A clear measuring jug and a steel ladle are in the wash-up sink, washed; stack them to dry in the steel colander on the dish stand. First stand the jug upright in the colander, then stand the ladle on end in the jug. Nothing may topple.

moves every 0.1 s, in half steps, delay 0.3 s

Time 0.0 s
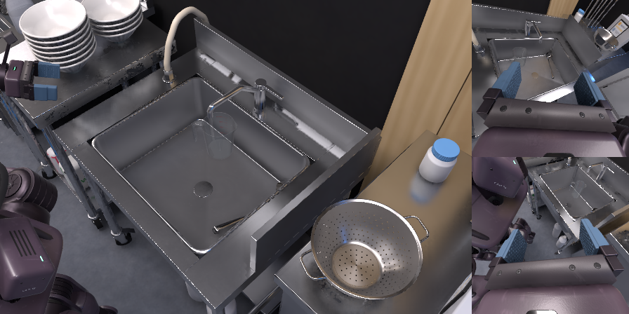C552 R438685303482540590592474530094e458746229 L387687459594529516522483404094e287733421

hold
L504504502
L511510504
L523520510501500502500
L538532516502502503500
L553546522502502506500
L564556526503502508500
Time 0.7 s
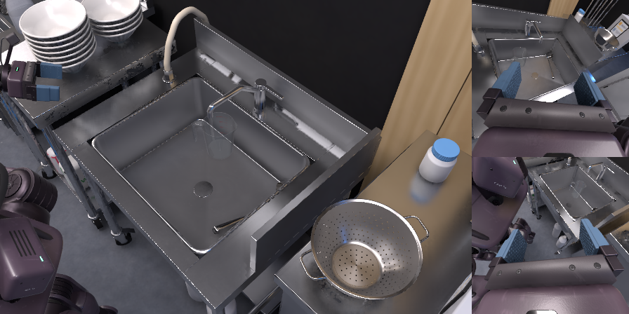C552 R438685303482540590592474530094e458746229 L389689460594529517522483404094e287733422

L572562530505502506500
L576566532505502506500
L577568534503502508500
L577568534505502509500
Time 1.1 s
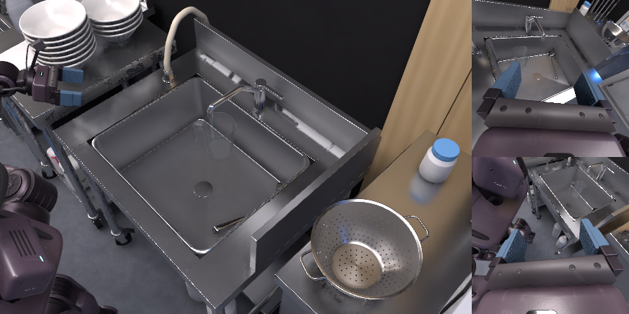C552 R438685303482540590592474530094e458746229 L402700465593533516521486403094e290732431

L578568535506500508500
L578570535505500506500
L577570534503502508500e554504569
L577570534505502509500
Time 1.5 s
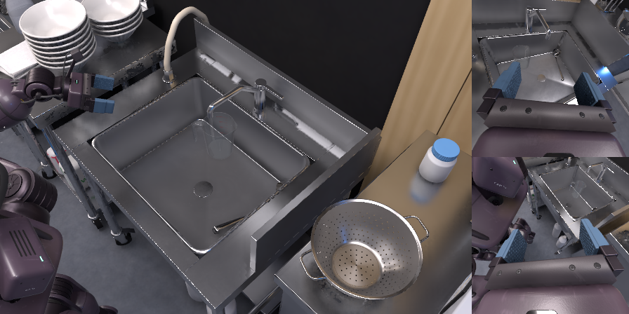C552 R438685303482540590592474530094e458746229 L418715473591537515520491402094e297728445

L576570535505500509500
L576570535503498510500
L574572533503498513500
L576576532503496513500
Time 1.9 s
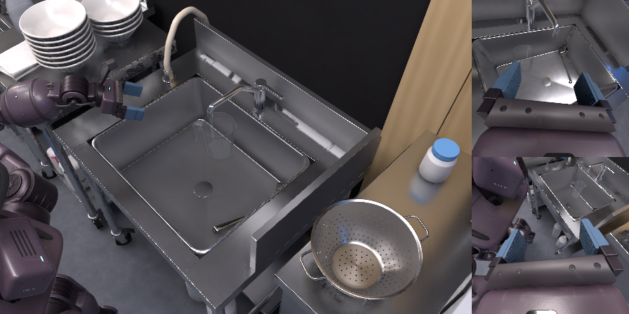C552 R438685303482540590592474530094e458746229 L434730479589542515519495402094e309730459

L575576530501496514500
L573576532502496516500
L573576532502496516500e583508544
L572576530502496516500e585504540
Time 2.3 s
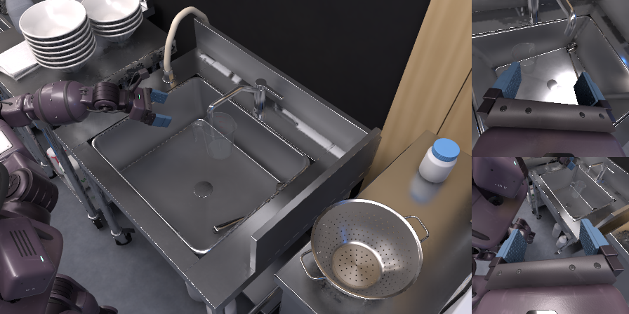C552 R438685303482540590592474529094e458746229 L450745486585550517521498402094e325733470

L572576530501496517500e587506536
L573578532501494517500e590504534
L572576530502494516500
L569572530501496514460
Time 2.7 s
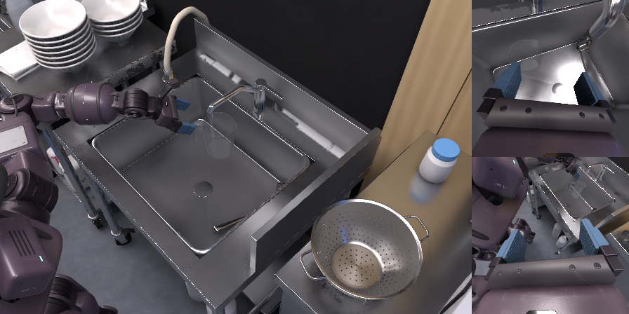C552 R438685303482540590592474530094e458746229 L465761492578559519523501403094e342735479

L561562526501496514460
L551554523501496512460
L538540516502498509460
L524526512499498506470
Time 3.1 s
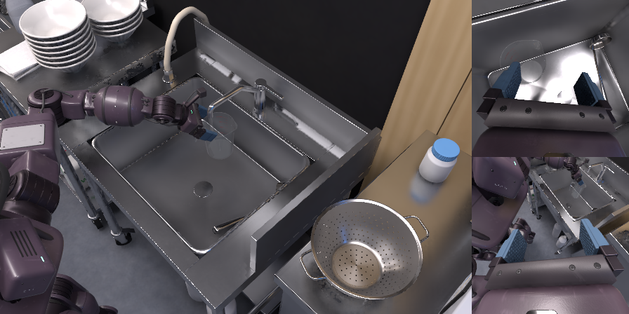C552 R438685303482540590592474529094e458746229 L479777498571567522525505403089e361735484

L512512506
hold
L501500502
hold
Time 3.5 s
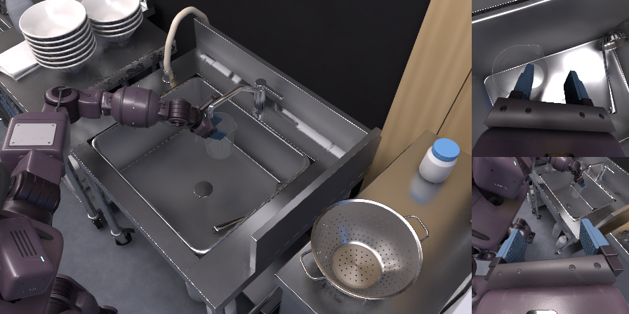C552 R438685303482540590592474530094e458746229 L485783501567571523526506404044e369735485

hold
hold
L501508502501500502500
L504518502
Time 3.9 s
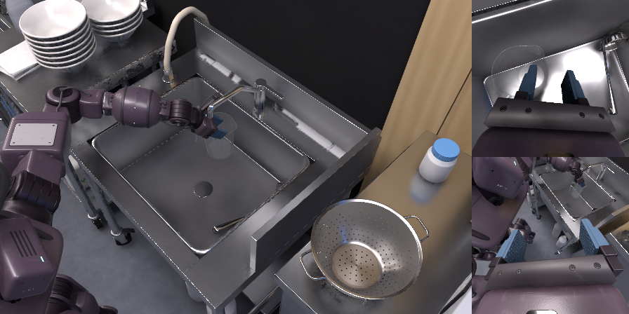C552 R438685303482540590592474530094e458746229 L485783501567570523527506404044e369735485

L507532505501498502500
L508542507500496503500e517508499
L509546508
L511542507
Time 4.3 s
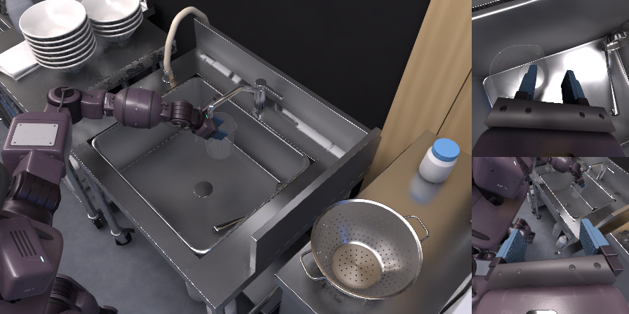C552 R438685303482540590592474530094e458746229 L485787501566571524527507404044e371736485

L511540507
L512532506
L510524503
L506516501
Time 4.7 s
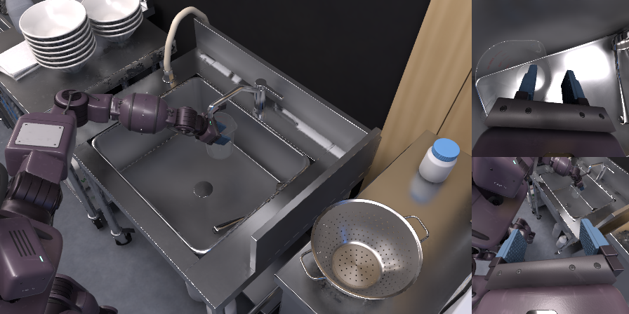C552 R438685303482540590592474530094e458746229 L488796503565572524528507404044e375739484

hold
hold
hold
L500500500500500500460
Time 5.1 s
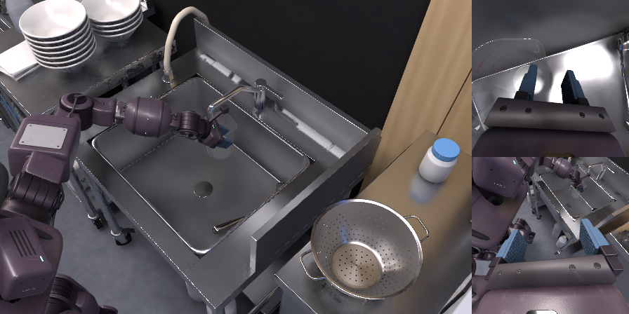C552 R438685303482540590592474530094e458746229 L489799503565572524528507404044e377742484

L500500500500500500460
L500500500500500500460
hold
hold
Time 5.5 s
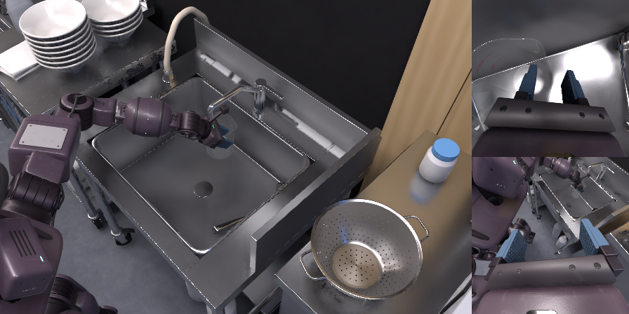C552 R438685303482540590592474530094e458746229 L489799503565572524528507404044e377742484

L500500500500500500465
hold
hold
hold
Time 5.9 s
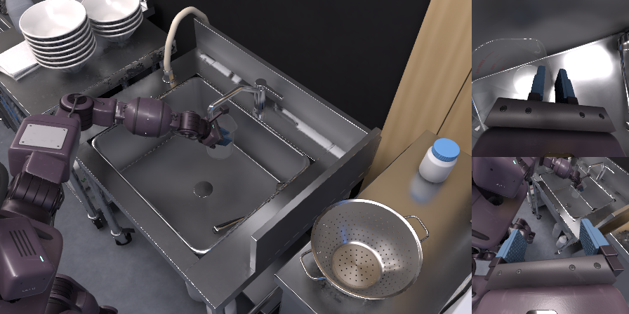C552 R438685303482540590592474530094e458746229 L489799503565572524528507404012e376742484

hold
hold
hold
L499498493
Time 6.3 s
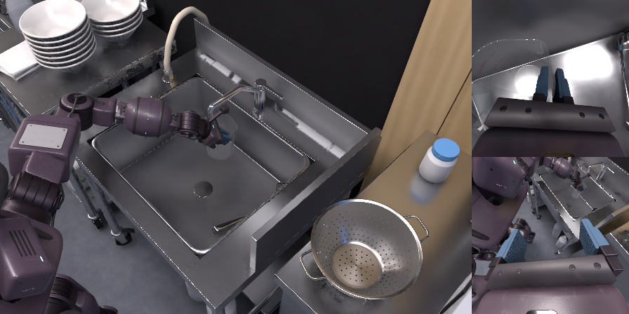C552 R438685303482540590592474530094e458746229 L489799503565572524528507404011e377742484

L499494483
L501488469500498500500
L501482453
L501478436
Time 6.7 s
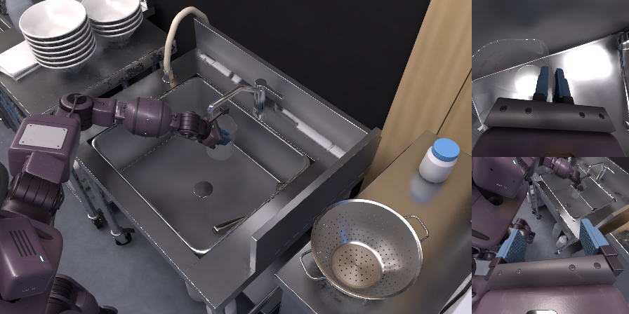C552 R438685303482540590592474530094e458746229 L489799502565572524528507404011e376742484

L499474424
L501470420e500508497
L506466419e507504499
L510460426500500500500e518498501
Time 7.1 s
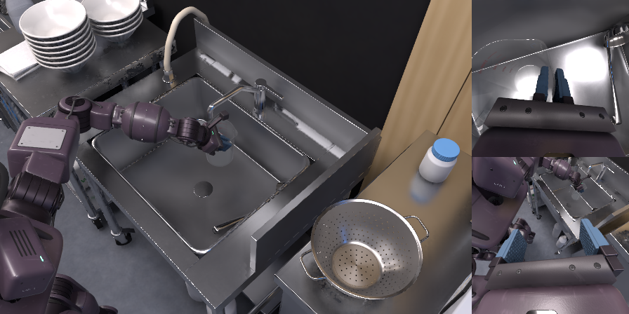C552 R438685303482540590592474530094e458746229 L489795489565572525529507404011e374745483

L518454435e530492502
L528442448e539480505
L532436457500500500500e545472505
L540430464e552466505
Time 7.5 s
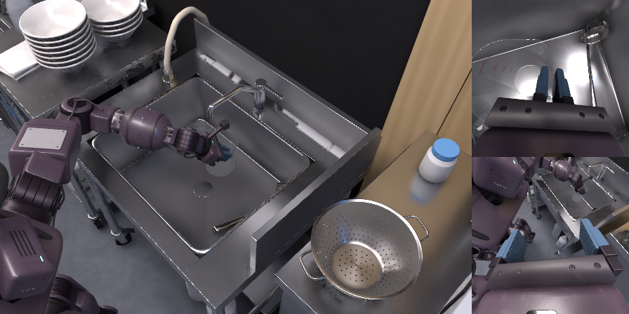C552 R438685303482540590592474530094e458746229 L491787474565572524529506404011e378745483

L544426468e558460503
L545426470502500499500e555456502
L546424471e554450501
L543426471e554446498
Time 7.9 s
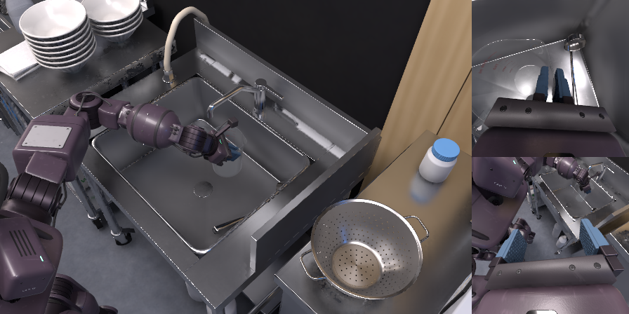C552 R438685303482540590592474530094e458746229 L499773466565572524529506404011e388738484

L546424471
L545424470
L545426470
L536436474
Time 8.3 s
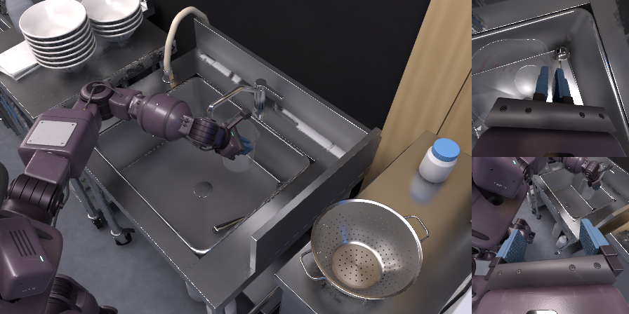C552 R438685303482540590592474530094e458746229 L509758459565572525529506405011e400727483

L530446479e535436486
Re501500502 L526452482e529454488
L526450477e534502488
L525448473e546550487
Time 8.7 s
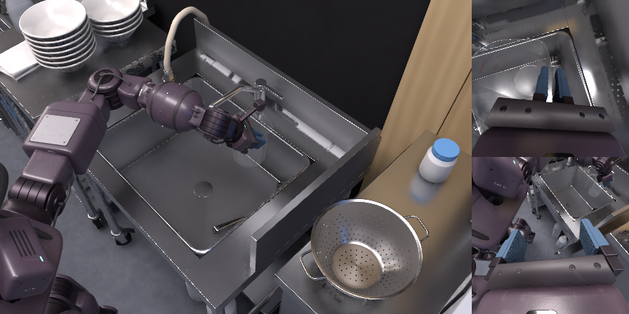C552 R438685303482540590592474530094e458746229 L517744454565572524529506405011e409713481

L527450469500502500500e550558483
L530446461500504500500e560538476
L530430451502504499500
L527424441502504499500
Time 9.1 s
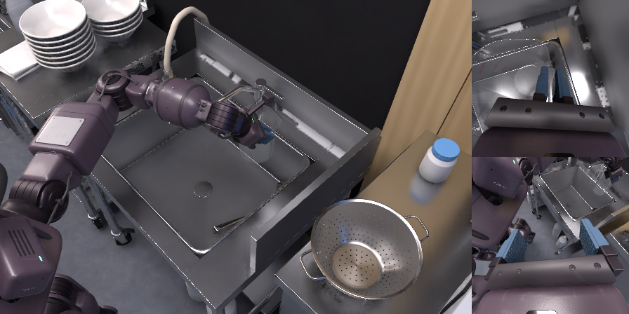C552 R438685303482540590592475530094e458747229 L523734449565572524528506404011e418719478

L531420433500506500500
L530418428500506500500
L530418425499506498500
L532424421499506498500
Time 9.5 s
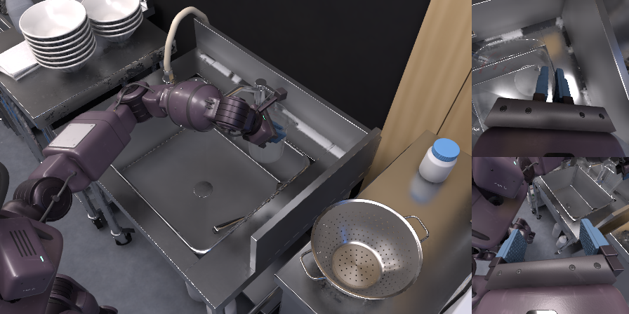C552 R438685303482540590592474530094e458746229 L529719437566572522525506403011e433722470

L534428420502506499500
L535432414502504499500
L533436413
L535440412500504500500e557450427
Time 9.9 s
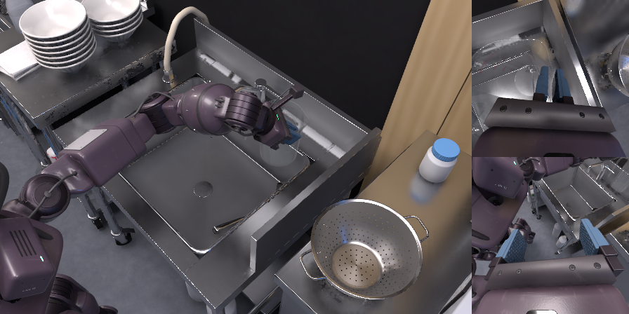C552 R438685303482540590592474530094e458746229 L536704421567572519521506402011e450719457

L537440410e549444426
L537440410500504497500e545446424
L536444406500504497500e541448420
L540454408500508500500
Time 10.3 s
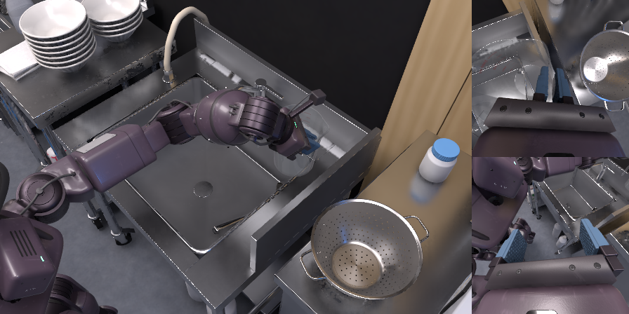C552 R438685303482540590592474530094e458746229 L544691403567572518519506402011e463710441

L540458405500514500500
L540470402500520500500
L545482399500526500500
L548492396500530500500
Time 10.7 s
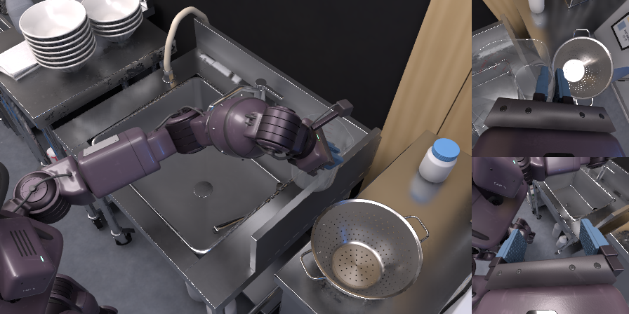C552 R438685303482540590592474530094e458746229 L552681383568572514513506401011e471700424

L549496393502534499500
L544500400502534499500
L539510411500530500500
L535518427499526498500
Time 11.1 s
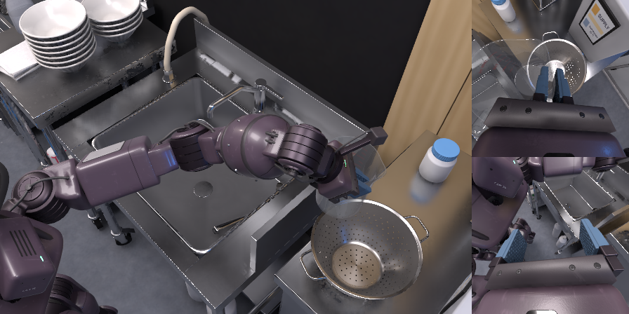C552 R438685303482540590592474530094e458746229 L562678361569572500493506400011e475695406

L527524443499520498500
L516522465500512500500
L508522484500506500500
L503518495
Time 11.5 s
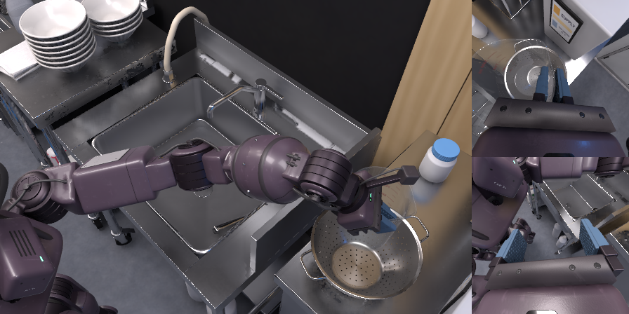C552 R438685303482540590592474530094e458746229 L569681345569572487475506404011e476693393

L503512500
L502504499
L499500498
hold
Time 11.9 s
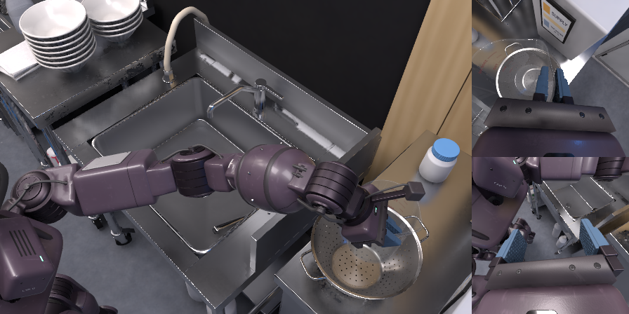C552 R438685303482540590592474530094e458746229 L570685343568572485472506404011e477695392

hold
hold
L500510500
L500522500
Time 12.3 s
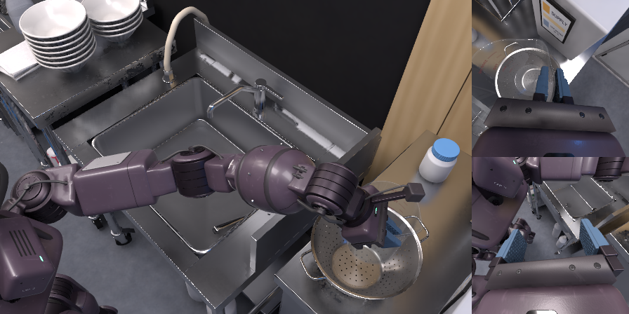C552 R438685303482540590592474530094e458746229 L570685343568572485472506404011e477695392

L504544499
L506558498503500500500
L504570499
L504570499
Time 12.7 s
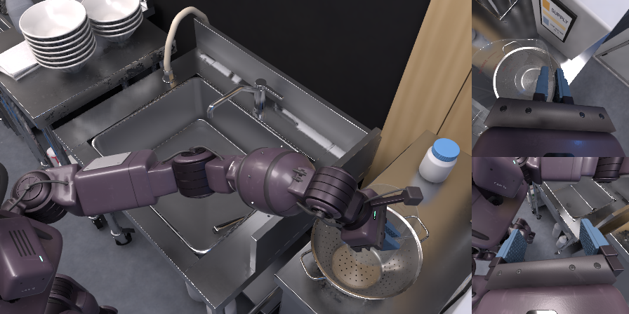C552 R438685303482540590592474530094e458746229 L570690343568571485472506404011e477699393

L503572500
L502572499
L500564500e500548513
L500552500
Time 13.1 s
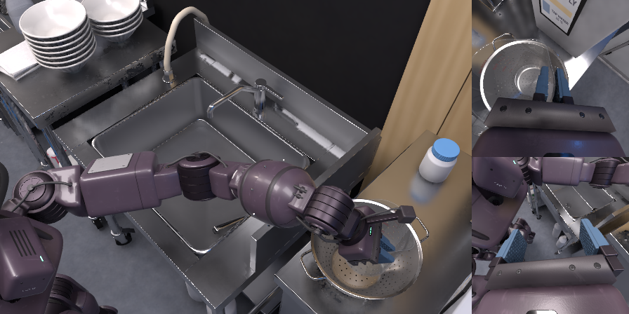C552 R438685303482540590592474530094e458746229 L571705342568572485472507404011e478708397

L499538498
L499526498
L500516500
L500510500
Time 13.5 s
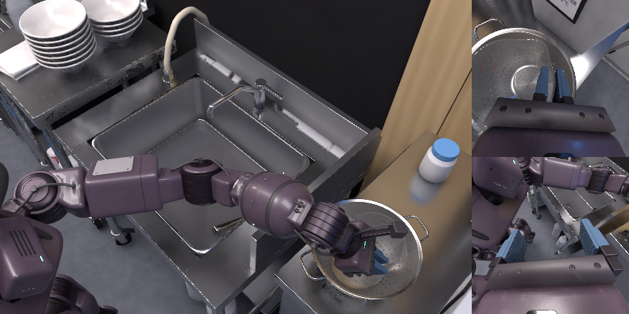C552 R438685303482540590592474530094e458746229 L571716342568572485472507404011e478716399

hold
L503508500
hold
hold
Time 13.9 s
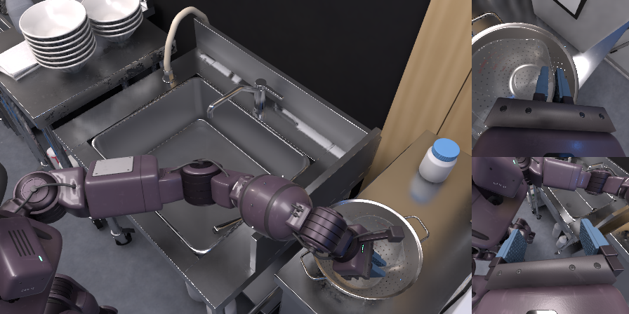C552 R438685303482540590592474530094e458747229 L571717342568572486472508404011e478717400

L503510500498502501525
hold
hold
hold
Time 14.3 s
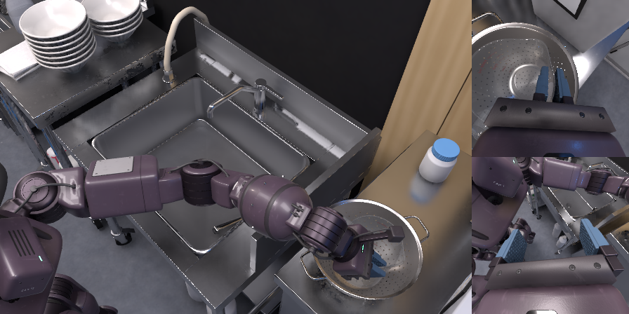C552 R438685303482540590592474530094e458747229 L571717342568572486472507404011e478717400

hold
hold
hold
L500500500
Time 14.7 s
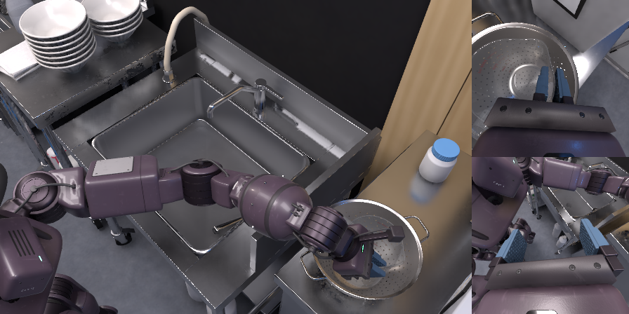C552 R438685303482540590592474530094e458747229 L571718342568572485472507404015e478717400

hold
hold
hold
hold
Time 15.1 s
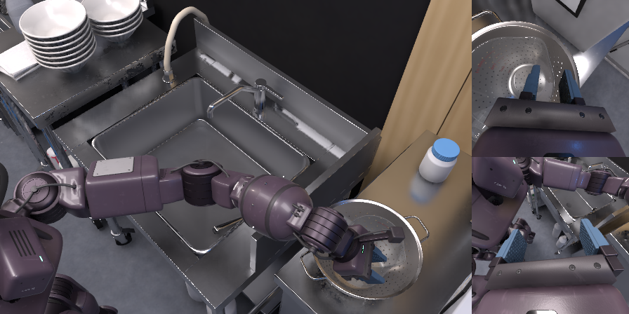C552 R438685303482540590592474530094e458746229 L571718342568572485471507404036e478718400

L498496501
L497488502
L494474502
L490462500
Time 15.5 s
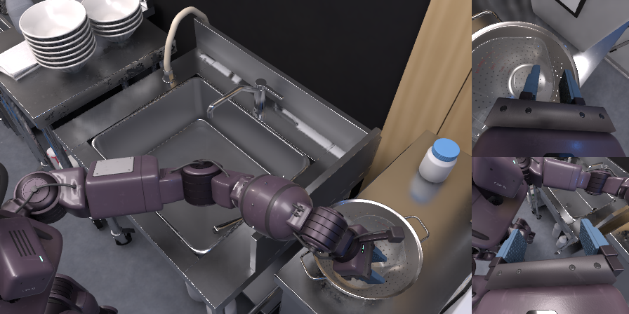C552 R438685303482540590592474530094e458746229 L571718342567572485471507404036e478718400

L485452504500498500500
L480444510498496501500
L472440519497494502500
L461440528492490503500
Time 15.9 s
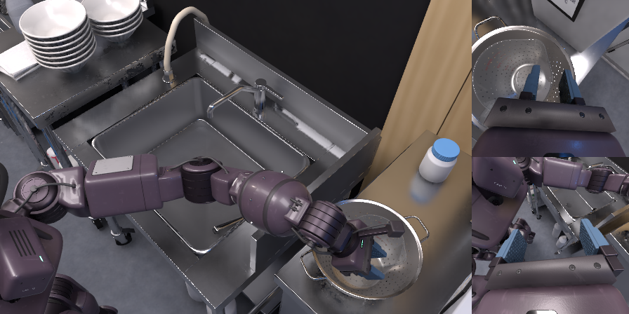C552 R438685303482540590592474530094e458746229 L569711343568572485472507404036e478714401

L451442541489484506500
L445446553486478508500
L437446562485476510500
L431452567486474511500
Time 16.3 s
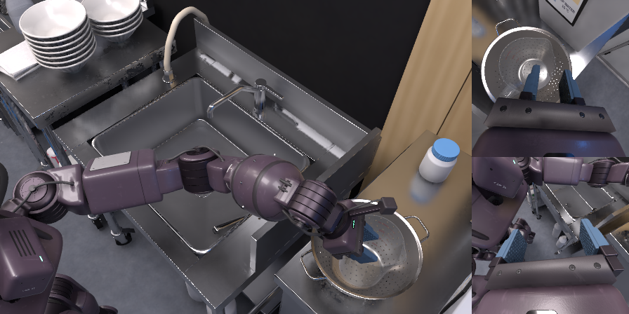C552 R438685303482540590592474530094e458746229 L561698348567573486479501402036e477709406

L430466570487474513500
L435482569487476513500e480494562
L441508567490480513500e470488579
L443528567495482514500e462486588
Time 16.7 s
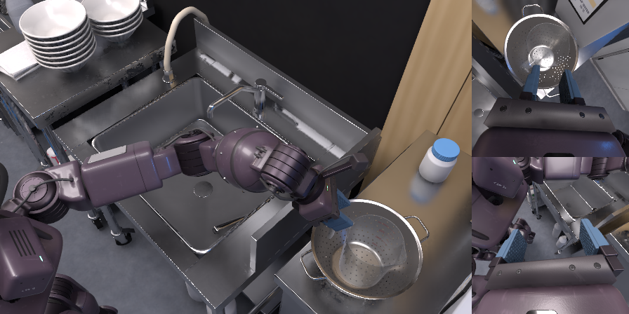C552 R438685303482540590592474530094e458746229 L547688362564576491497490401036e474707417

L445554566498486514500e455494591
L448572563501490514500e453510585
L449582565501490514500
L451586564502490516500
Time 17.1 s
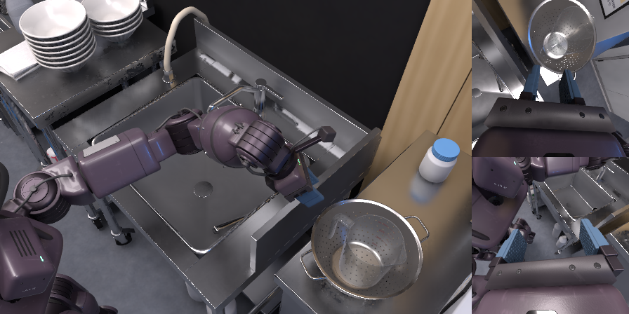C552 R438685303482540590592474530094e458746229 L535693375558581495511486402036e467705434

L452586565502492516500
L451586564502492516500
L449584565501492514500
L450584562501490514500
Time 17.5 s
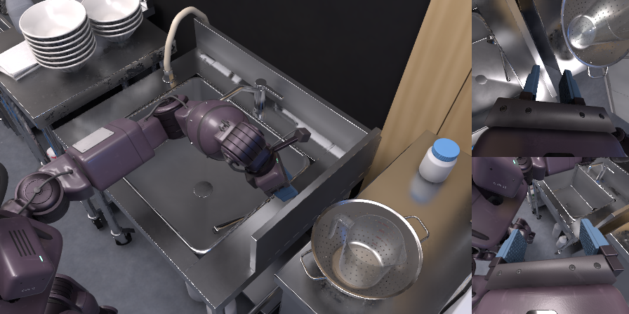C552 R438685303482540590592474530094e458747229 L525710389550587500519489402036e457711450

L451584564502490516500
L451582564504492515500
L455584563503492513500
L461586561501492512496
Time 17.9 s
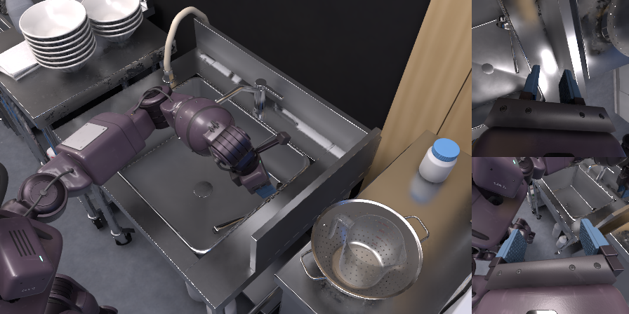C552 R438685303482540590592474530094e458746229 L514727402541591504526492404036e444714463

L472590558500492513500e443486534
L480592556500492510500
L491594553499492508500
L499596551499492506500
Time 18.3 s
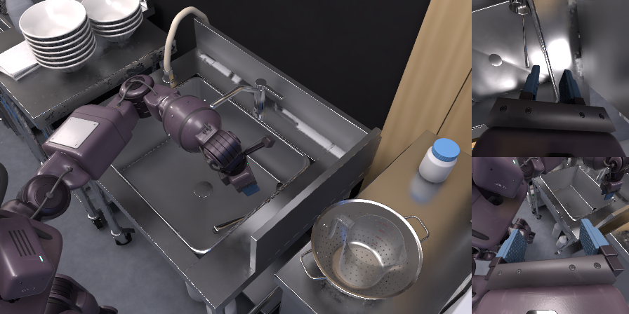C552 R438685303482540590592474530094e458746229 L506745415532594507532496405036e430713472

L505600552499492506500
L507602551499492506500
L510602548499494506500
L512600544499494506500
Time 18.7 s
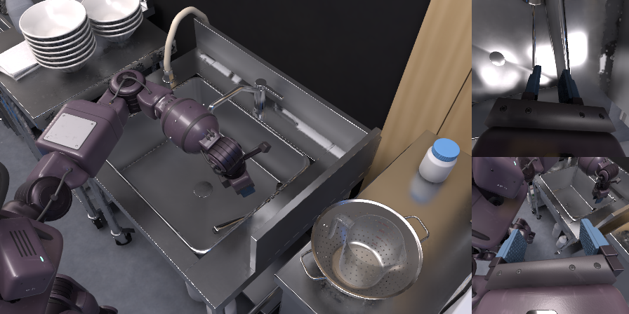C552 R438685303482540590592474530094e458746229 L505765426527596508538497407032e424714475

L515600542499494506500
L521600540498492504500
L526600536498492504500e517552486
L529596531498494504500e524554482
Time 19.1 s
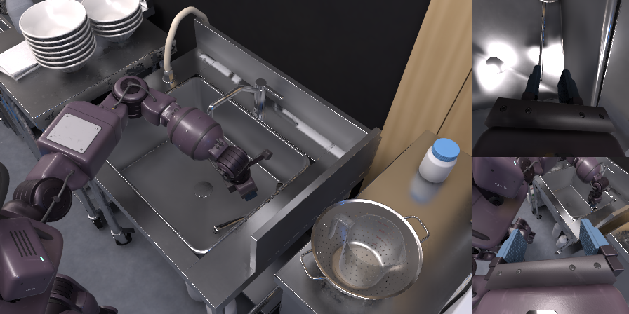C552 R438685303482540590592474530094e458746229 L507786436522597509542499409032e425722475

L527584525500496503500e524552479
L523572520500496503500e521548481
L520552515500496503500
L513536510
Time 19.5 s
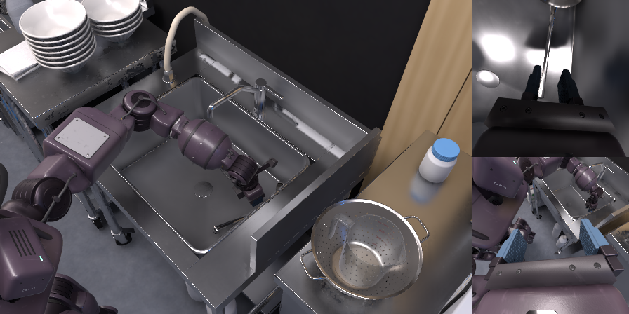C552 R438685303482540590592474530094e458746229 L512806442519598508547499412032e429733472

L509518505
L502508503
hold
hold
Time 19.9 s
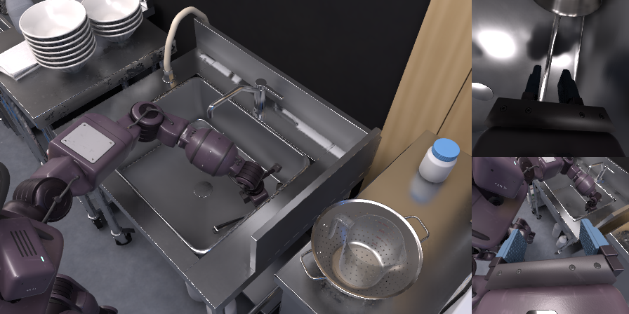C552 R438685303482540590592474530094e458746229 L515815445517598509548499412032e431739469

hold
hold
L500506500
L503516500
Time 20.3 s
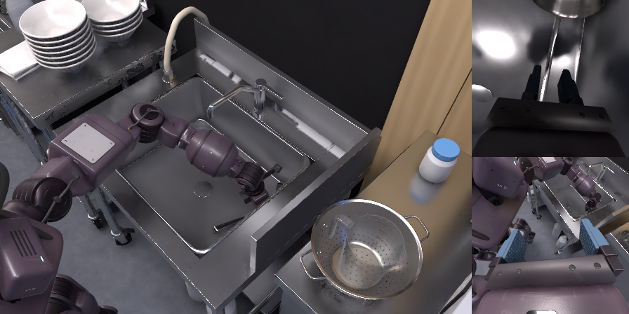C552 R438685303482540590592474530094e458746229 L515815445517598509548499412032e431739469

L503530500
L504538502
L502540503501502502500
L504538502
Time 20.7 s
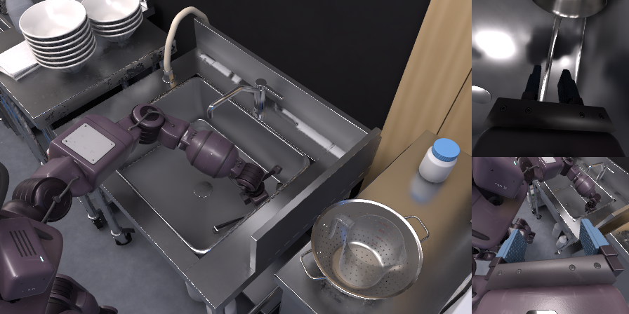C552 R438685303482540590592474530094e458746229 L516818445517598509548499412032e432741468

L504534502500500500500
L503532500
L501524502
L500516500
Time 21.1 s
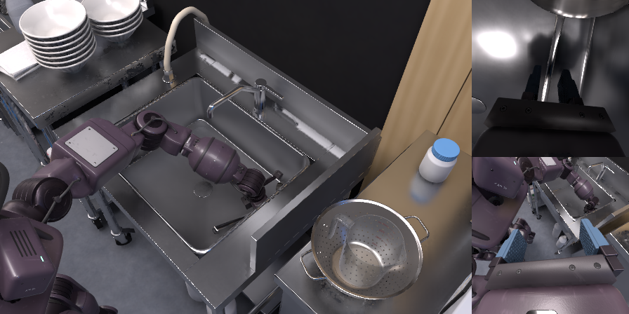C552 R438685303482540590592474530094e458746229 L516826446517598509548500412032e433746466

hold
hold
hold
L500504500500500500468
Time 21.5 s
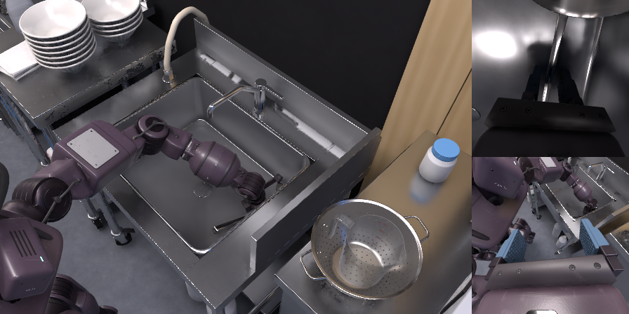C552 R438685303482540590592474530094e458746229 L516829446517598509548500412032e434748465

hold
hold
hold
hold
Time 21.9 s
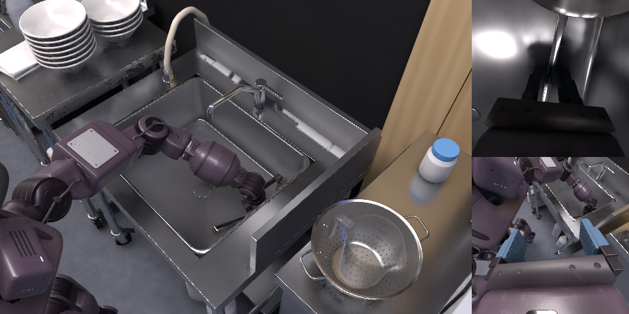C552 R438685303482540590592474530094e458746229 L516829446517598509548499412032e434748465

L500504503
hold
hold
hold
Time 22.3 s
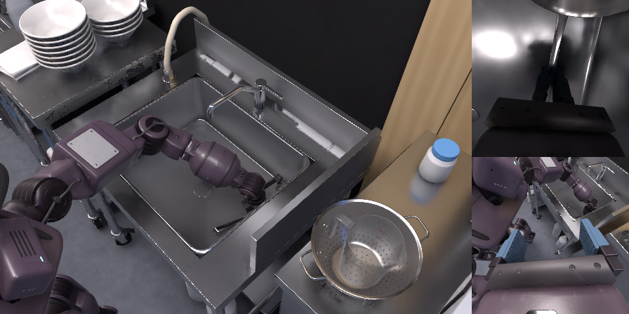C552 R438685303482540590592474530094e458747229 L517829446517598508548499412012e434748465

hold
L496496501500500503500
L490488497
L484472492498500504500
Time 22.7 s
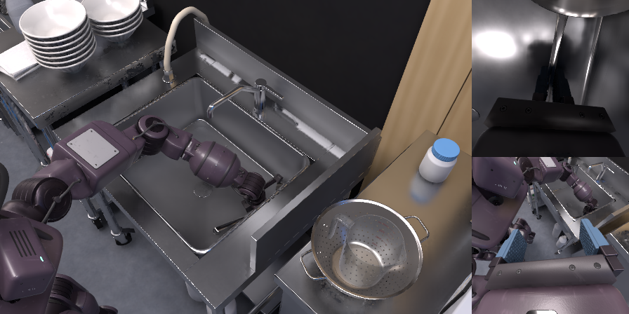C552 R438685303482540590592474530094e458746229 L517829446517598509548499412012e434748465

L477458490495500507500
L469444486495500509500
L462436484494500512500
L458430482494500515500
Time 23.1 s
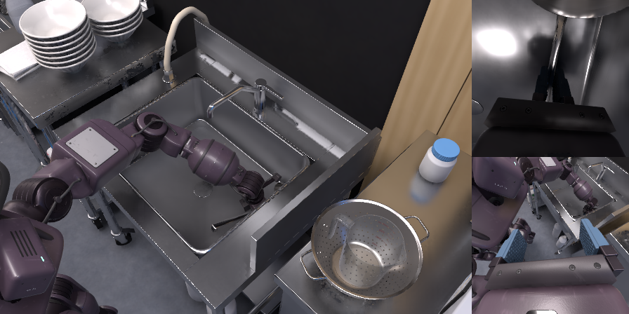C552 R438685303482540590592474530094e459746229 L513824444514599507548500412012e432744467

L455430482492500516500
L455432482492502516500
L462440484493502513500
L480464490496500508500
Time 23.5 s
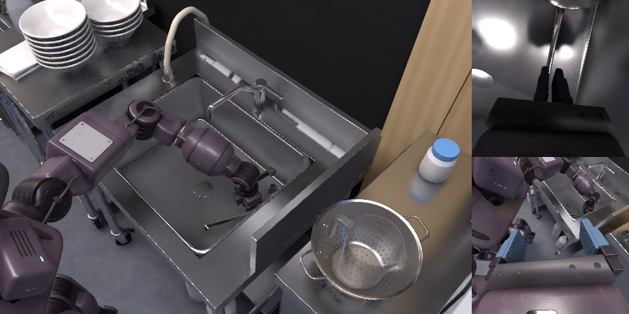C552 R438685303482540590592474530094e458746229 L505810441505600503548500412000e428735472

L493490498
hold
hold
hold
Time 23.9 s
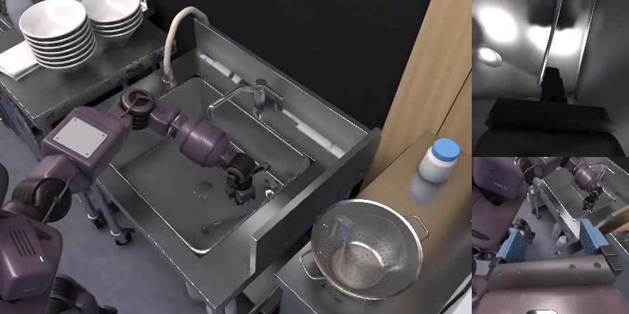C552 R438685303482540590592474530094e458746229 L500802438499600500547500412000e426729474

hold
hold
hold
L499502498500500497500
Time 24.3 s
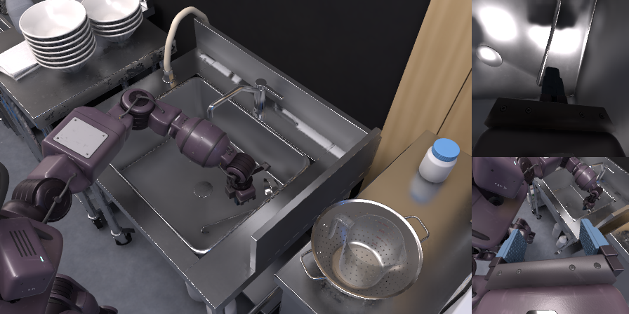C552 R438685303482540590592474530094e458746229 L500802439499600499547500412000e426730474

L496506498502502493500
L492510496507502489500
L491512495510502484500
L489516493513504477500
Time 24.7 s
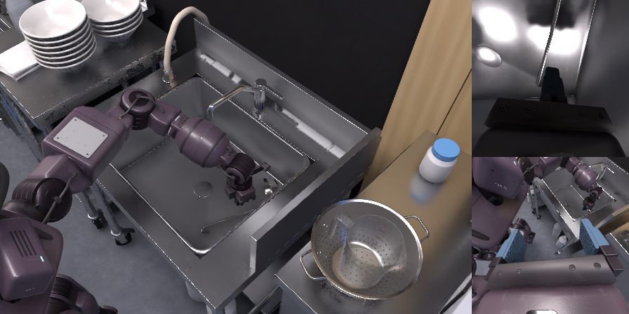C552 R438685303482540590592474530094e458746229 L500803438501600500547500412000e426729474

L486520495513506472500
L483522495514506469500
L483524498514506469500
L484524500513508467500
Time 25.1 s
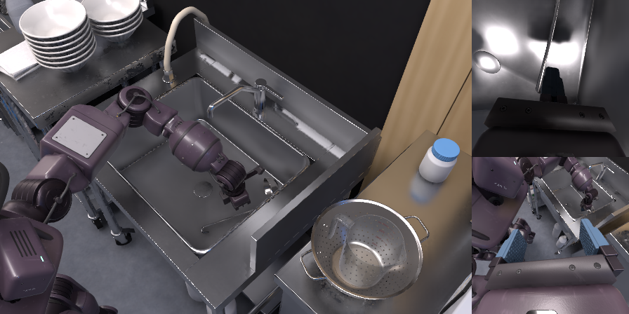C552 R438685303482540590592474530094e458746229 L498806437516598509544501410000e422728476

L484524502511508469532
L484522502507506474500
L488518501507506479500
L492514503505504486500
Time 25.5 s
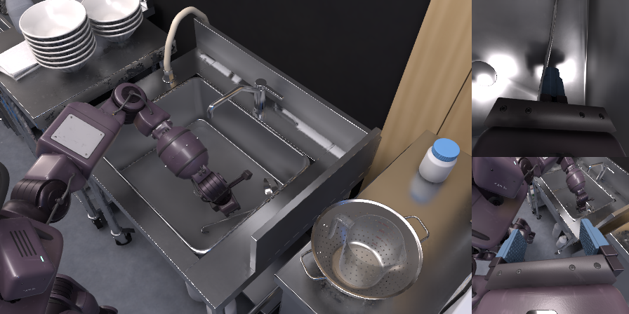C552 R438685303482540590592474530094e458746229 L494811437538591516540500408000e418727478

L494510502503502490500
L498504501
hold
hold
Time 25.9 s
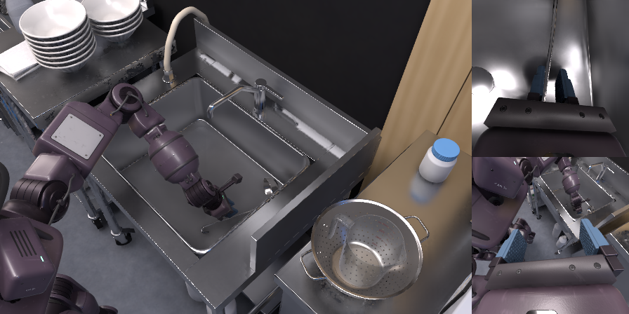C552 R438685303482540590592474530094e458746229 L492814438549586518537498407032e415729479

L501508502
L505516503
L509528505
L512534506503500500500
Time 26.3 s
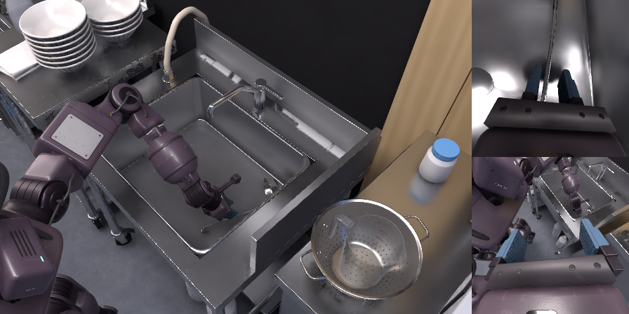C552 R438685303482540590592474530094e458746229 L492814438549585518537498407032e415729479

L511538504
L511536504e509526493
L508534504
L508530504
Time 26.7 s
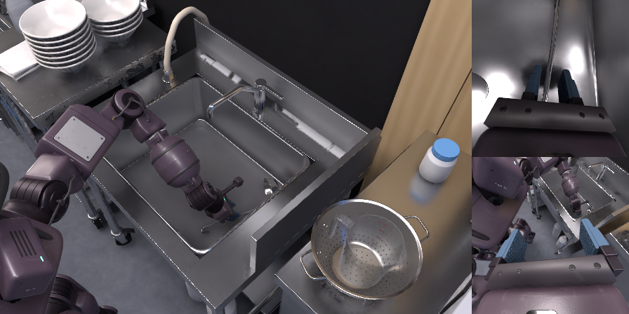C552 R438685303482540590592474530094e458746229 L494821439549585519537499407032e416735477

L504524502
L504514502
L502506499
hold
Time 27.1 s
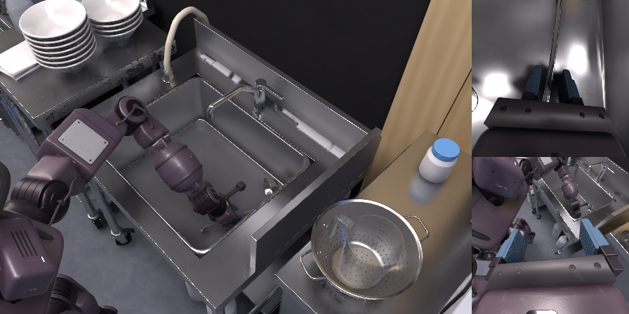C552 R438685303482540590592474530094e459746229 L496828440549585519537500407032e417740476

L500506500500500500468
hold
hold
hold
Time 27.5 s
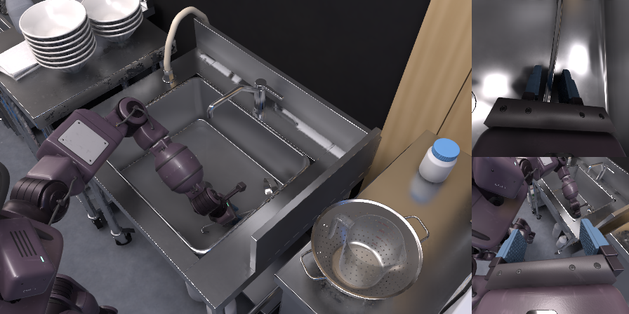C552 R438685303482540590592474530094e459746229 L496828440549585519537500407031e417740476

hold
hold
hold
hold
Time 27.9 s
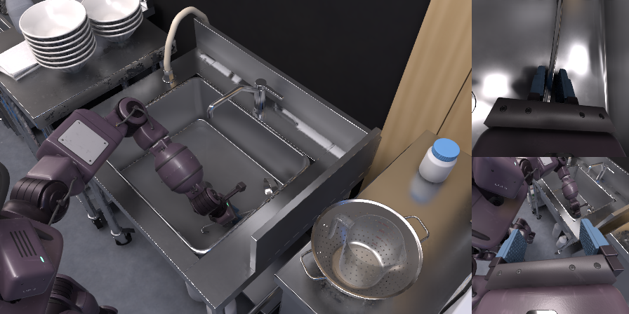C552 R438685303482540590592474530094e459746229 L496828440549585519537499407010e417740476

L502510499498500501500
hold
hold
L500504500498500501500
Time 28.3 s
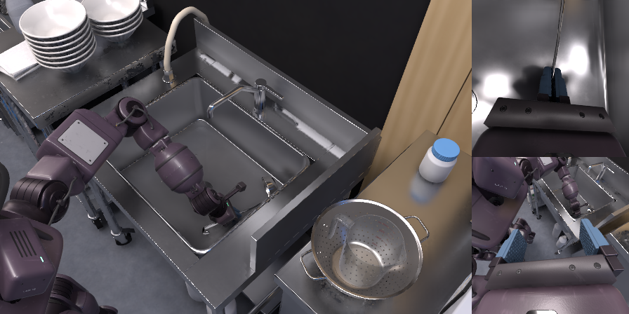C552 R438685303482540590592474530094e459747229 L496827440549585519537500407004e417740476

L500496500497500505500
L500482500495500509500
L499466498494500512500
L497448500495500517500
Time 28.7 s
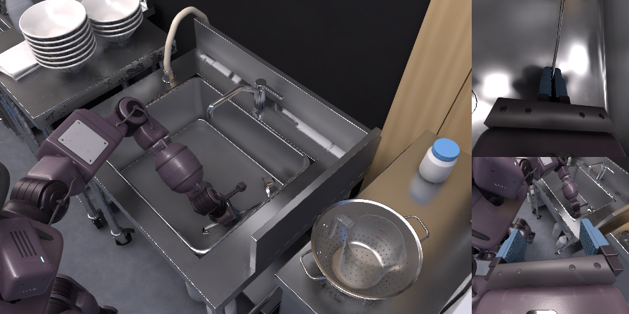C552 R438685303482540590592475530094e459747229 L496827440548586518536500407004e417740476

L497436500493500521500
L497424500491500525500
L496416498488500527500
L496412498489500529500
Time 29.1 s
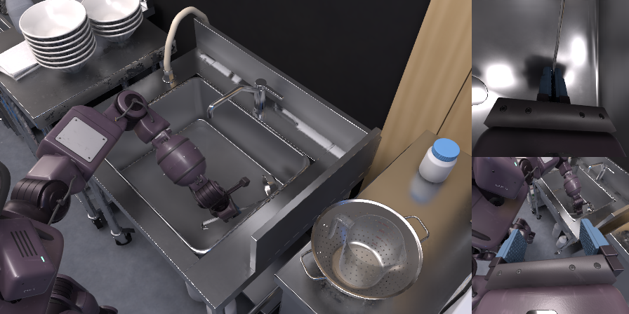C552 R438685303482540590592474530094e459746229 L495818439537592514537499407004e418731477

L496410498488500530500
L496412498488500530500
L497414500489500529500
L497422500491500525500
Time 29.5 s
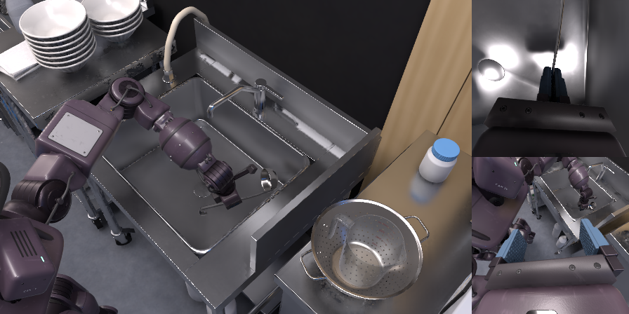C552 R438685303482540590592474530094e459746229 L495800439518598506537498407004e419720478

L497436500493500521500e511482494
L497452500497500515500e509488495
L499466498497500510500e508494497
L500484500e502496499
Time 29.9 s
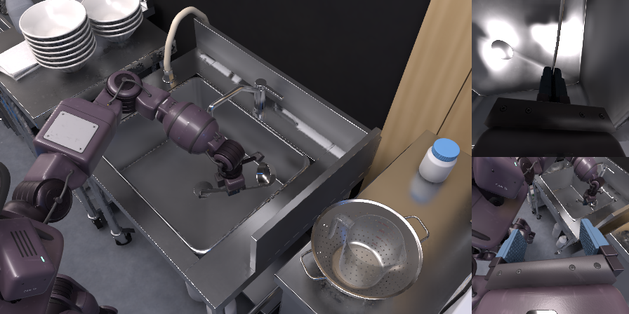C552 R438685303482540590592474530094e459746229 L494784438500600498538498407004e420715477

L503492500498500501500
hold
hold
hold
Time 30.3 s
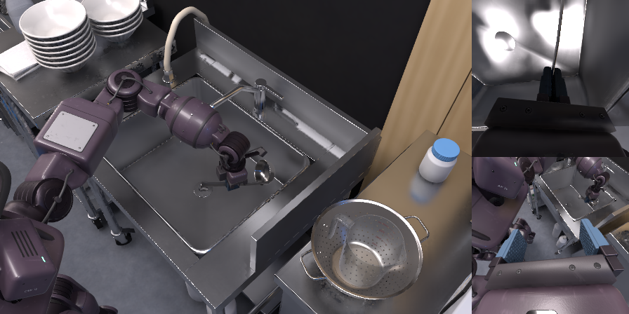C552 R438685303482540590592474530094e459746229 L494779438495600496538498407004e421714477

hold
L500488497500498500500
L507478492500494503500
L513460485497486505500
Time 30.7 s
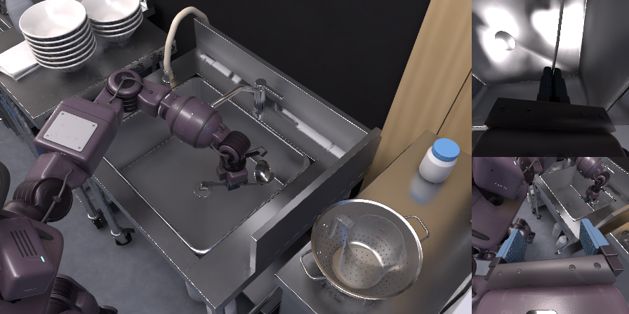C552 R438685303482540590592474530094e459746229 L494779438495600496538498407004e421714477

L516444478492480506500
L521424471489476509500
L524410463489472511500
L531402458487468513500
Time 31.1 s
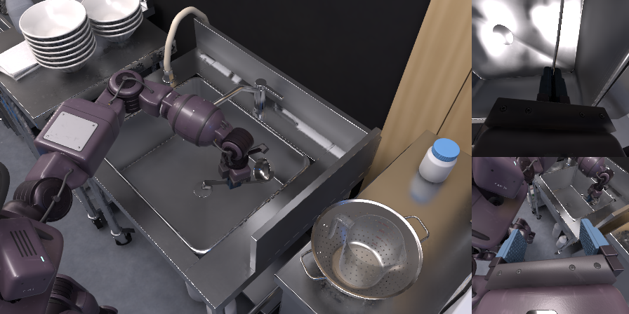C552 R438685303482540590592474530094e459746229 L496772435492599492546497411004e423714476

L531398458487466513500
L531396458487466513500
L532396457484468512500
L534398456483468511500e548490467
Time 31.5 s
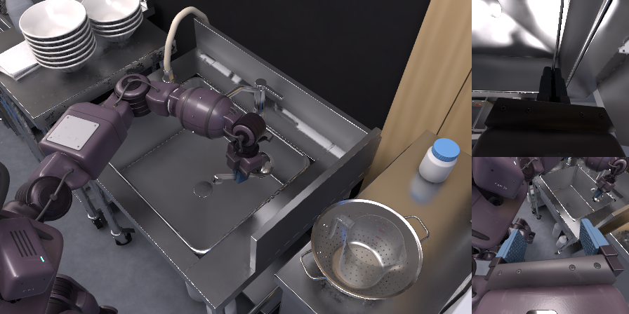C552 R438685303482540590592474530094e458746229 L502752427485597480565494424004e431716472

L537398456482468509500
L540398456481468508500
L541402455478470507500e543472464
L544404455477470506500e538468465
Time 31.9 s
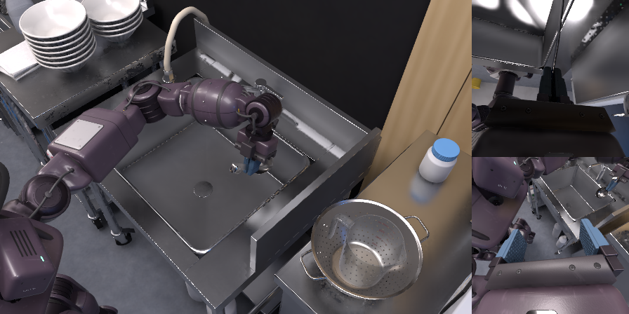C552 R438685303482540590592474530094e458746229 L510730418484592465582493443004e441714465

L547400456475468504500e540470461
L547402456475468504500e542474457
L550404456475470504500e538472455
L548402455475470504500
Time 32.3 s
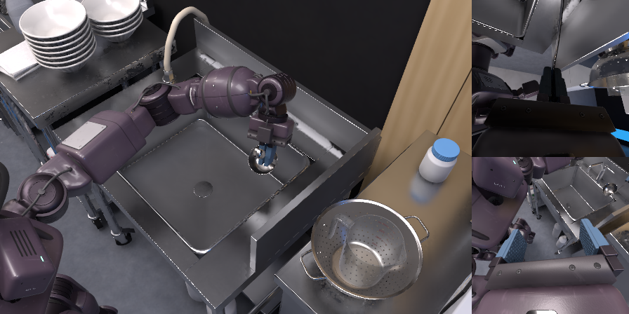C552 R438685303482540590592474530094e458746229 L519709409489584446593489464004e450709457

L548400455475470504500
L548400457477470503500
L548402457477468503500
L550402456475468504500
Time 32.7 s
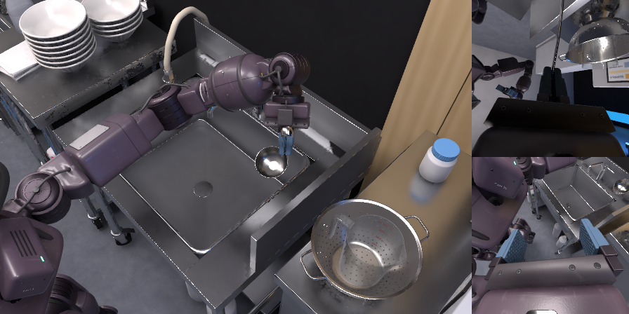C552 R438685303482540590592474530094e458746229 L529689400499572431599489487004e458702447

L550402456475468504500
L551404458475470504500
L554412458474470503500
L560430453474468500500
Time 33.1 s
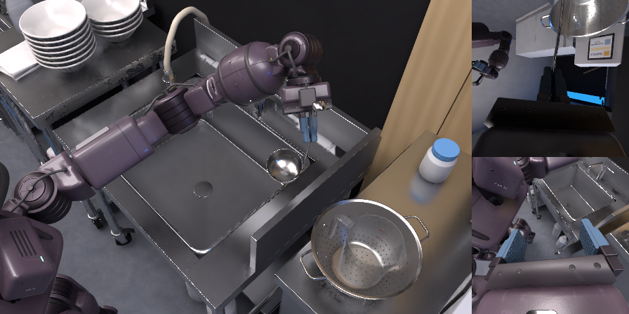C552 R438685303482540590592474530094e458746229 L540668391513559421599492511004e464692435

L569452451475468497500
L576478448475470494500
L582498446475470491500
L581520447480472490500
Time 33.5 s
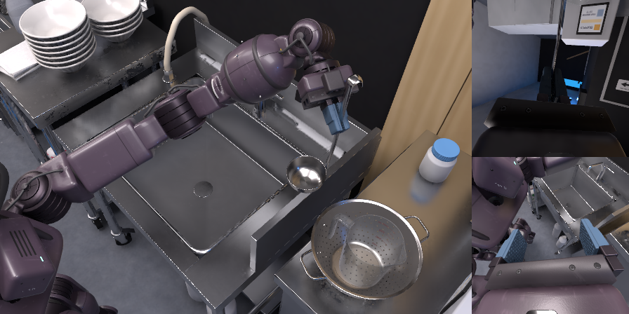C552 R438685303482540590592474530094e458746229 L552653381531544416594497533004e467683422

L575534454481474489500
L562538462484480492500
L547538473488484494500
L528532483493490495500
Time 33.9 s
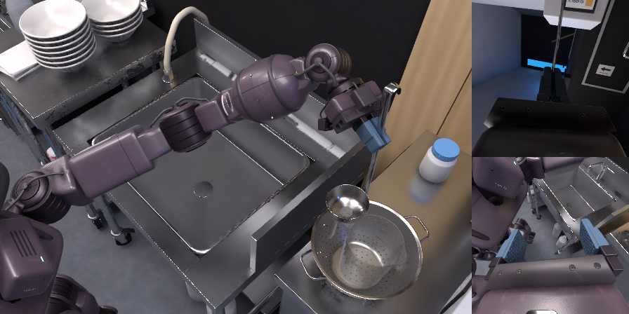C552 R438685303482540590592474530094e458746229 L568656371550529418586499551004e471687415

L514526492
L504516499499498498500
L502508499
L500502500498500501500
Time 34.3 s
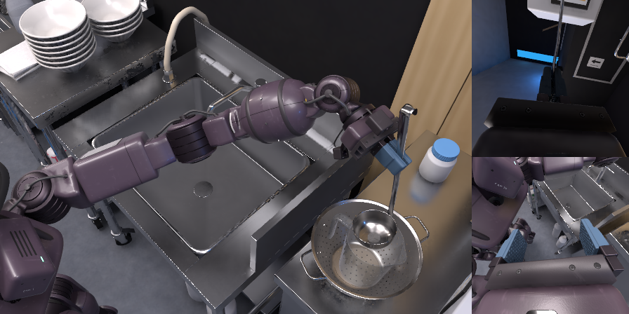C552 R438685303482540590592474530094e458746229 L575663367557523421581499558004e473693413

hold
hold
hold
L502506503501500502500
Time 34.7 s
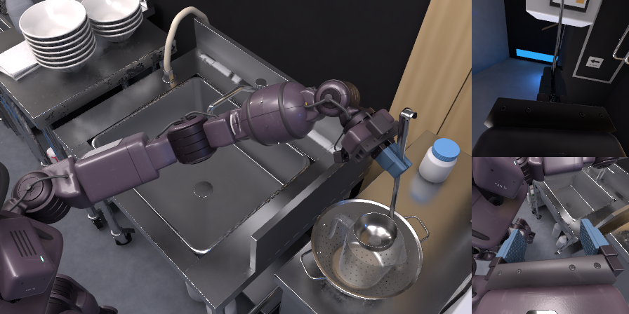C552 R438685303482540590592474530094e458746229 L575664366557522421581500558004e473694414

L507514502502500503500
L513530500507500505500
L515546496508500507500
L514560492509500508500
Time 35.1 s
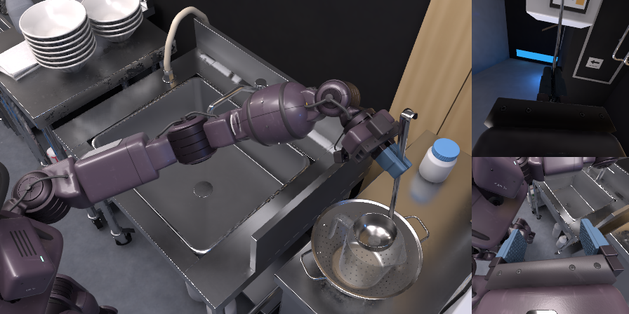C552 R438685303482540590592474530094e458746229 L576665367557524421581500558004e474694413

L513568490512500509500
L514570489510500510500
L514566489509500511500
L515564490507500512500
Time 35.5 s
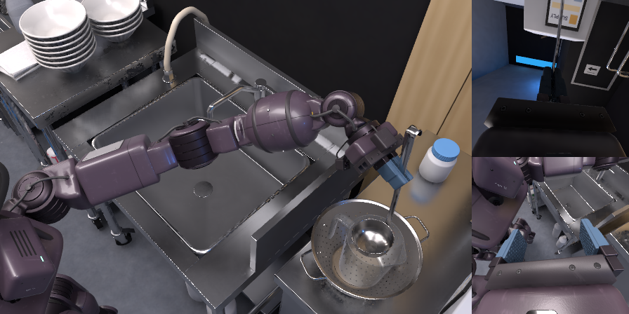C552 R438685303482540590592474530094e458746229 L579677365555532423581500558004e475697411

L515562490507500512500
L512554493506500511500
L509544495505500509500
L507534499
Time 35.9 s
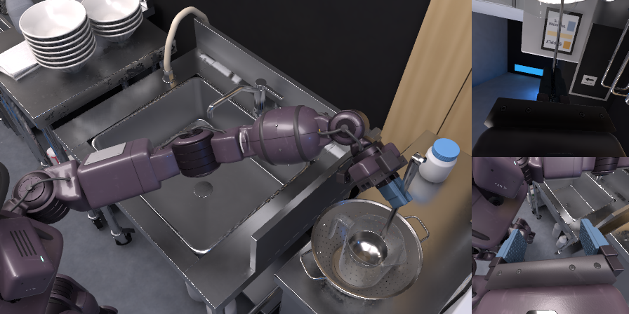C552 R438685303482540590592474530094e458746229 L582691363552541425581504558004e476699406

L503524498
L500520500
L498516501
L498512501
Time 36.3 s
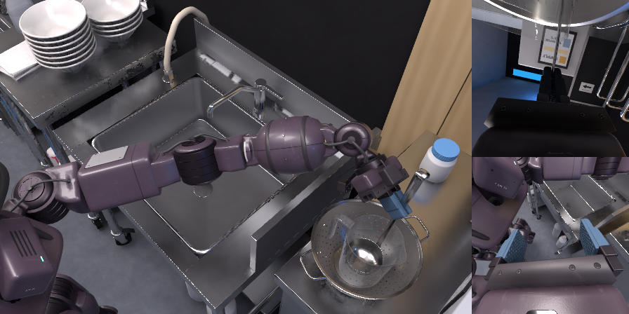C552 R438685303482540590592474530094e458746229 L583698362550545426581506558004e477701403

L500508500
hold
L500500500
hold
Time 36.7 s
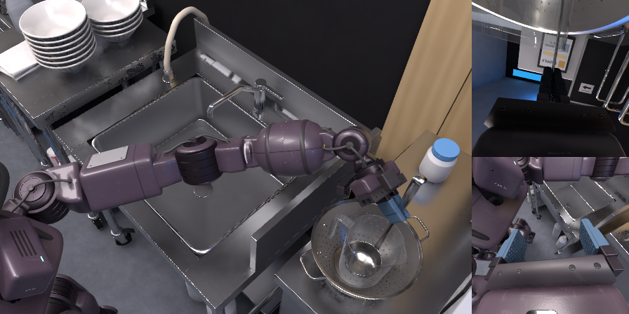C552 R438685303482540590592474530094e458746229 L583701363550545426581506558004e477704406

hold
L500502500
L502506499
L502510499
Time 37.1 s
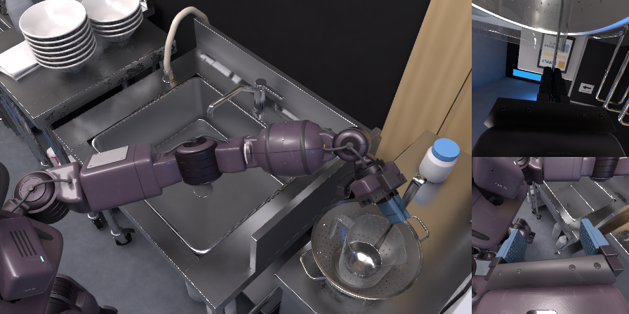C552 R438685303482540590592474530094e458746229 L583701363550544426581506558004e477704405

L502510499500500503500
L500510500
L500508497
hold
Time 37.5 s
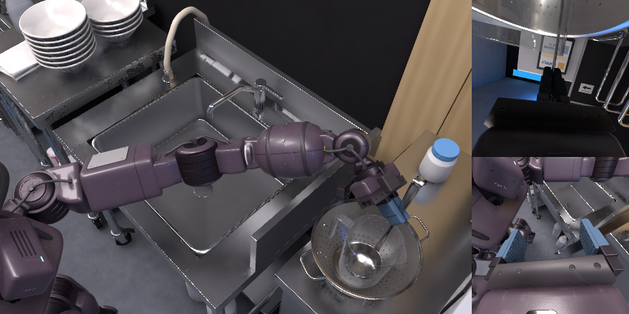C552 R438685303482540590592474530094e458746229 L584703362550545426581506558004e477704405

hold
hold
L500504500500500500540
L500504500500500500540
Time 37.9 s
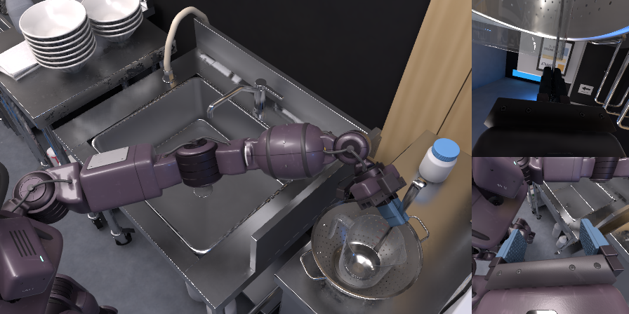C552 R438685303482540590592474530094e458746229 L584704362550545426581507558004e477704405

L502504499500500500540
L502504499500500500540
L502504499502500499540
L501498502502500499533
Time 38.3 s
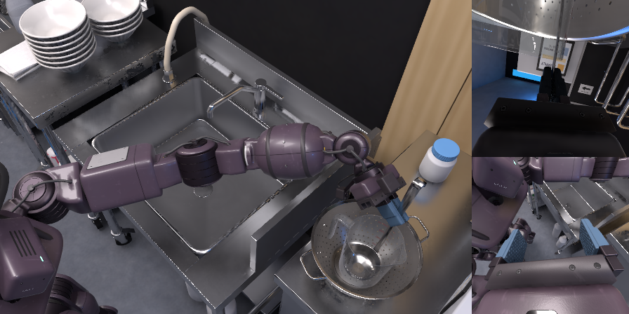C552 R438685303482540590592474530094e458747229 L583704362550545426581507558004e477705405

L498496501500500500500
hold
L498500504
L495494509
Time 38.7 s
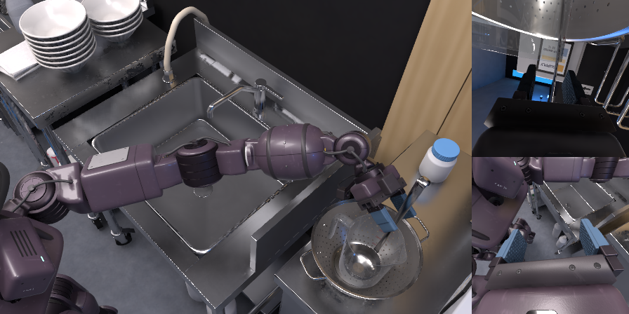C552 R438685303482540590592474530094e458746229 L584704362550545426581506558052e477705405

L486486521
L477478533
L472474542
L469470547
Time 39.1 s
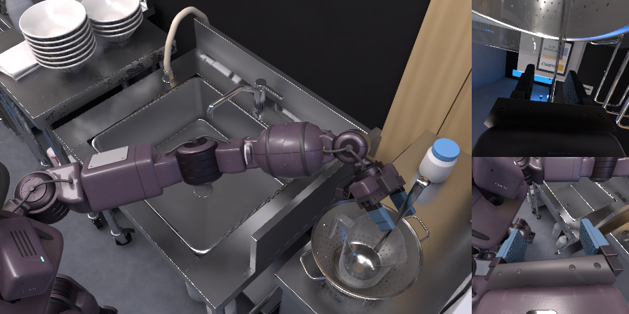C552 R438685303482540590592474530094e458746229 L582703364550545426581506558052e477705409

L466474554500498500500
L463478560
L466486557498498501500
L473492544498498501500
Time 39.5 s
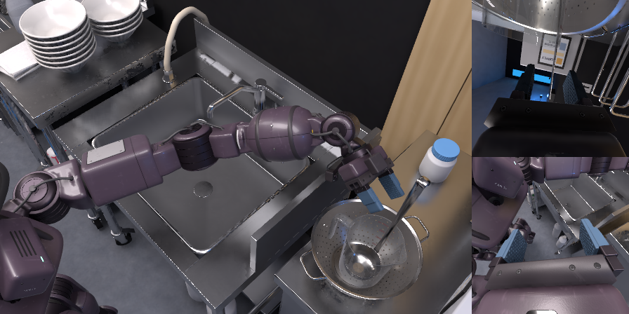C552 R438685303482540590592474530094e458746229 L576697374550545426581506559052e473706422

L482498529
L491498515
L497498505500500500500
L500500500
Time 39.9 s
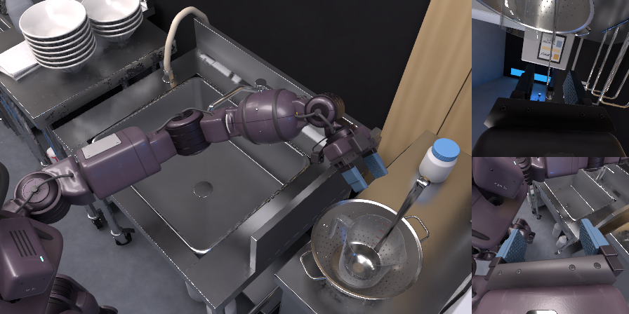C552 R438685303482540590592474530094e458746229 L570695383551545427580507560052e468708432

hold
hold
hold
hold
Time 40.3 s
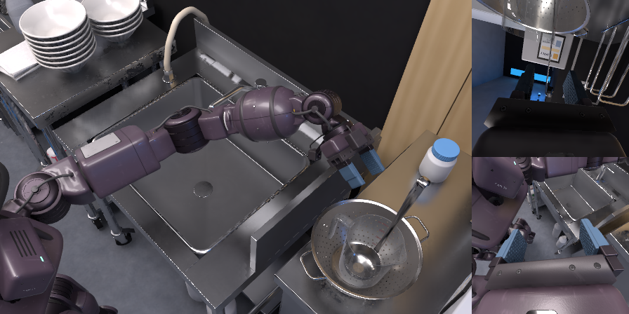C552 R438685303482540590592474530094e458746229 L570695384552545427580507560052e468708433

L500500500
hold
hold
hold
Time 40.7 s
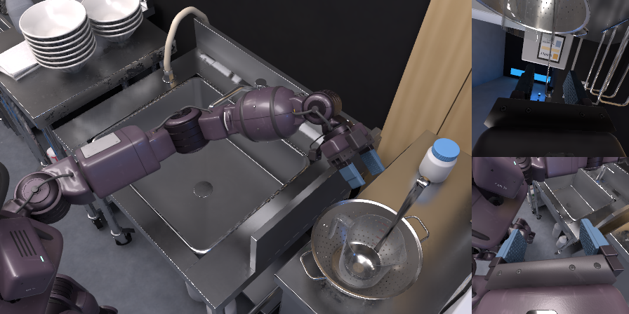C552 R438685303482540590592474530094e458746229 L570695384551545427580507560052e468708433

hold
hold
hold
hold
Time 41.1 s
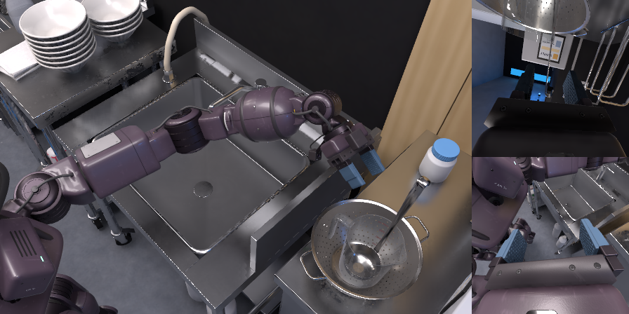C552 R438685303482540590592474530094e458746229 L570695384551545427580507560052e468708433

hold
hold
hold
hold
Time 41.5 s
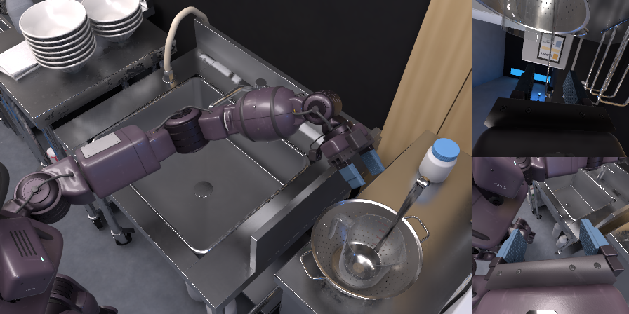C552 R438685303482540590592474530094e458746229 L570695384551545427580507560052e468708433

hold
hold
hold
hold
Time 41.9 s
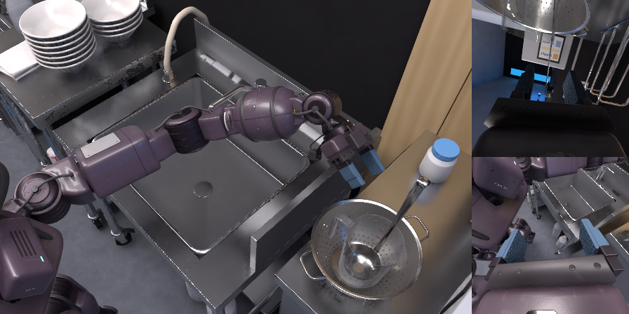C552 R438685303482540590592474530094e458746229 L570695384551545427580507560052e468708433

done
